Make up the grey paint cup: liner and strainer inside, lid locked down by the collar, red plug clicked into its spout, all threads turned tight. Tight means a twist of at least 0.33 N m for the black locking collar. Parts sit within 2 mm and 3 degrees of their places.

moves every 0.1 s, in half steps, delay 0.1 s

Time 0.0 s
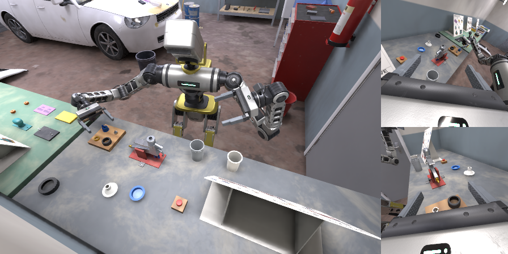C547 R384662399571522434434490426110e383679489 L520619372405528490486487598110e589673393

hold
R500496500 L500496500
R500484500e500484500 L500484500e500484500
R500466500e500466500 L500468500e500468500
R500454500e500456500 L500454500e499454498
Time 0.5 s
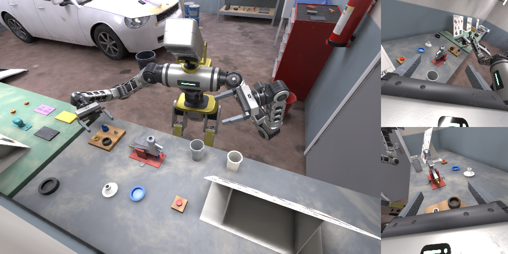C547 R384659399571522434434491426110e383678489 L520617372405528490486487598110e589671393

R500448500e497454499 L500446500e502448495
R500452500e497456499 L500452500e501452497
R500456500e500458500 L500458500e500458500
R500460500e500458500 L500460500e500460500
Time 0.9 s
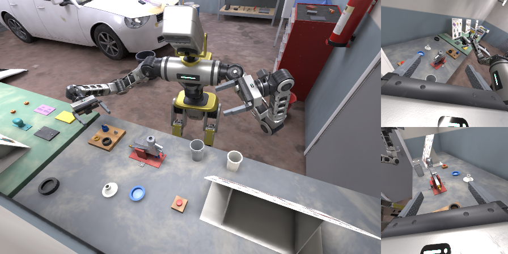C547 R384648399571522434434491426110e383668489 L520606372405528490486487598110e589661392

R500462500e500460500 L500460500e500460500
R500462500e500462500 L500462500e500462500
R500464500e500462500 L500464500e501464502
R500470500e503464501 L500470500e498470505
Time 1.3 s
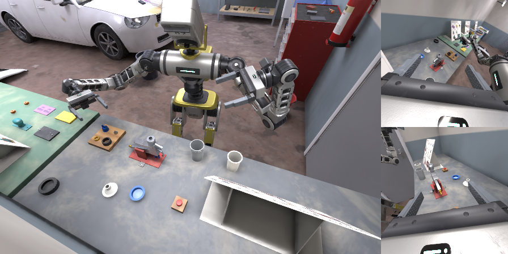C547 R384640399571522434434491426110e383659489 L520597372405528490486487598110e589652392

Re505476502 L500484500e499484507
R500498500
hold
hold
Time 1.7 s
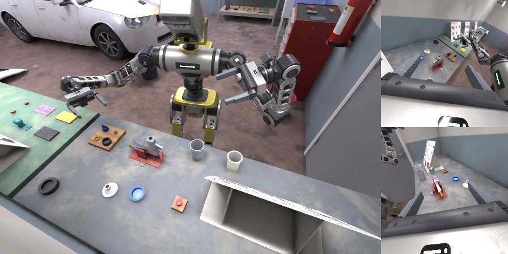C547 R384637399571522434434491426110e383654490 L520595372405528490486487598110e589648393

hold
L504516494501496497500
L508536488501492493500
L512556478501478482500
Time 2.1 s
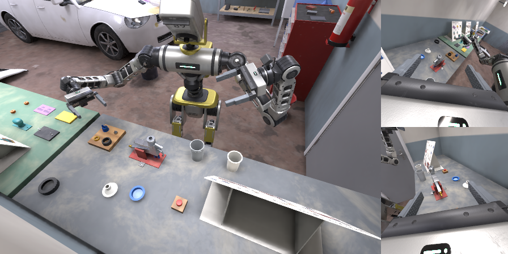C547 R384637399571522434434491426110e383654489 L521597371405530489484487598110e589649394

L518572469503462471500
L521582468507454465500e540498535
L526586468511452463472
L526586468513452464500
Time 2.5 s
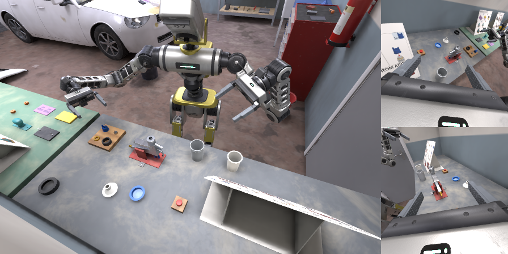C547 R384637399571522434434490426110e383654489 L525613365420550466455490589110e596650401

L526586470518450465500
L527584472521450468500e520474502
L527582472525450470500e519466494
L526584474528450473500e514458488
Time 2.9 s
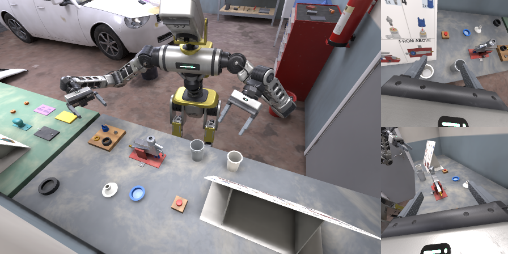C547 R384637399571522434434490426110e383654489 L530630359448570451427493568082e602646405

L528584478529450475500e508458482
L527582480532452478500e498464475
L525582483534452482500e489476474
L521578487531458485500e487492479
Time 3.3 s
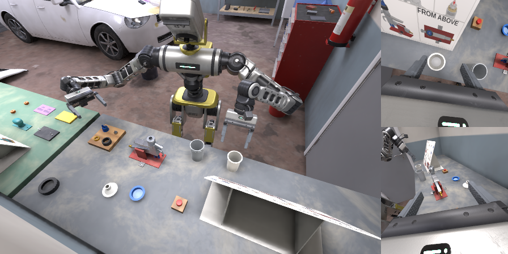C547 R384637399571522434434491426110e383654489 L536648354480587456407497535082e604637401

L515570489524468490500e490496487
L510552492514482497500e497500497
L505534496506492500500
L500518500502498499500
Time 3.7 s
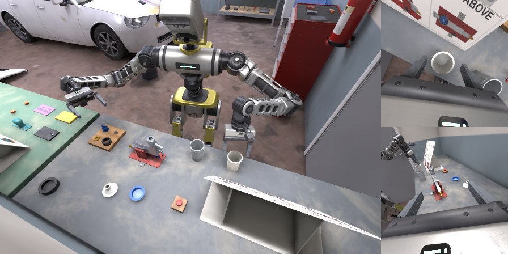C547 R384637399571522434434491426110e383654489 L540664351497595470401500511082e602636398

L498506501
hold
hold
hold
L501510502500500500491
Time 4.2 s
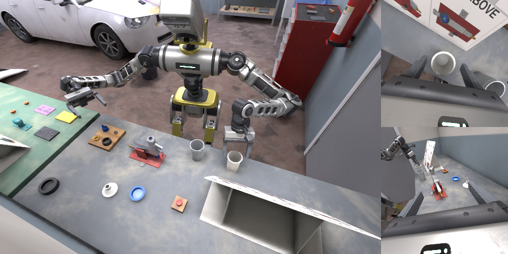C547 R384637399571522434434491426110e383654489 L540665351497595470401500510082e602637398

L501518502
L503518501
L500512500
L500506500
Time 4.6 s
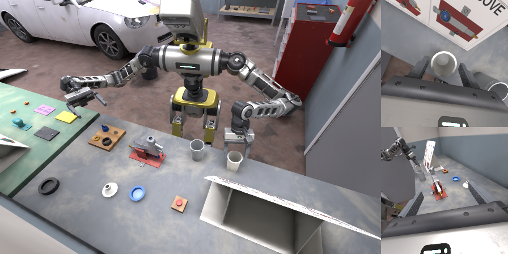C547 R384637399571522434434491426110e383654489 L540668352497595470401500510073e603637400

L500502500
hold
L500500500500500500487
hold
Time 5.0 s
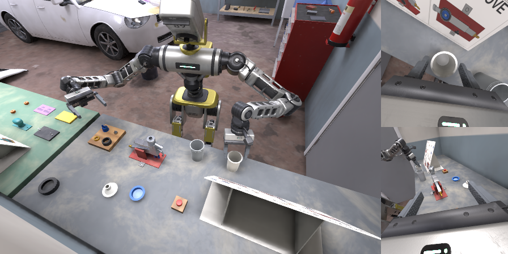C547 R384637399571522434434491426110e383654489 L540669352497595470401500510073e603638400

hold
hold
L500498500
L500484500500500500497
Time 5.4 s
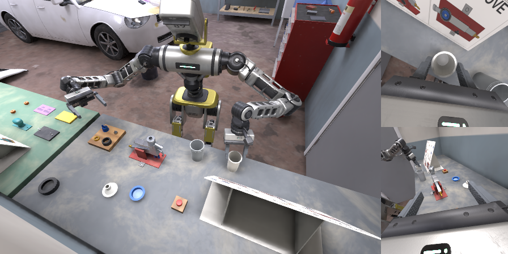C547 R384637399571522434434491426110e383654489 L540669352497595470401500510061e603638400

L500466500500500500496
L498442501
L500444500e495474483
L500470500
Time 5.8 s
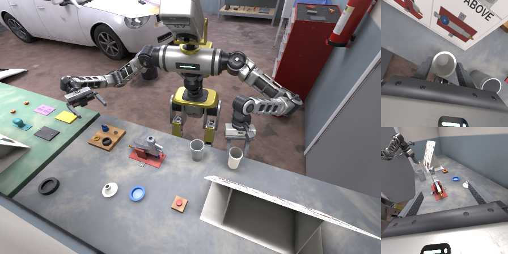C547 R384637399571522434434491426110e383654489 L540662352497595470401500510058e602636398

L502494499500500500500
hold
L500500500500500500503
hold
L497496503
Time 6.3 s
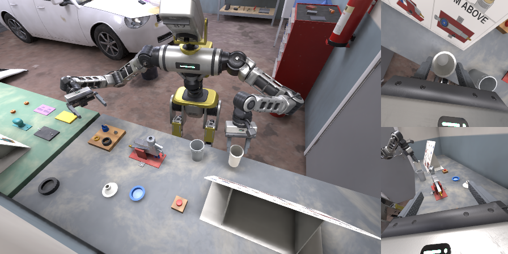C547 R384637399571522434434491426110e383654489 L540658352497595470401500510061e602633397

L490484508500504500500e499484492
L478470520500510500500e498470486
L457458537500524500500e493456477
L440454553500536500500e486452471
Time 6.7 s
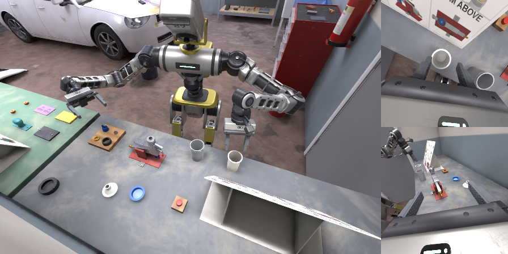C547 R384637399571522434434491426110e383654489 L538654354496595470401500514061e602630395

L431454563500544500500e476452467
L426456567500546500500e468452464
L424456568500546500500e460450460
L429464564501544502500e453464463
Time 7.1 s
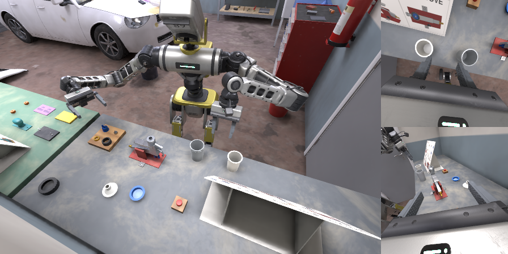C547 R384637399571522434434490426110e383654489 L523644366487595472410501543061e597619388

L438482554501538502500e455484469
L451498533501528502500
L468510507500516500500
L481512491
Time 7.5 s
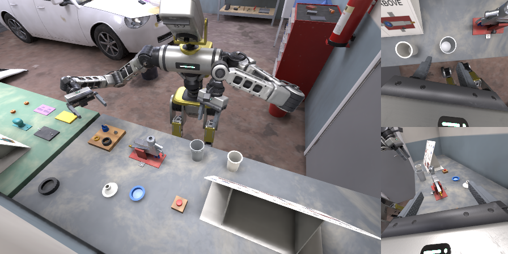C547 R384637399571522434434491426110e383654489 L510640377480595477425500566061e587614380

L493510492
hold
L500500500
hold
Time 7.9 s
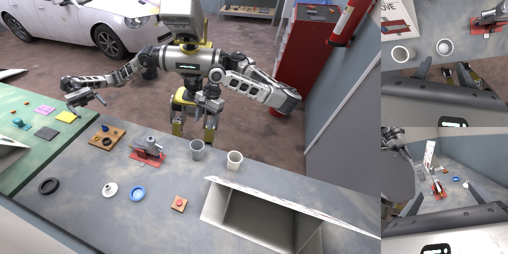C547 R384637399571522434434490426110e383654489 L507642376479595477427501568061e585616379

hold
L511506491500498500500
L526514479500494500500
L544526465500480500500
L559534454501466502521
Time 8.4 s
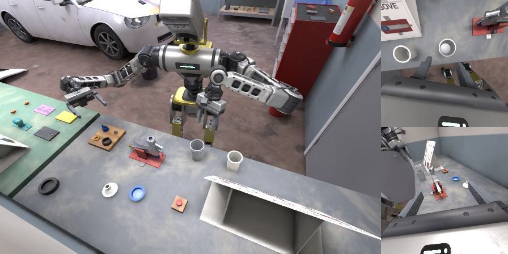C547 R384637399571522434434491426110e383654489 L510643374480595477425501567061e588616381

L570540445502458499500
L575542441502454499500
L575544441500452500500
L572546444500452500500
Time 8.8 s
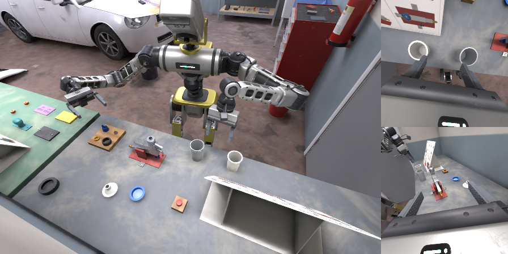C547 R384637399571522434434491426110e383654489 L524651363487595473409500542082e599620390

L563546453500460500500
L549544462500470500500
L531536476499484498500
L515526489
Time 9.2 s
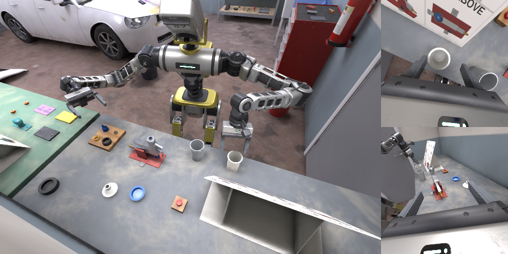C547 R384637399571522434434491426110e383654489 L538661353495595471401499513082e606621397

L504514498
L500504500
hold
hold
L500500500
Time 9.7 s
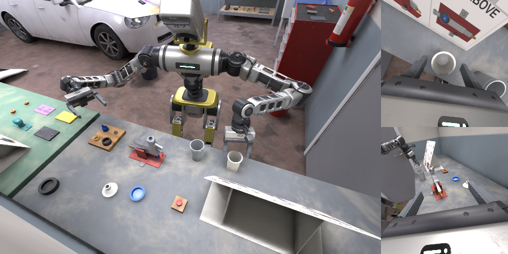C547 R384637399571522434434491426110e383654489 L540665351497595470401500511082e607622398

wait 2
L500510500500498500497
L500518500
L500518500500500500497
L500514500
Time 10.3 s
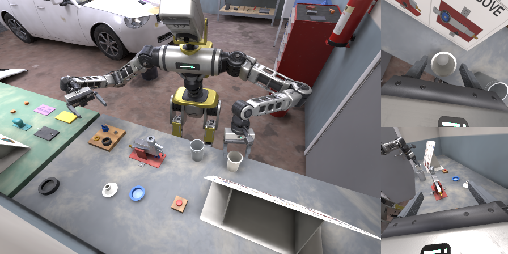C547 R384637399571522434434491426110e383654489 L540668351497595470401500510076e607623398

hold
hold
hold
L500500500501500502497
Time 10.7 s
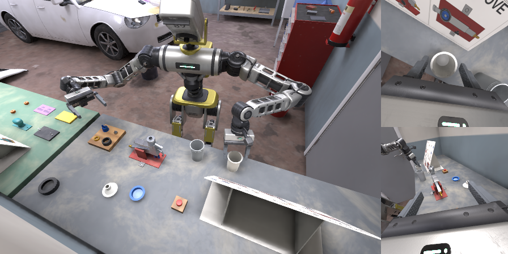C547 R384637399571522434434491426110e383654489 L540669351497595470401500510076e607623398

hold
L500500500500500500497
hold
L498500501500500500497
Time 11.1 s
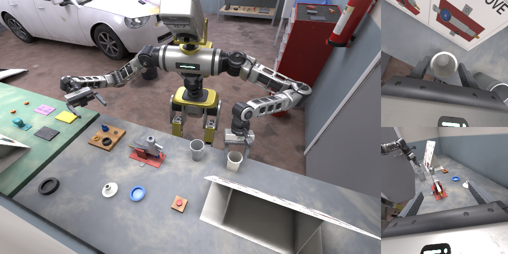C547 R384637399571522434434491426110e383654489 L540669351497595470401500510070e607623399

hold
L500500500500500500497
hold
L500500500500500500497
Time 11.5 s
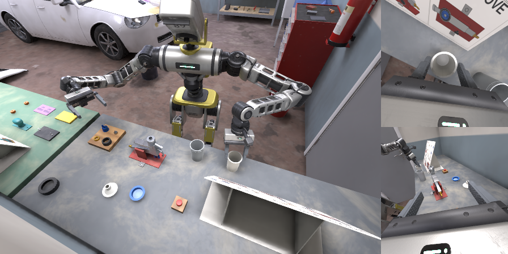C547 R384637399571522434434491426110e383654489 L540669351497595470401500510064e607623399

hold
L500492500500500500497
L500476500
L500454500500500500497
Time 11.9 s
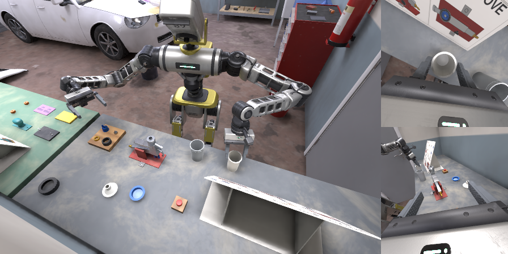C547 R384637399571522434434491426110e383654489 L540668352497595470401500510061e607623399

L500432500
L500420500500500500497e495472489
L500420500500500500497
L500434500500500500497
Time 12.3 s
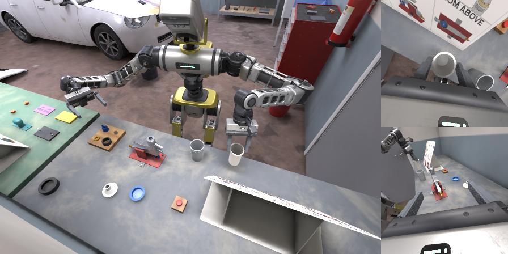C547 R384637399571522434434490426110e383654489 L540655352496595470401499510058e606619397

L500454500500500500497
L502474499500500500497
L500490500500500500497
L500500500500500500497
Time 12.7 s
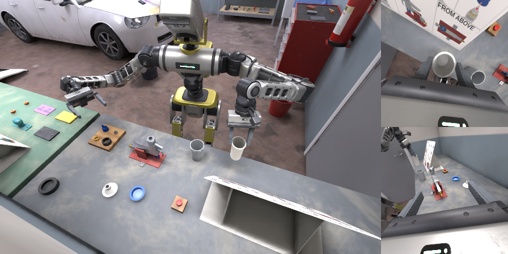C547 R384637399571522434434491426110e383654489 L540644352496595470401499510056e605616395

L499502498500500500497
L500500500499500498497
L500500500500500500497
L497496503500500500497
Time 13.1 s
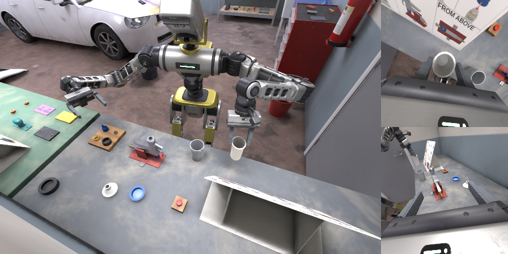C547 R384637399571522434434491426110e383654489 L540644352497595470401500511055e604616395

L490488508500502500500
L474482521500512500497
L456484540500526500500
L440490555500538500500
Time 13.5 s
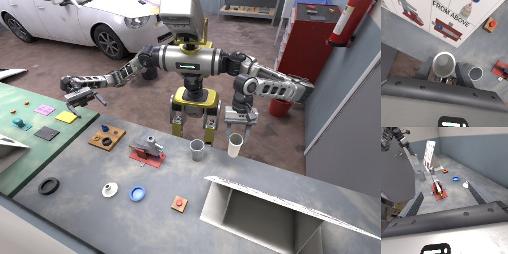C547 R384637399571522434434491426110e383654489 L537642354495595470401500514055e603615393

L432494560500546500497
L428498562500550500500
L427500564500550500500
L431502559500544500500
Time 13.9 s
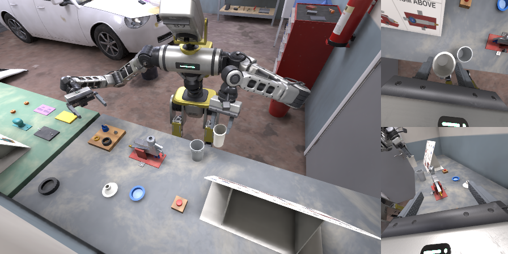C547 R384637399571522434434491426110e383654489 L521640368485595473413500549055e597616387

L438504545500536500500
L451506529503524501500e460498477
L466506512
L479504502501502502500
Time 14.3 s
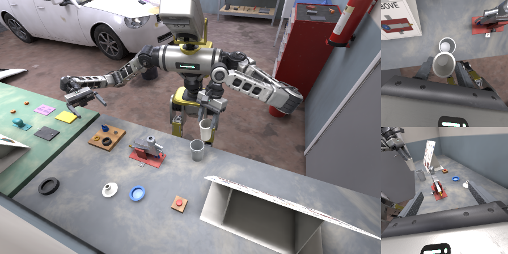C547 R384637399571522434434491426110e383654489 L509641376479595478427500568055e587616381

hold
hold
hold
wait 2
L489502489
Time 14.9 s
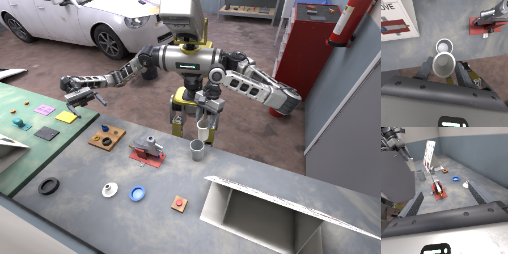C547 R384637399571522434434491426110e383654489 L507641376479595478427499568055e585616379

L479502476
L472504468
L470506469
L475508476
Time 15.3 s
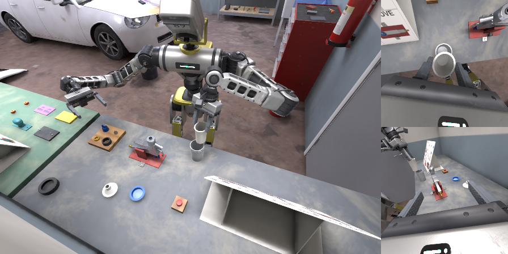C547 R384637399571522434434491426110e383654489 L504642373479595478427499568055e582616378

L485512485
L493522492
L497532497
L500544500
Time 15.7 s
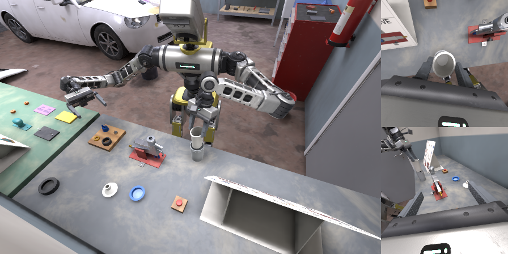C547 R384637399571522434434491426110e383654489 L499645368479595478427499568055e578618377

L503554501
L501558502
L500556500
L500548500
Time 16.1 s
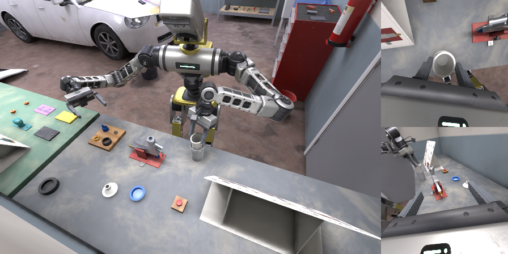C547 R384637399571522434434491426110e383654489 L500656368479595478427499568055e580624378

L500540500
L500526500
L500516500
hold
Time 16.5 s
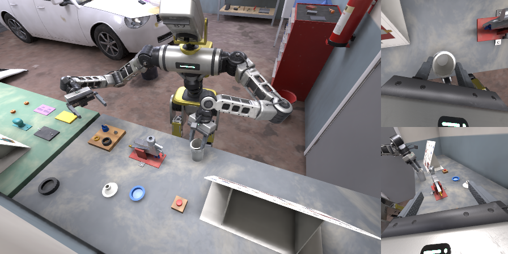C547 R384637399571522434434491426110e383654489 L499665368479595478427499568055e582628380

L500502500
hold
hold
R504502483 L500500500500500500524
R507506465503502503500 L500498500
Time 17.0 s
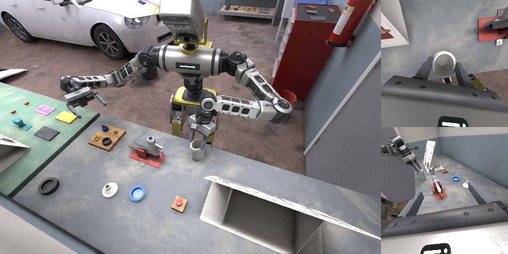C547 R384637399571522434434491426110e383654489 L499666368479595478427499568055e582628380

R510508444507508508500 L502486499
R512510428511514511500 L507472495499500498500
R515512420513516512500 L529468482498500496500
R515514416515516511500 L554472467498498494500
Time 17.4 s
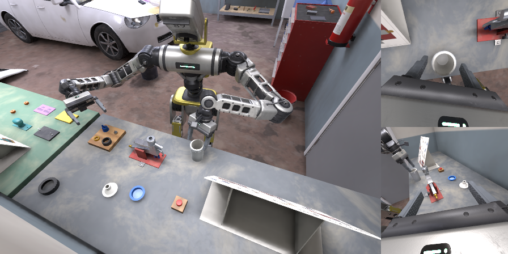C547 R386638388567529431430491429110e380650485 L500663368479595478427500568079e582627379

R515514416518516512500 L571484458495496493500
R514514419518516512500 L582498453494496490500
R515514420515518511500 L585508450494496490500
R519514421515518511500 L585512448494496490500
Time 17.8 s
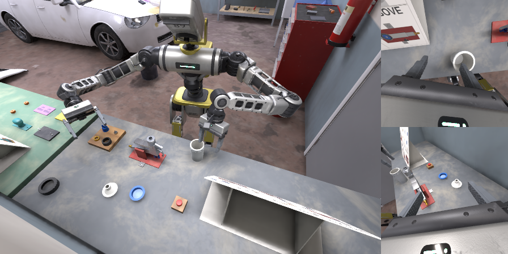C547 R390642370556543429424493436110e374642476 L515659359485596474426506567079e592623385

R527514424517516510500 L585514450494496490500
R534514425517516510472 L587514449494496490500
R540514429517518510500 L585512450494496490500
R546512434518518508500 L582512451494496490500
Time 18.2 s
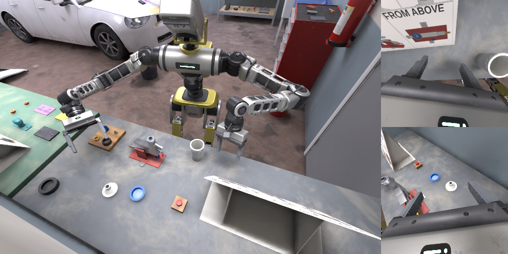C547 R395644356545555429418494443110e374640460 L531661350492595470425514564079e603622393

R553512439518516508500 L573512457494498492500e527488528
R558512446518516508500 L561510464497498493500e519488520
R563512453518516508500 L544506475
R564512455518516508500 L526504485499500498500
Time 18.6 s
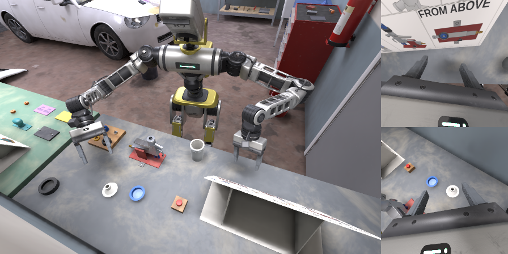C547 R407648341531568433411496454082e380640442 L550664339500594467425522562079e608619399

R565514458518516506500 L514502492
R566518460519516505500
R564526461519516505500
R561536464519516505500
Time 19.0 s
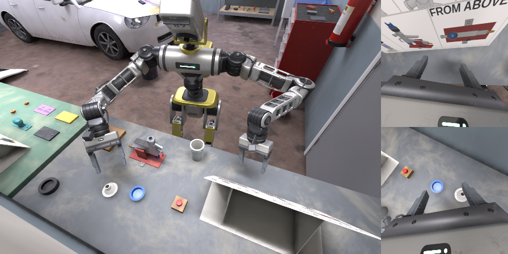C547 R420651333521577440407497464082e389638426 L554665337501594466425523562079e609619401

R552550470519516503500
R542562476519516503500
R530574483519514503500e550514469
R520578490519514503500e545516477
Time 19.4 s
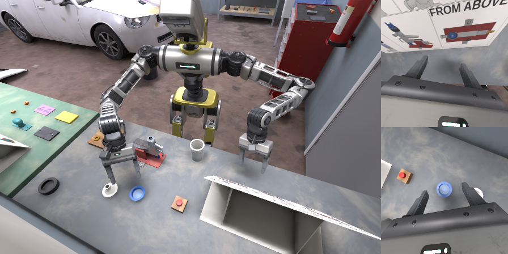C547 R433662325511587451403499477082e401637415 L554665337501594466425523562079e609619401

R509580496518514501500e536518487
R503572501513510499500
R501556502506506500500
R500536500
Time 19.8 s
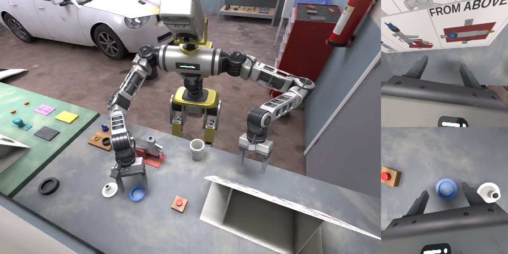C547 R436678323506592462401500486082e409641411 L554665337501594466425523562079e609619401

R500518500
hold
hold
hold
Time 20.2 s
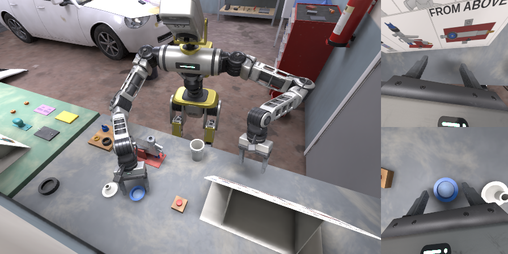C547 R436683324505593462401500487082e410643412 L553665337501594466425523562079e609619401

R500500500
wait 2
R498510501500500500492
R496520502
R496522502
R500516500
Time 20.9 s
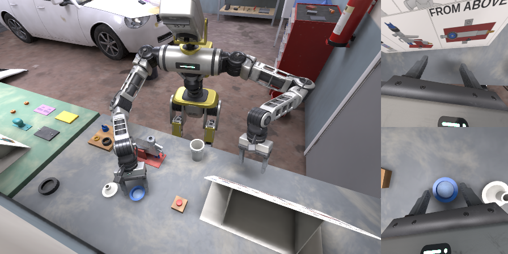C547 R435685324505593463401500487074e410643412 L553665337501594466425523562079e609619401

hold
hold
R500500500500500500485
hold
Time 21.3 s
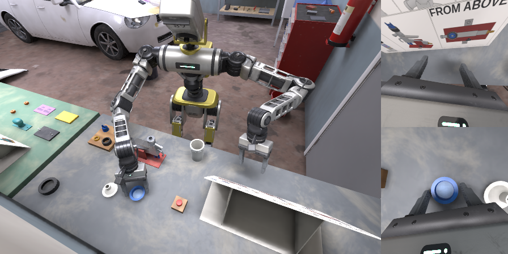C547 R435688324505593462401500487074e410644413 L553665337501594466425523562079e609619401

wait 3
R500500500500500500494
hold
hold
R500482500
R503462501500498500500
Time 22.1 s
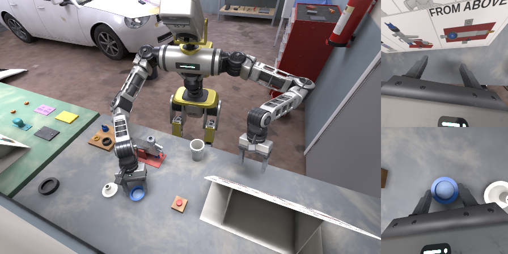C547 R435688324505593462401500487063e410644413 L553665337501594466425523562079e609619401

R515438505500494500500
R532422509500490500500
R555420514500486500500
R577432520502482499500
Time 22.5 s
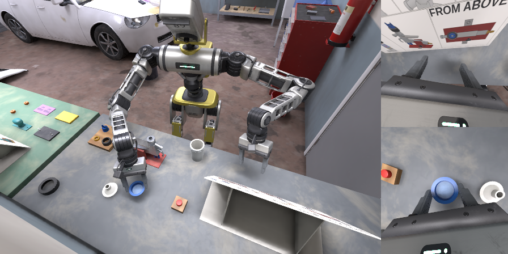C547 R439675325506592462401500483063e409640411 L553665337501594466425523562079e609619401

R592448525502482499500
R596460528500482500500
R599468535500482500500
R595470543500484500500e537502485
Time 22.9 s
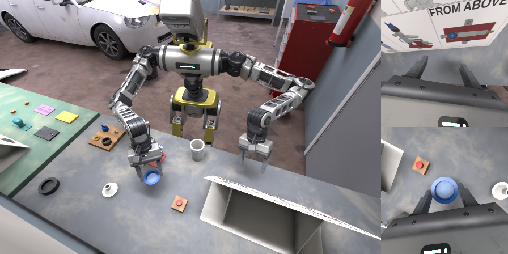C547 R457663330511593464405500470063e414636407 L553665337501594466425523562079e609619401

R589470554500484500500
R581472566500482500500
R569472578502482499500
R559470586502482499500e501496497
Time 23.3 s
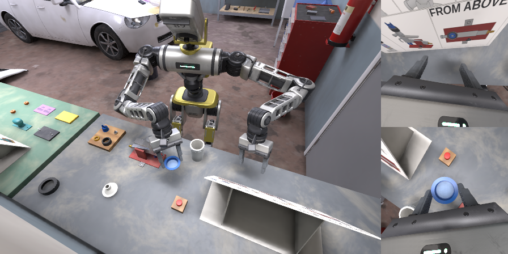C547 R477656342516592465409499458063e420637405 L553665337501594466425523562079e609619401

R549472592500482500500e482478499
R539476596500482500500e471458497 L500498500
R536486600502482499500e475460497
R535500596502484499500e480464498
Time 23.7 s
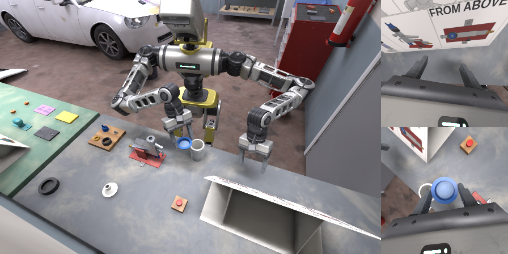C547 R488650362520592467416499446063e417633405 L553665337501594466425523562079e609619401

R527528565502486499500e486490503
R517554530502488499500
R512552504502492499500
R510534492
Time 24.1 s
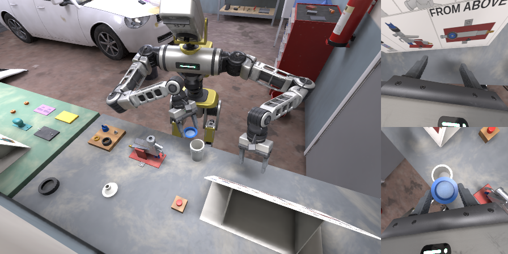C547 R493656377524592470422500437063e414631405 L553665337501594466425523562079e609619401

R508516493
hold
hold
hold
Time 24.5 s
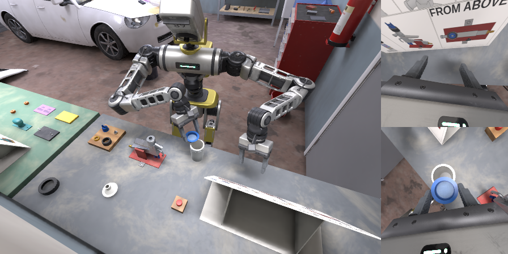C547 R495660376524592470423500436063e415633406 L553665337501594466425523562079e609619401

hold
R506500489
R515502479
R522504474
R522506474
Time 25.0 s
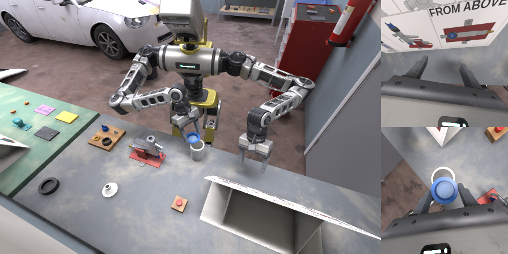C547 R496660373524592470423500436063e417633405 L553665337501594466425523562079e609619401

R517508478
R511510485
R505514491
R501516497
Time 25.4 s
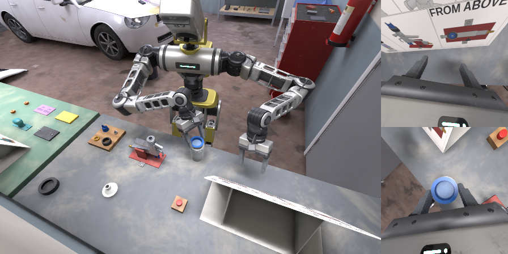C547 R500662369524592470423500436063e421633404 L553665337501594466425523562079e609619401

R498514501
R498508501
R500504500
hold
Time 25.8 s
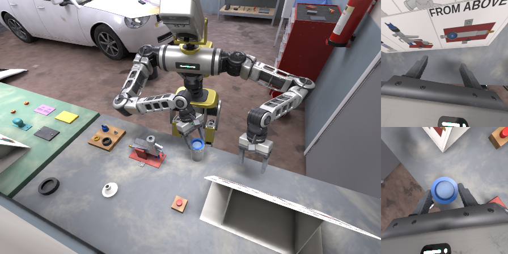C547 R500665368524592470423500436063e420634404 L553665337501594466425523562079e609619401

hold
R500502500500500500515
R500500500
hold
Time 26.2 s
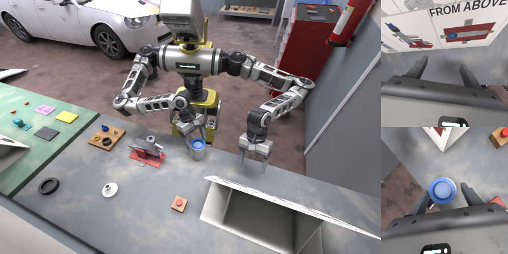C547 R500665368524592471423500436078e420634404 L553665337501594466425523562079e609619401

hold
R498492496
R495478493
R478470479500506500500
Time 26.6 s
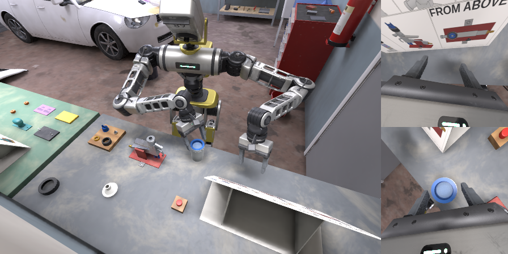C547 R500664368524592470423500436078e420634404 L553665337501594466425523562079e609619401

R454470456500512500500
R434476439500518500500
R425482429500522500500
R423486428500524500500
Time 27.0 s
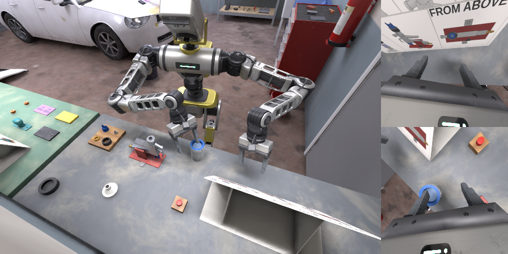C547 R489658357521592468417500445078e416630404 L553665337501594466425523562079e609619401

R422486426500524500500
R419486429501524502500
R416488433500524500500
R411488441500524500474
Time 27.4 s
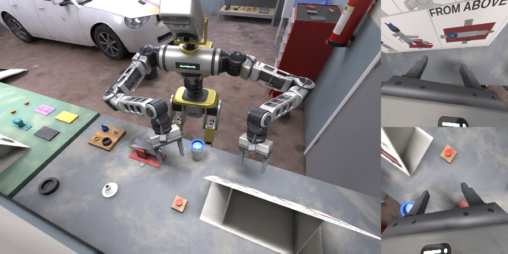C547 R472655342515593466408500460078e412626405 L553665337501594466425523562079e609619401

R404488451500524500500
R402486460498524501500
R397486471498524501500
R395488480500524500500
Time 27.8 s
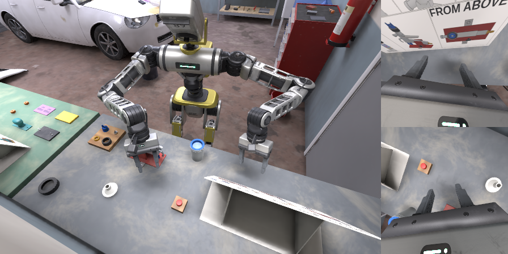C547 R451652331509593463403500478052e407623407 L553665337501594466425523562079e609619401

R392488490500524500500
R392488495501524502500
R393492498501524502500
R396506499500524500500
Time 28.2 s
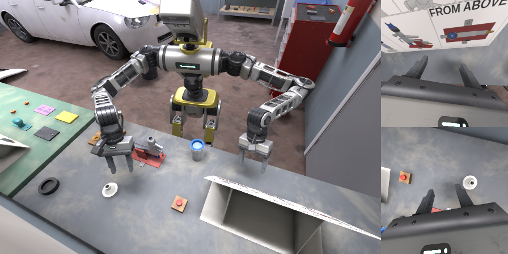C547 R428650329502593463400500496052e399620411 L553665337501594466425523562079e609619401

R400528500498524501500
R416554500500524500500
R439578499500524500500
R463590500501522502500
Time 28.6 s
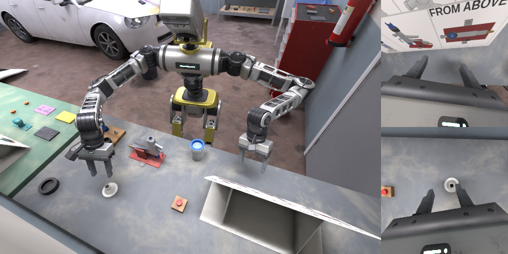C547 R408658328495593463401501514052e393622416 L553665337501594466425523562079e609619401

R485586500501518502500
R497568499498512501500
R500548500
R500528500
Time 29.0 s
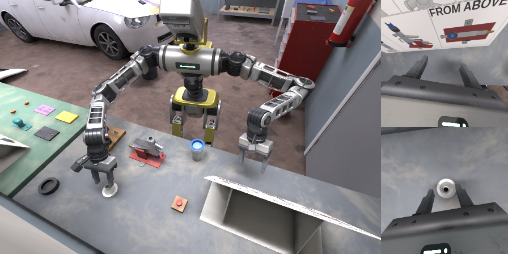C547 R405674328490593464403500525052e394629418 L553665337501594466425523562079e609619401

hold
hold
hold
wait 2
R501510502500500500482
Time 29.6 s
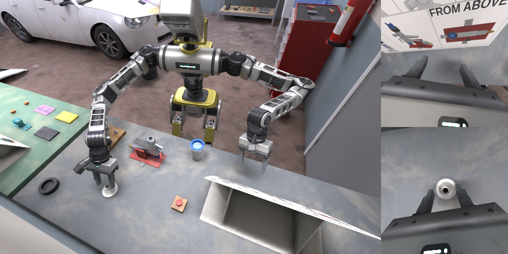C547 R405677328490593463403500525052e394631418 L553665337501594466425523562079e609619401

R501518502
R499524503
R498522501
R500518500
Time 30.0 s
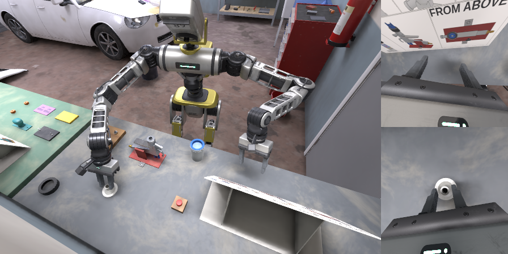C547 R405681329490593463403500525034e394632419 L553665337501594466425523562079e609619401

R502512499
hold
hold
R500500500500500500478
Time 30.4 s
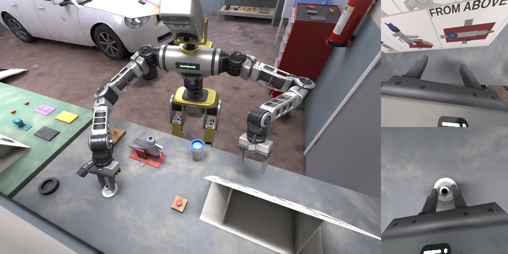C547 R405683328490593463403500525034e394633419 L553665337501594466425523562079e609619401

hold
hold
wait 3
R500484500
R500464500500498500500
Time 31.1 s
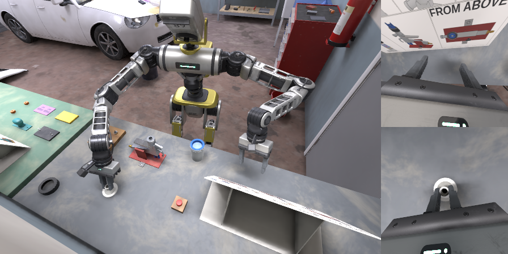C547 R405683328490593463403500525020e394633419 L553665337501594466425523562079e609619401

R502436499500492500500
R506416500502486499500
R522406495502482499500
R540408492500480500500e511468480
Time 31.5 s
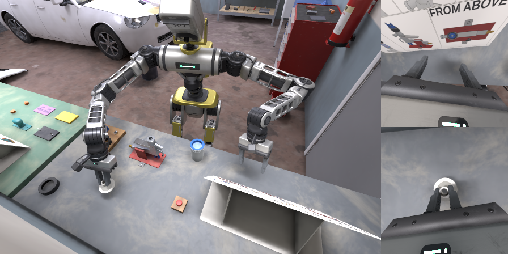C547 R405670328493593463402500520020e393628418 L553665337501594466425523562079e609619401

R565424489500478500500
R585444485500478500500
R599468483500478500500
R605488483500478500500
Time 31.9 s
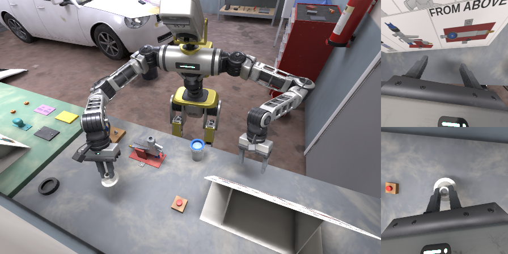C547 R418654326499593462400500504020e397622413 L553665337501594466425523562079e609619401

R605498483500478500500
R605500483500478500500
R606502485500480500500
R607502493499480498500
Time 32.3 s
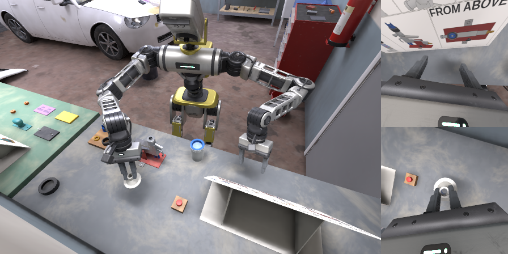C547 R441652323505593463401500487020e408620406 L553665337501594466425523562079e609619401

R605502509499478498500
R600502528500478500500
R590502552500478500500
R577502572500478500500
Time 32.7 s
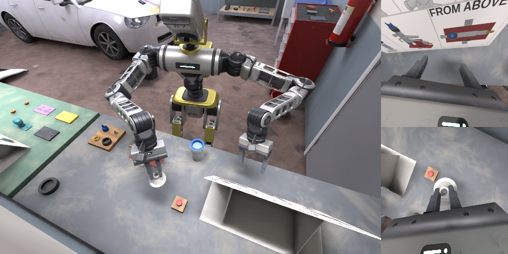C547 R464652325511593464404500471020e418620402 L553665337501594466425523562079e609619401

R559502586500478500500
R548502595502478499500
R543502599502478499500e481524512
R541502600502478499500
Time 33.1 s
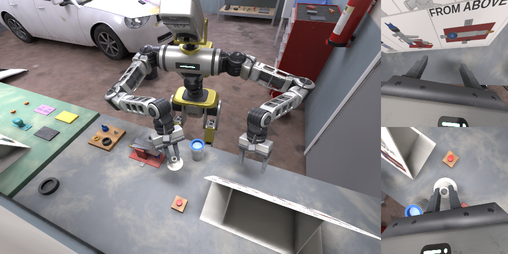C547 R478653343516592466410499456020e415624403 L553665337501594466425523562079e609619401

R539502601502480499500
R540504598502480499500
R538506588503482501500
R534506573503486501500
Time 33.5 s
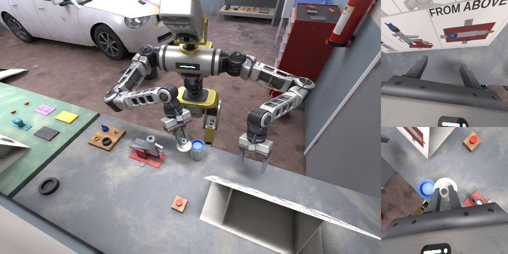C547 R487653365522592469418500442020e412628405 L553665337501594466425523562079e609619401

R530506546500492500500
R523508525500496500500
R513506510
hold
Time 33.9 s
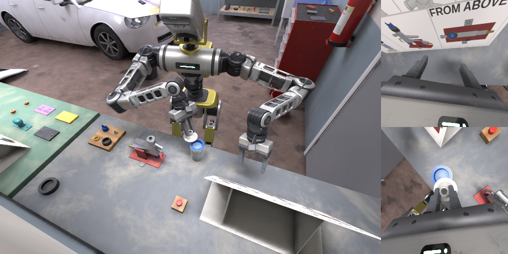C547 R494654376524593471423500436020e415630405 L553665337501594466425523562079e609619401

hold
hold
hold
R509500490
R517502478
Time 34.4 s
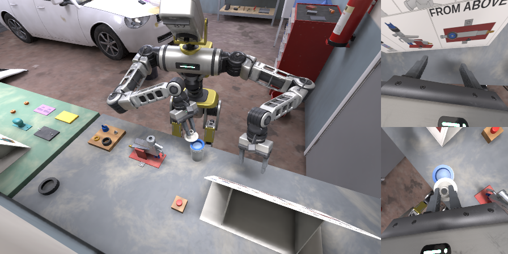C547 R494655376524593471423500436020e415630405 L553665337501594466425523562079e609619401

R525504470
R524506469
R521508476
R513512484
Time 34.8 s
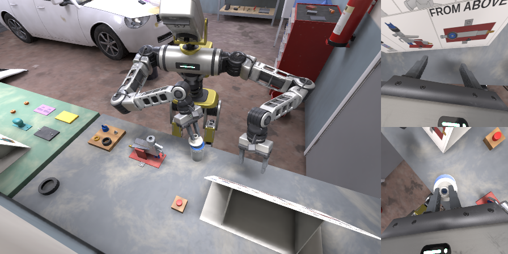C547 R499656370524593471423500436020e420629403 L553665337501594466425523562079e609619401

R505514491
R501516497
R498516501
R498514501
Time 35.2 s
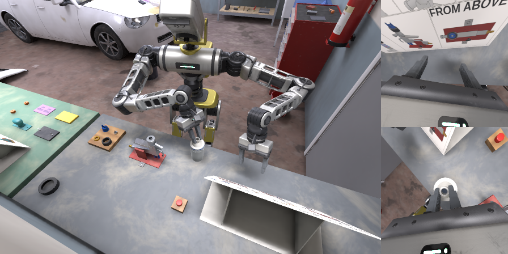C547 R501659368524593471423500436020e422630402 L553665337501594466425523562079e609619401

hold
hold
R499502498500500500522
R499498498
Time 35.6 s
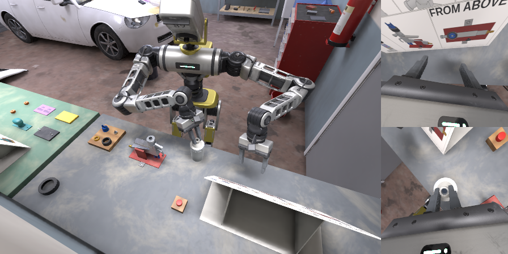C547 R500660368524593471423500436020e421631403 L553665337501594466425523562079e609619401

R500488500
R501476502
R500466500
R500460500
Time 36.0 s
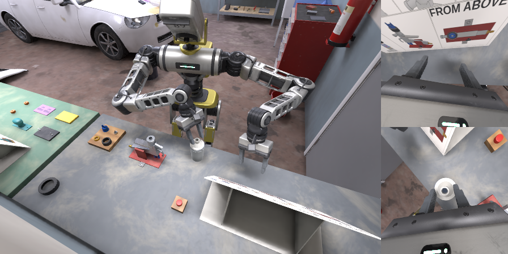C547 R500657368524593471423500436042e421630402 L553665337501594466425523562079e609619401

R500464500
R500476500
R500488500
hold
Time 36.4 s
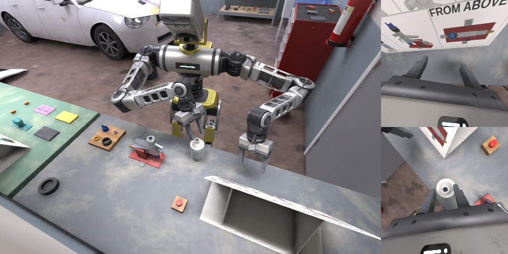C547 R500650368524593471423500436042e422626401 L553665337501594466425523562079e609619401

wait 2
B500500504
B500500511
B500500520
R502500499 B500500528
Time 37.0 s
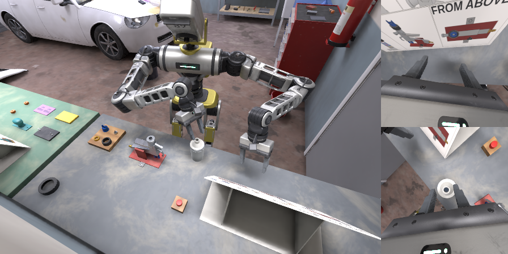C547 R502650368525593471424500435042e423625400 L555665338501594466424523561079e610619402

B500500536
L503500501 B501500543
B501500549
L500500500500498500500 B500500555
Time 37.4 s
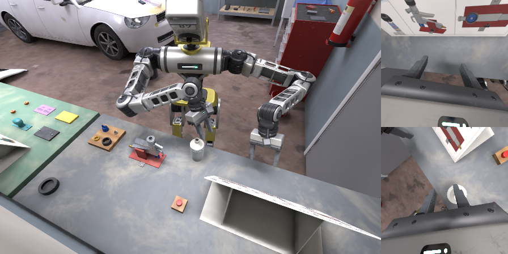C547 R512650369527593474431500428042e431625392 L569665345505594467418523552079e617619414

R503500501 L500500500 B500500562
L501500502 B501500567
B501500571
B501500575
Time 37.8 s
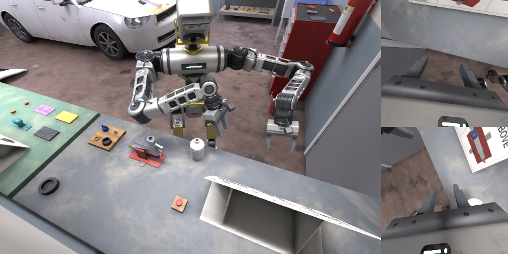C547 R531650373532593479445500416042e447625381 L591665360511594468409523536079e625619437

L501500502 B500500579
B500500581
B501500582
B501500582
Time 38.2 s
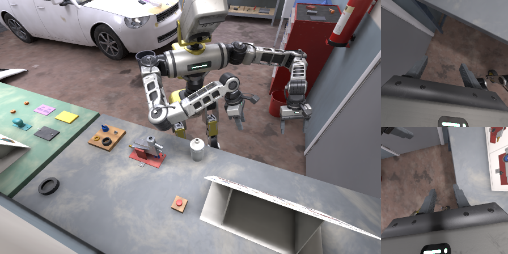C547 R553650383536593487467500406042e469625371 L615665385518594472404523513079e629619468

B501500582
B500500582
B500500580
B501500577
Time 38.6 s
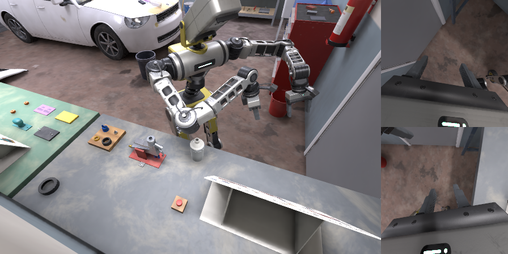C547 R573650399538593497491500400042e495625367 L632665416525594477403523489079e626619500

B501500573
B501500570
B500500565
B500500559
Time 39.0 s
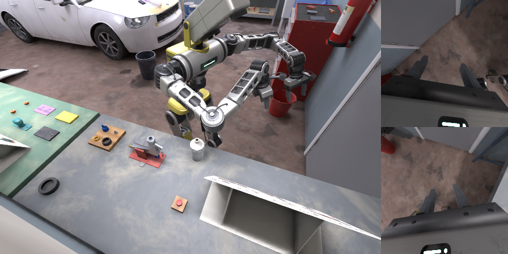C547 R587650417537593505514500401042e518625368 L641665447529594483408523468079e616619527

L499500498 B501500553
R499500498 B501500547
L501500497 B500500540
B500500532
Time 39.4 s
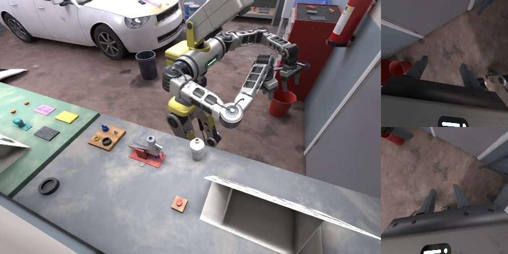C547 R595650432536593511530500405042e535625372 L643665470532594488415523453079e605619546

B500500524
B500500516
R499500498 L501500497 B500500509
L499500498 B497500503
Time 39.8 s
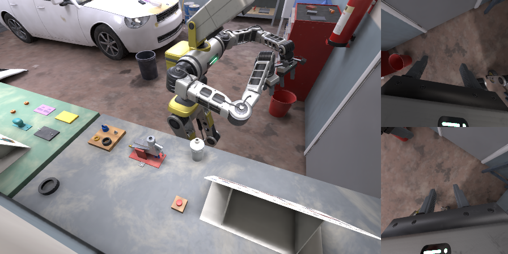C547 R597650440535593514537500407042e542625375 L643665481532594491419523446079e599619554

B488500500
B476500499
L496498502499502498500 B464500500
B454500501
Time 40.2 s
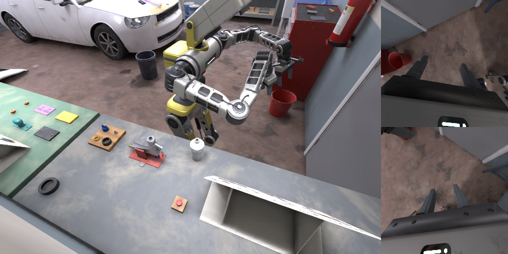C547 R593650442535593514538500407042e538625378 L639665484532594491419523446079e595619556

L499498503500500500500 B446500501
B440500501
B437500501
B436500500
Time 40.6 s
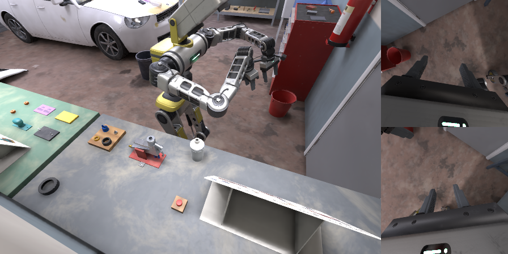C547 R574650455535593514538500407042e519625390 L619665496533594491419523446079e575619568

B437500500
B440500501
B446500501
B454500500
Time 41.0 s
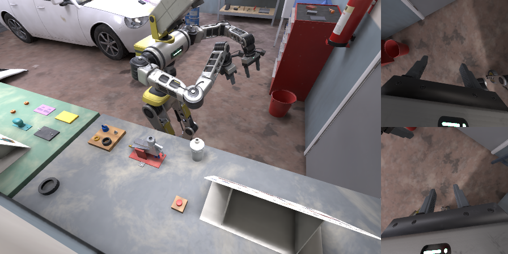C547 R550650469535593514538500408042e496625404 L595665511533594491419523446079e551619583

L501502497 B464500500
B475500500
B487500500
B497500496
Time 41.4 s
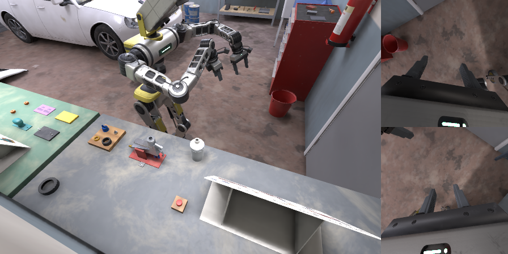C547 R535650478535592514538500408042e481625413 L581664520533594491419523446079e537619591

B504500485
B507500469
L501500497 B510500453
R498500496 B511499441
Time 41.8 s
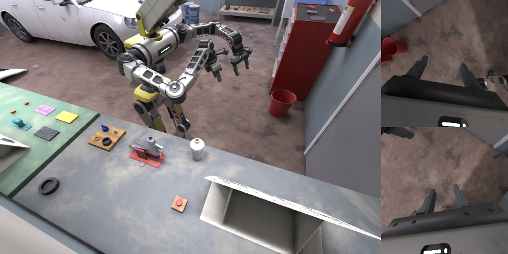C547 R535650475536593513535500406042e477625411 L581665515532594490417523448079e541619587

L500500496 B513499434
B513499432
B513499434
B512499439
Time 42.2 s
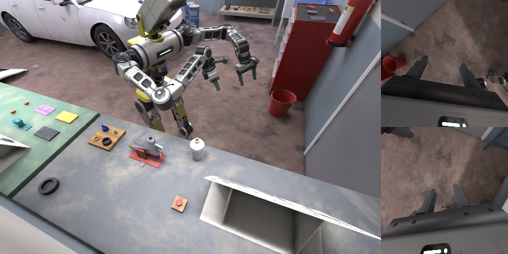C547 R531650451538593506515500401042e463625401 L585665481529594483408523467079e559619561

B510500449
L501500502 B507500463
B504500480
L502500504
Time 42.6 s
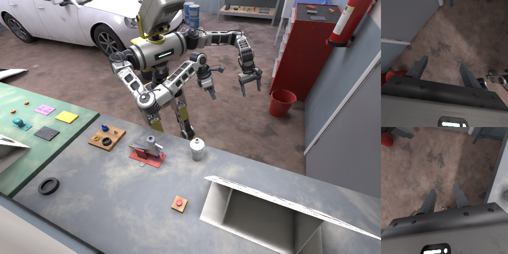C547 R525650435538593500500500400042e449626396 L582665455527594479404523481079e570619539

R502500504 L502500504
hold
hold
hold
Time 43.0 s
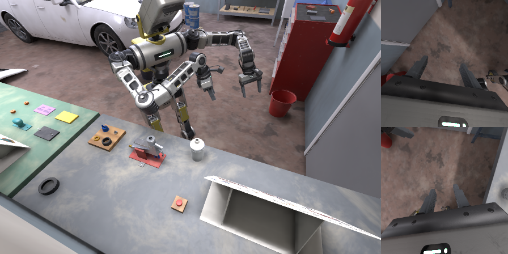C547 R524650434538593499499500400042e449626396 L583665455526594479404523482079e570619538

R492486497 L488502487498502501500
R481472491500502500500 L474502474496504500500
R453470476501506502500 L456502451487512501500
R428478460500510504500 L440504434479522502500
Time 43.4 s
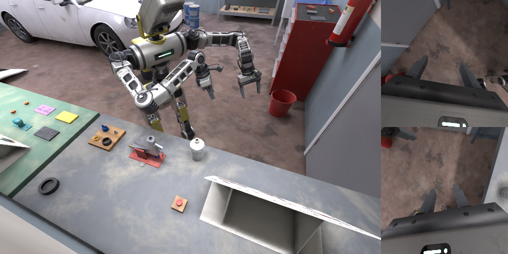C547 R523647433538593499498500400042e448624395 L580665452526594477404523483079e571620536

R411490452500514506500e423480460 L428504424474528504500
R404500451500514506500e408482460 L424502419470530506500
R400506450500514506500 L421504418471530508500
R400508450503514507500 L421504418471530510518
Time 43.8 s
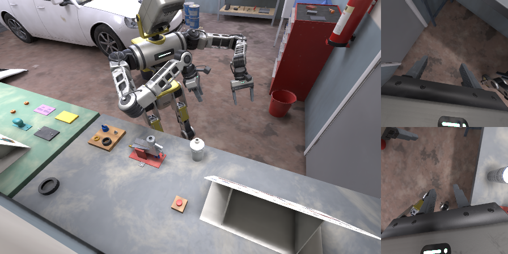C547 R505644423535594496489500401042e432621387 L566666435517588456402518498079e571624530

R402510450503514507500e388486481 L421502418470530510500
R402510450501514508500e383480488 L422500420470530512500
R402508450500514506500e383490500 L420500420471530514500
R402508450502514506500 L418502421472530516500
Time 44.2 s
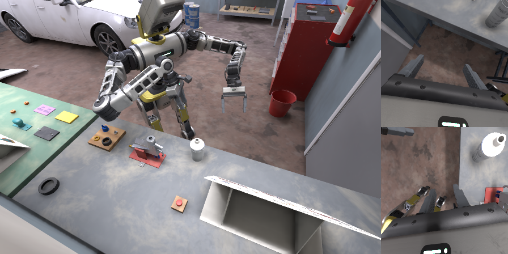C547 R483646412530595493478500402042e409619382 L549666417499577436402513517097e570630521

R402510450503514507500 L419502423474530515500e485530448
R402510450501514508500 L419502423475530517500e482528445
R402508450500514506500 L421500422475530519500
R402508451502514506540 L421502424475528519500
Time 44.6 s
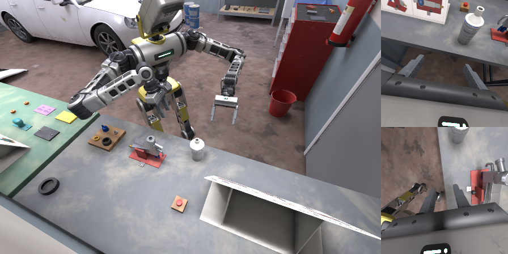C547 R462648401525596492468500405042e383619386 L531667400475561425407507537097e567637510

R402508451502514506540 L420506427476528521500
R402508450502514506536 L424512430479528522500
R402508450502514506500 L434518439482524518500
R404508451502514506500 L447526450486518514500
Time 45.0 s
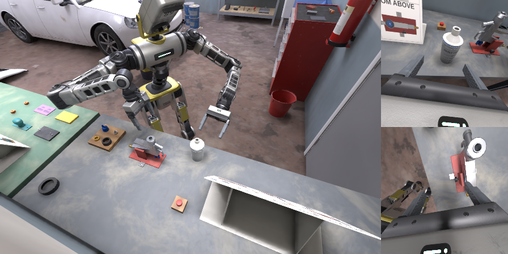C547 R441650390521597491458500409096e360614399 L514668384450542424417502556097e558646495

R404508451502514506500 L467528468494510507500
R402510451502514506500 L484526483499504503500
R402508451502514506500 L494516492
R402508451504514505500e472482548
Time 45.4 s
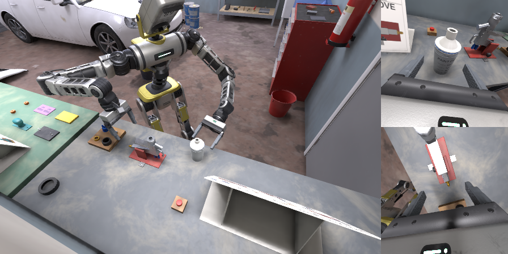C547 R420652379516598491449500414096e346607414 L506674376441534427422500563097e549653487

R402508451504514505500e479492539
R402508451502514506500e486492529
R402508451502514506500
R402508451502514506500
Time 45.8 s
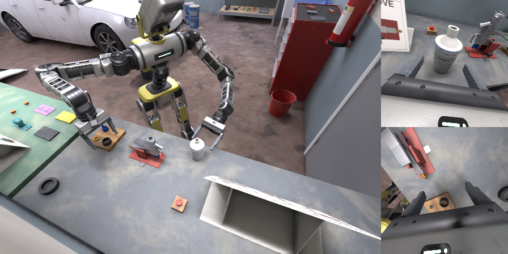C547 R398653368512599492440501420096e341604423 L505674375441534427422500563097e549654487

R402508451502514506500
R402508451504514505500
R404510451504514505500
R404510451502514506500
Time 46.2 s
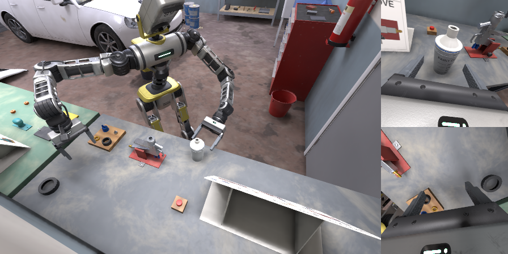C547 R377655357508600494432501426096e341603425 L505674375441534427422500563097e549654487

R404508451502514506500
R405510453504514505500
R407520452504514505500
R411534452502514506500
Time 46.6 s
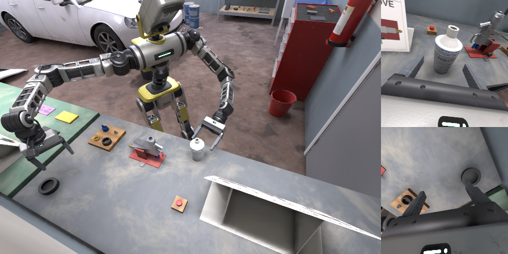C547 R356657346504600496425501434096e343605419 L505674375441534427422500563097e549654487

R423556460504514505500
R440574469504514505500
R461582479502510504500
R480578489502508504500
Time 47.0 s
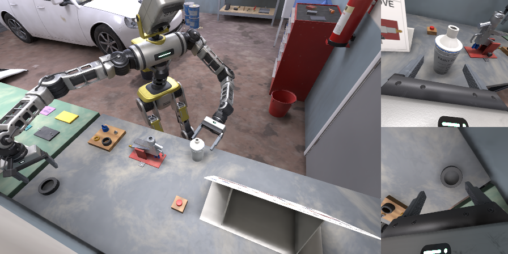C547 R339668337502600499418501442096e350612409 L505674375441535427422500563097e549654487

R493560494
R498540496
R499520498
hold
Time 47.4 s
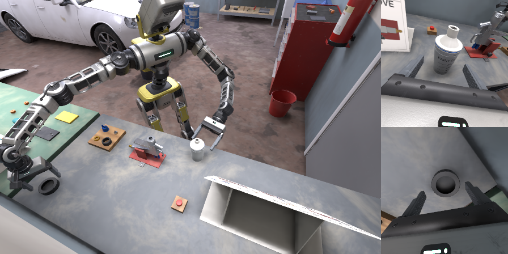C547 R336682336500600500416500445096e354616405 L506674375441535427422500563097e549654487

hold
hold
hold
R498510496500500500490 L489506489500500500484
R499520492 L479512476
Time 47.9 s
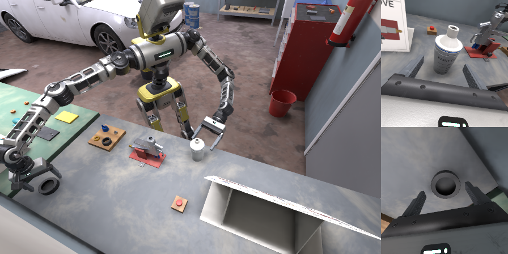C547 R336682336500600500416500445096e354616405 L505674375441534427422500563097e549654487

R499526492 L474514468
R500524496 L474514469
R500518500 L480510478
R500512500 L488508486
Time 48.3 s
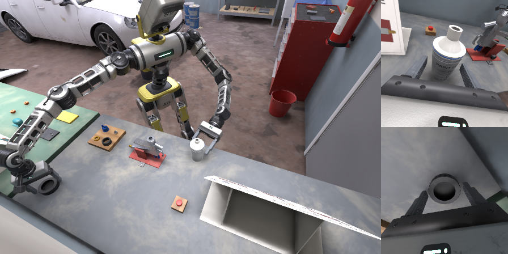C547 R336687334500600500416500445086e357619402 L500677369441534427423500563081e543654481

R500506500 L494504492
hold
hold
R500500500500500500474 L500500500500500500466
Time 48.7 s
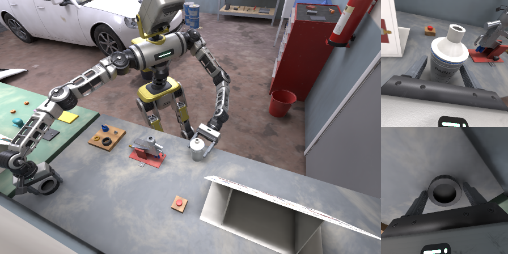C547 R336689334500600500416500445086e358620402 L499678367441534427422500563081e541655479

hold
hold
hold
hold
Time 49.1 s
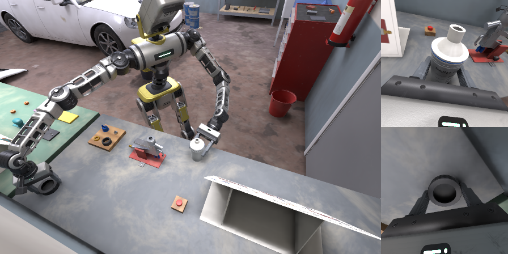C547 R336689334500600500416500445074e358620402 L499678367441534427422500563061e541655479

hold
R500484500
R504462500500494500500
R516438498500478500500
R533424491500462500500
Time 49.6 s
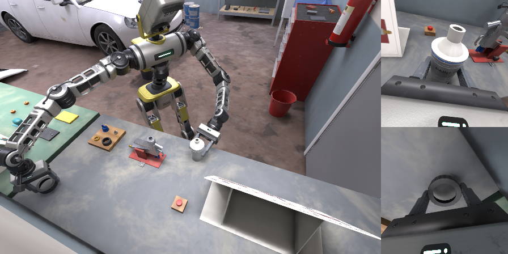C547 R337683334500600500419500442074e357618403 L499678367441534427422500563061e541655479

R557426485500452500500
R579438481502446499500
R592456475502444499500
R602472474500442500500
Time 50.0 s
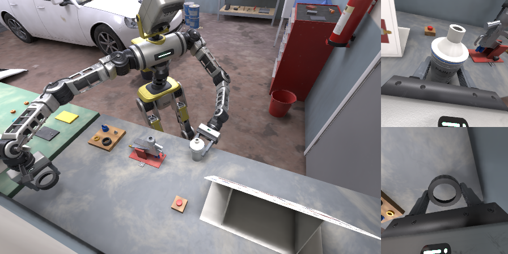C547 R350668331500600500445500416074e355615403 L499678367441534427422500563061e541655479

R604480475500442500500
R604482475499444498500e535502469
R603482473499444498500e542500465
R603484473500444500500
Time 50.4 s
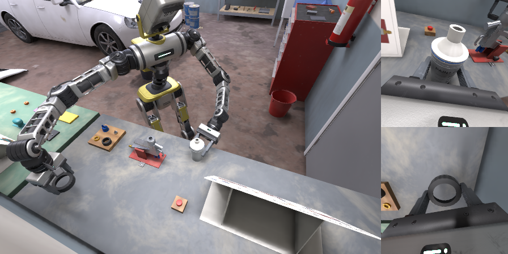C547 R373664326500600500486500401074e362616398 L499678367441534427422500563061e541655479

R603484473500444500500
R603484473500444500500
R604482475500444500500
R604482475500444500500
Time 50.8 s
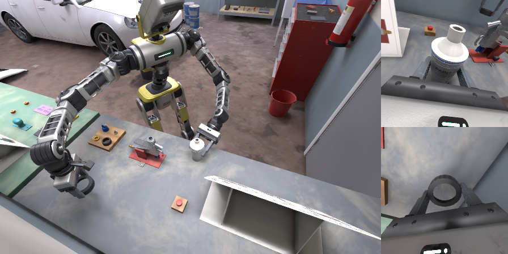C547 R396660320500600500528500404074e375616390 L499678367441534427422500563061e541655479

R605482481500444500500
R605482487500442500500
R604482501500442500500
R604482511500444500500
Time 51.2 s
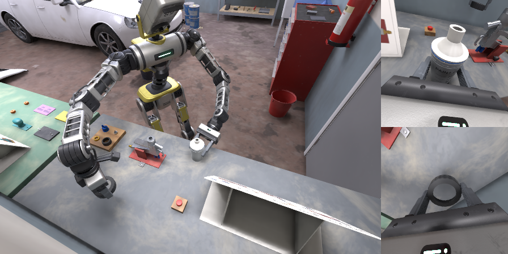C547 R419656317500600500566500425074e392614384 L499678367441534427422500563061e541655479

R601482526499444498500
R598482540499444498500
R592482551500444500500
R589482559502444499500
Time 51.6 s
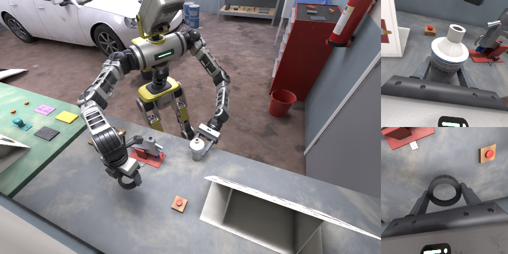C547 R440652324500600499591500459074e400613382 L499678367441534427422500563061e541655479

R587482564502444499500
R585482565500444500500
R585484565500442500500
R586482562502442499500e538484497
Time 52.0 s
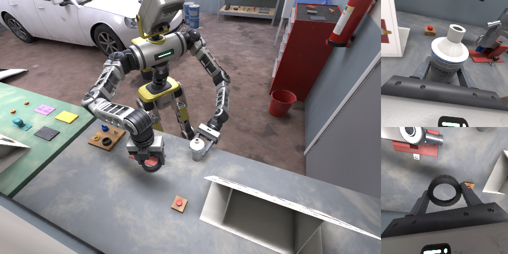C547 R459648338500600499600500501074e404613382 L499678367441534427422500563061e541655479

R586482562502444499500e544474501
R587482564500444500500e546472503
R585484565500444500500e554480504
R584486563502444499500e557482507
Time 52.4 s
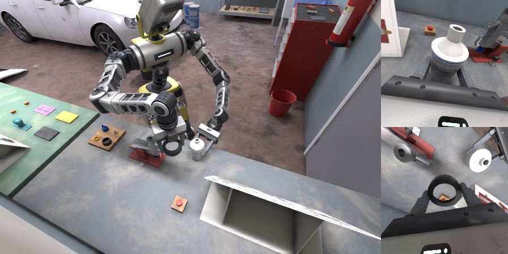C547 R478645352500600500590501544074e414609382 L499678367441534427422500563061e541655479

R584494563502444499500e560488510
R583508561500446500500e560502514
R568532550499452498500
R549546534499462498500
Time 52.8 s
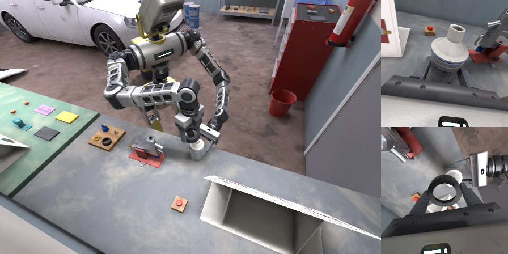C547 R496645366500600500565500576074e427607384 L499678367441534427422500563061e541655479

R525546518502480499500 L500500500
R509536507500492500500
R503520501
hold
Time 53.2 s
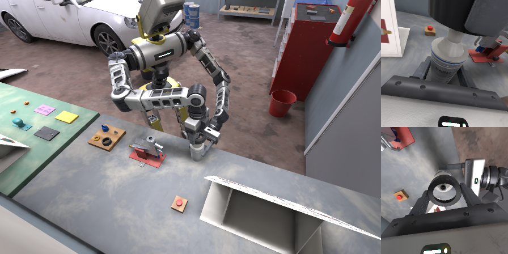C547 R500654370500600500553500585074e431611386 L499678367441534427422500563061e541655479

hold
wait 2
R497510497
R494524496
R497536497
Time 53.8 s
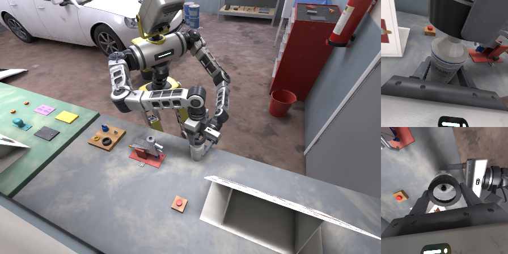C547 R500655369500600500553500585074e431612385 L499678367441534427422500563061e541655479

R499540498
R499538498
R500534500
R500526500
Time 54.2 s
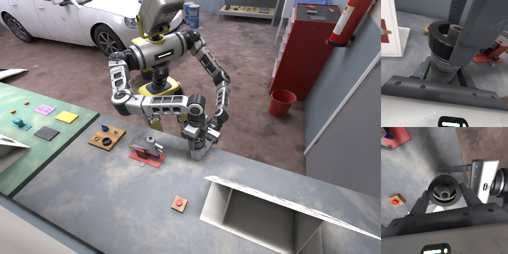C547 R500664369500600500553500585074e430615385 L499678367441534427422500563061e541655479

R500518500
R500510500
R500506500500504500500
R500502500500524500500
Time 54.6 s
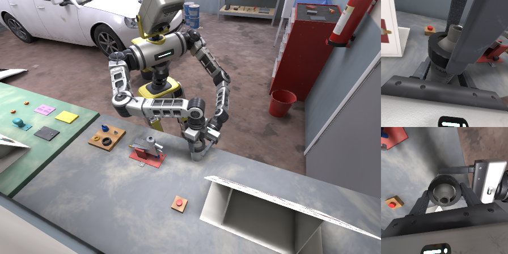C547 R500667369500600500553500584074e430618385 L499678367441534427422500563061e541655479

R500502500500550500500
R500502500500578500500
R500504500500596500500
R500504500500604500500
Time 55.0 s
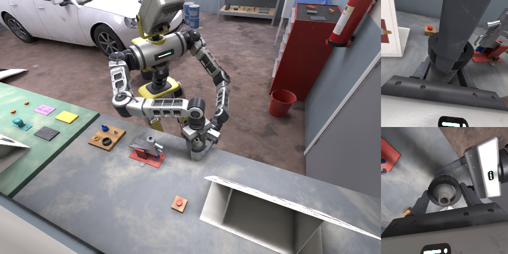C547 R500667369500600500585500553074e430618385 L499678367441534427422500563061e541655479

R500504500500606500500
R500504500500606500500
R502504499500606500500
R502504499500606500500
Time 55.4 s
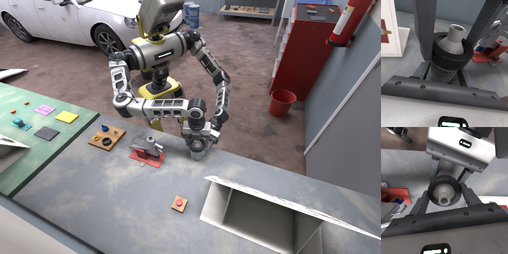C547 R500667369500600500597500477074e430619386 L499678367441534427422500563061e541655479

R502504499500606500500
R500504500500606500500
R499504498500606500500
R499504498500606500500
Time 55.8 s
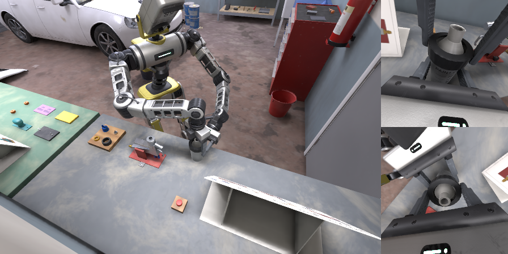C547 R500667369500600500552500414074e431620386 L499678367441534427422500563061e541655479

R499504498500606500500
R499504498500606500500
R499504498500606500500
R499504498500606500500e505514502
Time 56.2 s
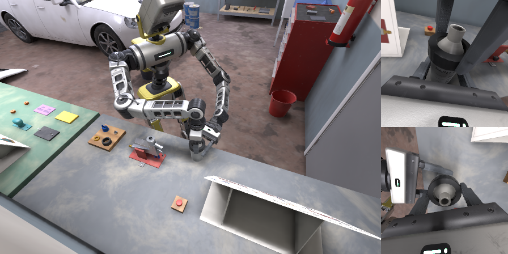C547 R500667369500600500475500403074e431621386 L499678367441535427422500563061e541655479

R499504498500606500500
R499504498501606502500
R499504498500606500500
R499504498500606500500
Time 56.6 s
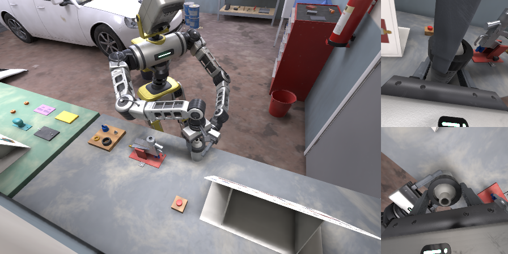C547 R500667368500600500413500450074e431623387 L499678367441534427422499563061e541655479

R497504499500606500500
R497504499501606502500
R498504501501606502500
R498504501500608500500
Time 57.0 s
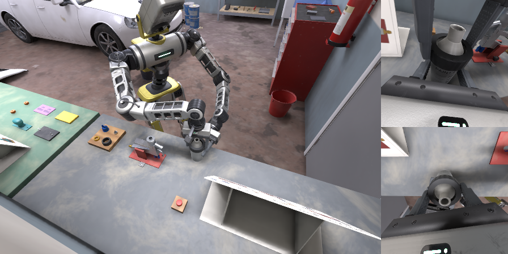C547 R500668368500600500401500517074e431625387 L499678367441534427422500563061e541655479

R498504501500606500500
R500504500501606502500
R500504500501604502500
R498504501500586500500
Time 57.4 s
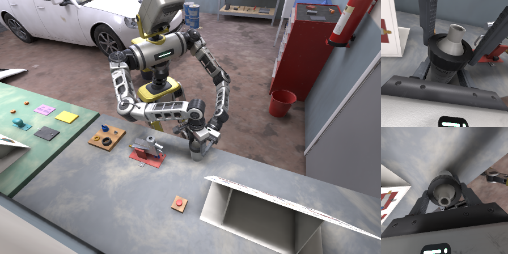C547 R500668369500600500452500588074e432627387 L499678367441534427422499563061e541655479

R498504501500564500500e504516505
R500502500501536502500
hold
hold
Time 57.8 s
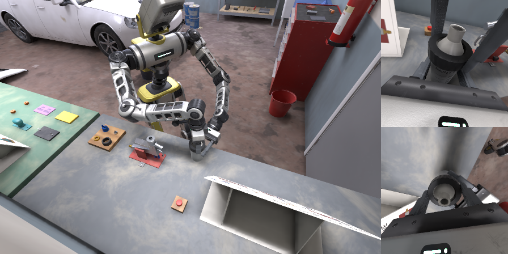C547 R500668369500600500489500599074e432629388 L499678367440534427423499563061e541655479

R500502500500500500514
R500500500500496500500
R500498500500474500500
R502498499500448500500
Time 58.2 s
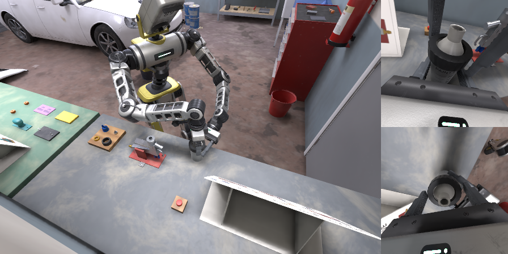C547 R500668369500600500486500599088e432629388 L499678367441534427422500563061e541655479

R502500499500418500500
R500500500500396500500
R500498500500388500500
R501498502500388500500
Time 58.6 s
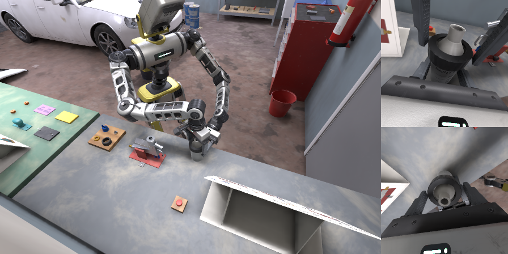C547 R500668369500600500429500570088e432627388 L499678367441534427422500563061e541655479

R500500500500388500500
R500500500500386500500
R500500500500386500500
R500500500500386500500
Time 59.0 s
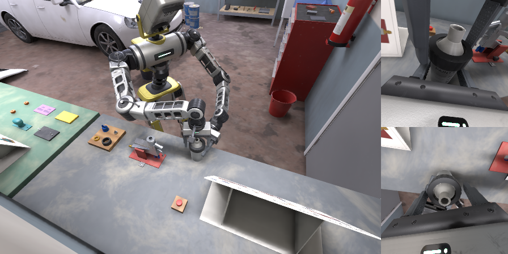C547 R500668369500600500400500493088e431625387 L499678367441534427422500563061e541655479

R500500500502386499500
R500500500500388500500
R499500498500388500500
R500500500500386500500
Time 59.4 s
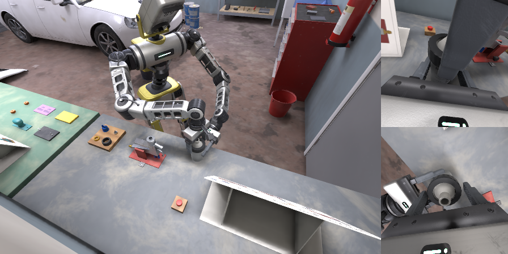C547 R500668369500600500440500420088e431622386 L499678367441534427422500563061e541655479

R500500500500386500500
R500500500500386500500
R500500500502388499500
R500500500502388499500
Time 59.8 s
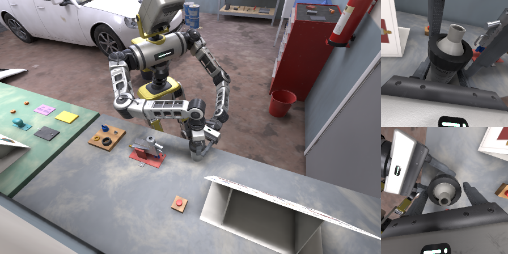C547 R500668369500600500521500402088e430621386 L499678367441534427422500563061e541655479

R500500500500386500500
R500500500500390500500
R500500500500408500500
R500500500500432500472
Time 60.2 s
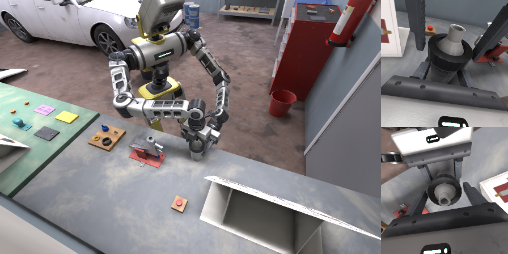C547 R500668369500600500581500441088e430619386 L499678367441534427422500563061e541655479

R500500500500462500500
R500500500
hold
R500500500500504500500
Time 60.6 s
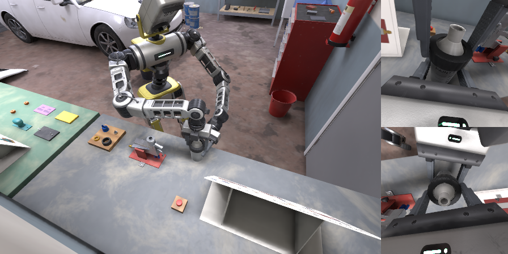C547 R500668369500600500596500470073e430619386 L499678367441534427422500563061e541655479

R500500500500524500500
R500500500500552500500
R500500500500580500500
R500500500500600500500e501512502
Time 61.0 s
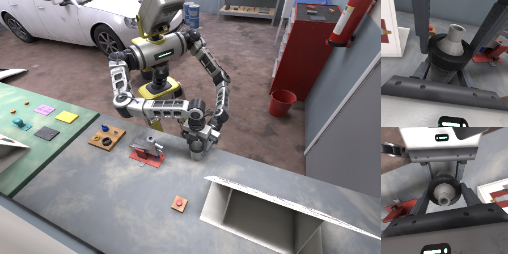C547 R500668369500600500584500446073e430619386 L499678367441534427423500563061e541655479

R500500500500608500500
R500500500500610500500
R500500500500612500500
R500500500500612500500
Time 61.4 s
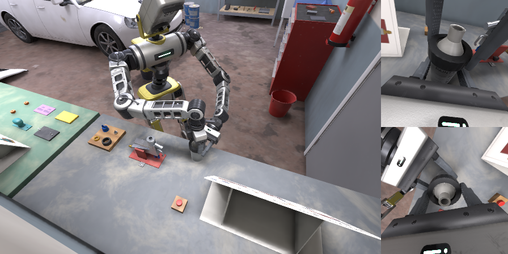C547 R500668369500600500519500402073e430621386 L499678367441535427422500563061e541655479

R500500500498610501500
R500500500498610501500
R500500500500610500500
R500500500500610500500
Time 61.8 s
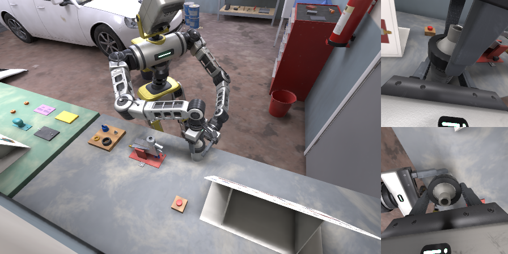C547 R500668369500600500440500420073e431622386 L499678367441534427422500563061e541655479

R500500500500612500500
R500502500501612502500
R500500500501610502500
R500500500501610502500e504514505
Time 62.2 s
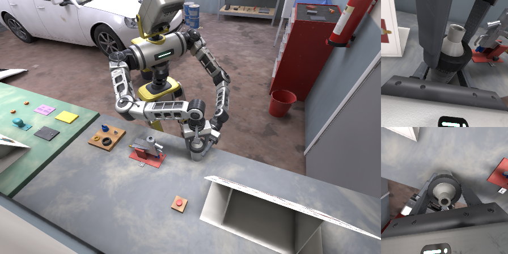C547 R500668369500600500400500490073e431624387 L499678367441534427422499563061e541655479

R500500500500610500500
R500500500500608500500
R500500500501598502500
R500500500501582502500
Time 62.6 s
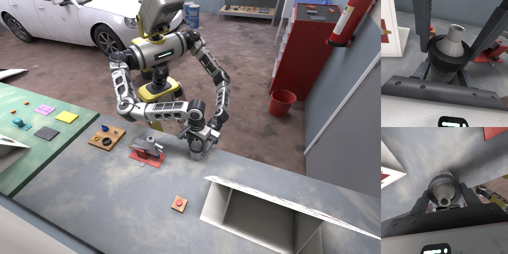C547 R500668369501600500424500565073e431627387 L499678367441535427422499563061e541655479

R500500500501562502500
R500500500500544500500
R500500500500524500500
R499500498
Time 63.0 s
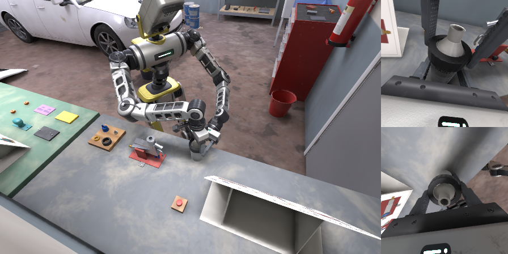C547 R500668369500600500456500590073e432628388 L499678367440534428423500564061e541655478

hold
hold
R500500500500510500500
R500500500500516500500
R500500500500516500500
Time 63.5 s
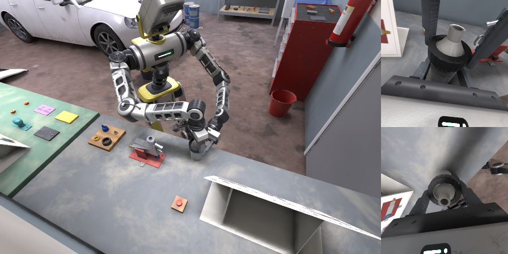C547 R500668369500600500459500591073e432628388 L499678367440534428423500564061e541655478

R502500499500514500500
hold
hold
hold
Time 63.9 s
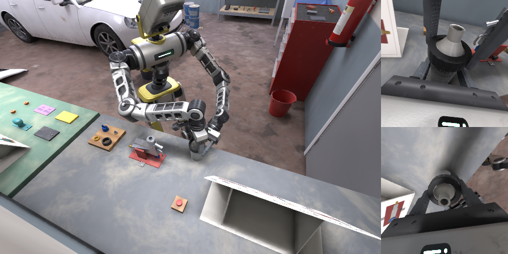C547 R500668369500600500465500594073e432628388 L499678367439534428424500564061e541655478

R500500500500504500515 L502500499500496500529
hold
R500500500
hold
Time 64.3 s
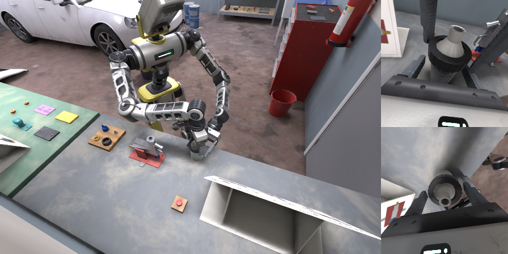C547 R500668369500600500466500594088e432628388 L499678367440534428423499564090e541655478

R500492500 L507498506
R500478500 L515494515499498498500
R495462487499486503500 L528492532500494496500
R485454467497466508500 L541492548503488492500
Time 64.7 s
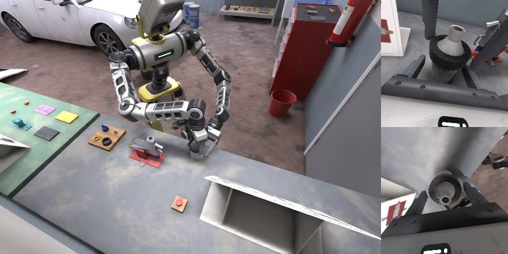C547 R500666369500600500467500594088e432627388 L500677369441535427422500563090e543654480

R475464445494448511500e501448493 L550496559505484487500
R470486428492436512500 L551502566507482484500
R466506417489432511460 L549508566509480485500
R468520416487430510500 L548512565509478485500
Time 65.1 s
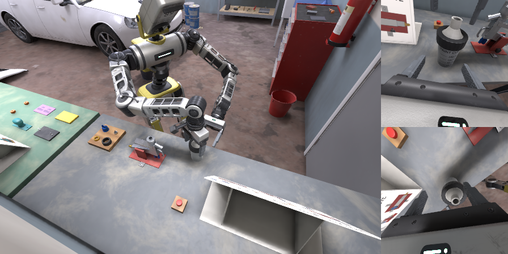C547 R495659358494600495436500577088e433618387 L510677381453542422416506554090e556649493

R468526418484428509500 L554508562508478484500
R470530417483428507500 L560498557508478484500
R470530417485428506500 L565482547508478484500
R473530418484428504500 L566468535507478484500
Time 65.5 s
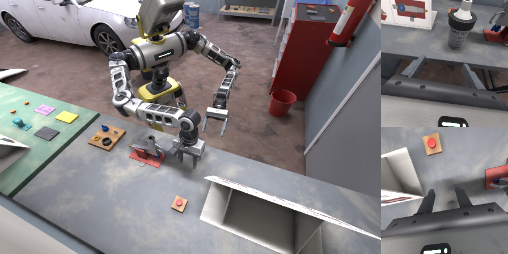C547 R489664339493598481406500534048e430617385 L522678395472552419409513540090e562648507

R476530419483428501500 L565456521508478484500
R476532421481428497500 L562446509508478484500
R479536427483436496500 L559438497508478482500
R481536437488450496500 L557438492508478482500e512462476
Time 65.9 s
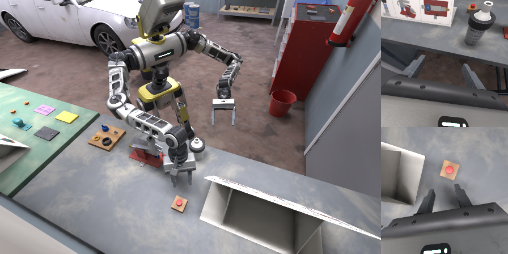C547 R484670324504595470401500487048e424620384 L534670401490558419406521527090e565643513

R488534455492468497500 L554436489508478484500
R495530476497484497500 L555436491508478484500
R500522494 L555436491508478484500
L556438490508478484500
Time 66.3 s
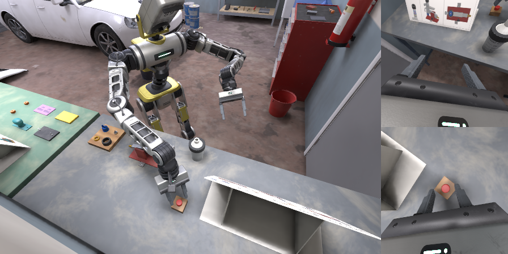C547 R480678312517593466410500455048e424623385 L548655399514563424406534511090e567635507

L556452490507480484500
L557474487505482485500
L546498490504488490500
L524516495502494495500
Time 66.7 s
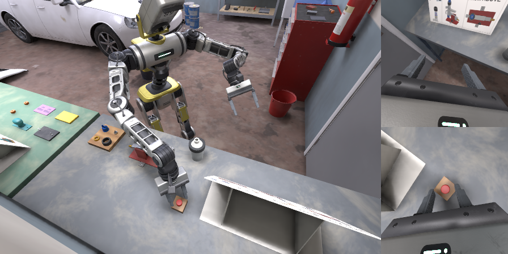C547 R480679312517593466411500455048e424624385 L560644397532564430410544499090e567629500

L508520499
L500512500
R499500498
hold
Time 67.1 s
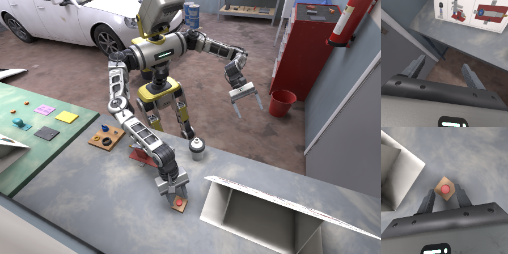C547 R480679312517593466411500455048e424624385 L563647397535564432411546497090e567630500

hold
hold
R499512498500500500488
R498524496
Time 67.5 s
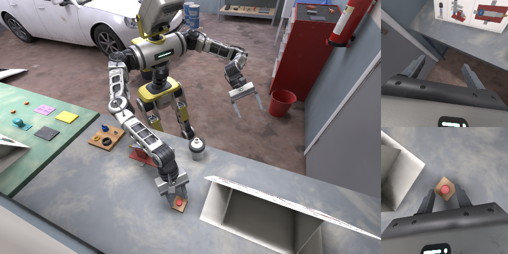C547 R480679311517593466411500455043e424623385 L563647397535564432411546497090e567630500

R499526498
R500518500
R500510500
hold
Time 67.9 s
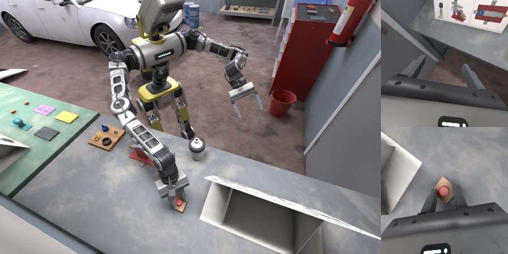C547 R480684311517593466411500455036e426625385 L563647397535564432411546497090e567630500

hold
R500500500500500500476
hold
hold
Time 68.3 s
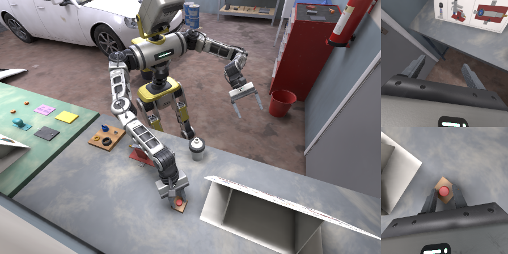C547 R480684311517593466411500455023e426626386 L563647397535564432411546497090e567630500

hold
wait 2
R500484500
R500468504
R507452527500496500500
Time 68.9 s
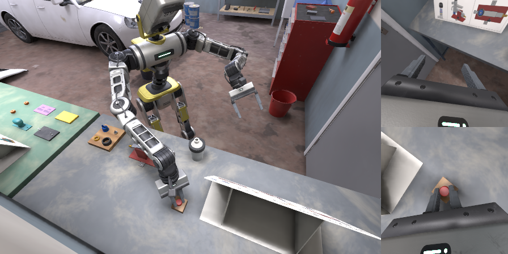C547 R480682311517592466411500455022e426625385 L563647397535564432411546497090e567630500

R513446553500492500500
R517446573500490500500
R520450585500488500500
R522454590502486499500
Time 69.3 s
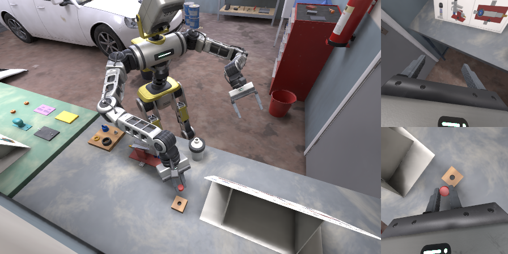C547 R483671323519592466413500450022e415622383 L563647397535564432411546497090e567630500

R523456592502484499500
R523454592503484501500
R522454590503484501500
R523456592502484499500
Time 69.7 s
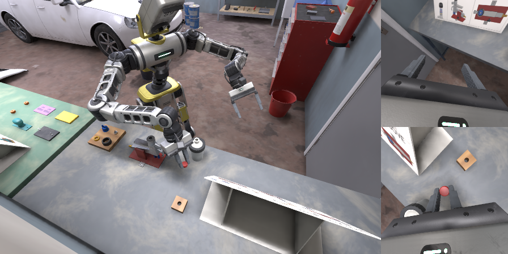C547 R487661343523592469420500440022e407619382 L563647397535564432411546497090e567630500

R523456592500486500500
R523456592501486502500
R525460592503486501500
R521472578502488499500
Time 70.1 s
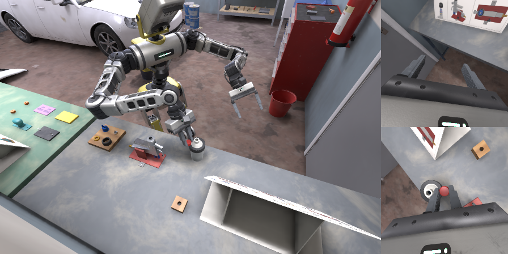C547 R492651363526592472427500432022e407616382 L563647397535564432411546497090e567630500

R516488560500490500500
R515506531500494500500
R512516504
R508514494
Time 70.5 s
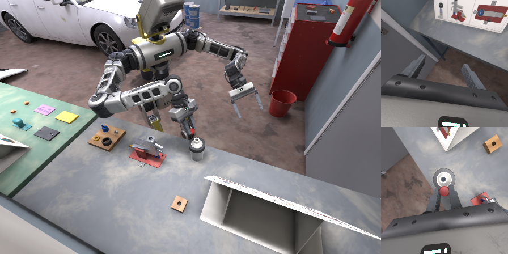C547 R495650374528592473431500428022e410615382 L563647397535564432411546497090e567630500

R503506497
hold
hold
hold
R506500493
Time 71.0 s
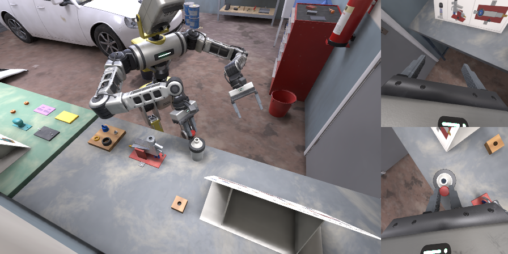C547 R496651373528592473431500428022e410616382 L563647397535564432411546497090e567630500

R513500488
R517502484
R517504482
R514506486
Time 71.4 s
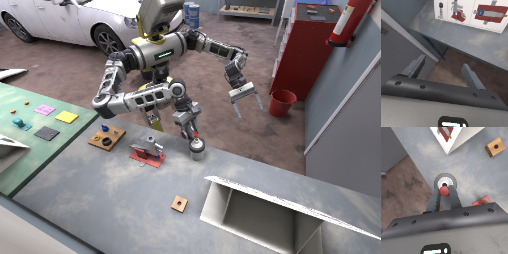C547 R499651370528592474431500428022e413616382 L563647397535564432411546497090e567630500

R509508490
R505512496
R502514499
R500516500
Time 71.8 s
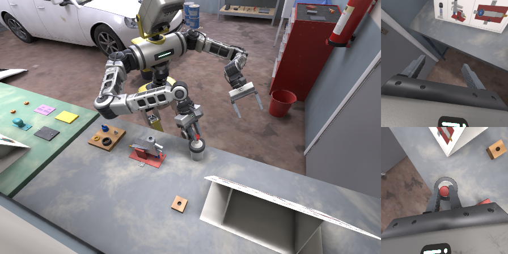C547 R500654368528592473431500428022e414616382 L563647397535564432411546497090e567630500

R500520500
R498528501
R500522500
R500528500
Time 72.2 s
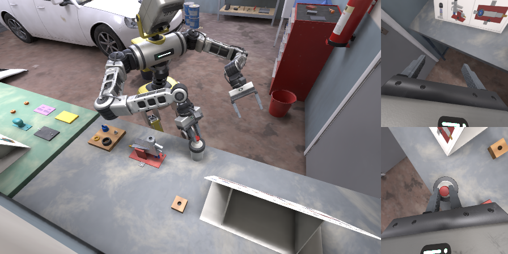C547 R500656369529592473431500428022e414618382 L563647397535564432411546497090e567630500

R500534500
hold
hold
R500522500
R500510500
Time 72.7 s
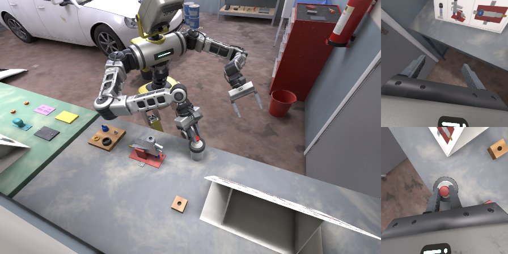C547 R500656369529591472431500428022e413618382 L563647397535564432411546497090e567630500

R500500500
R500492500
R500490500
hold
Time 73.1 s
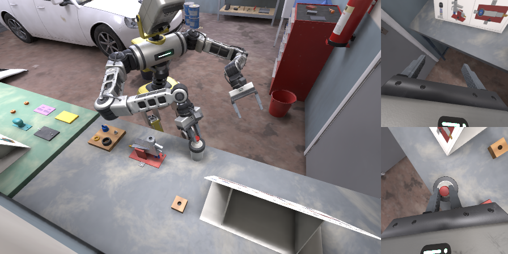C547 R500656369528592473431500428022e414618382 L563648397535564432411546497090e567630500

hold
R502498499
hold
hold
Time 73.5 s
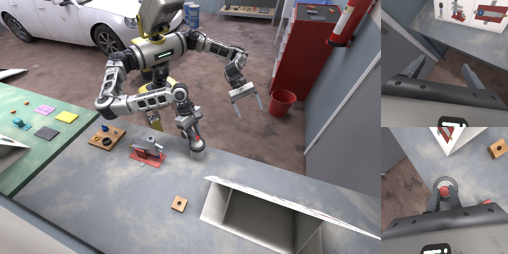C547 R500655368528592473431500428022e414617382 L563647397535564432411546497090e567630500

R498502501
R498506501
R500508500
R500506500500500500524
hold
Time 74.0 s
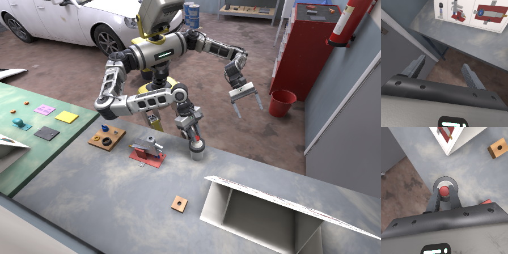C547 R500656369528592473431500428022e414618382 L563647397535564432411546497090e567630500

hold
hold
R500498500
R500486500
R494470500
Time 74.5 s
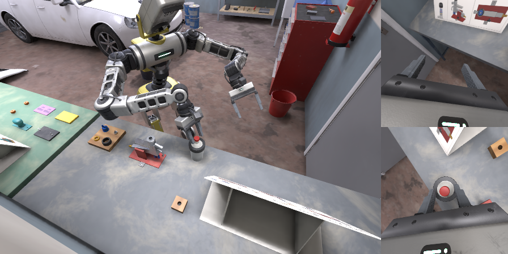C547 R500656369528592473431500428046e414618382 L563647397535564432411546497090e567630500

R476452504
R455438506
R434438508499500498500
R424444510
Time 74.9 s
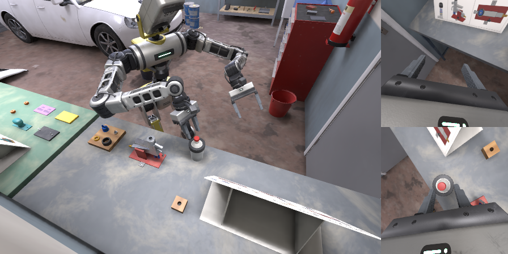C547 R495646369528592473431500428046e410614382 L563647397535564432411546497090e567630500

R426454509499500498500
R436462507
R455474506498500501500
R472486505
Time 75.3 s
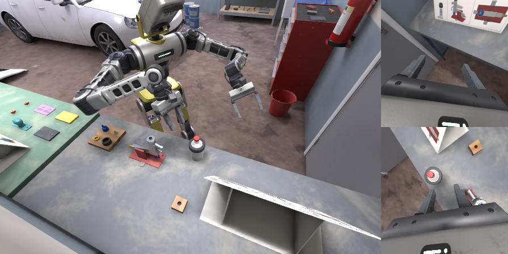C547 R479636371530591472431501428046e396611383 L563647397535564432411546497090e567630500

R486494502
hold
hold
hold
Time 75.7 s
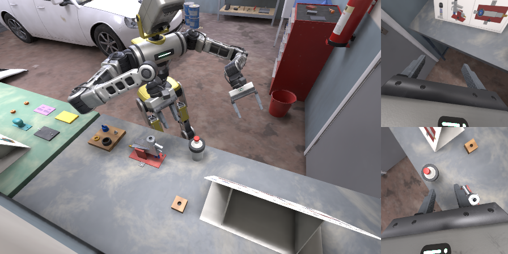C547 R475634371529591472431500428046e392610383 L563647397535564432411546497090e567630500

hold
R500500500
hold
hold
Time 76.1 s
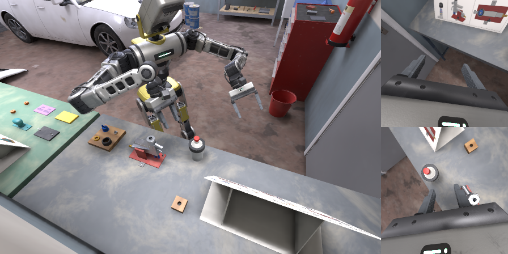C547 R475634371529591472431500428046e392610383 L563647397535564432411546497090e567630500

hold
hold
hold
hold
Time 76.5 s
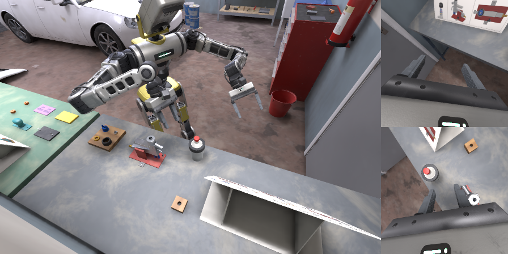C547 R475634371529591472431500428046e392610383 L563647397535564432411546497090e567630500

done
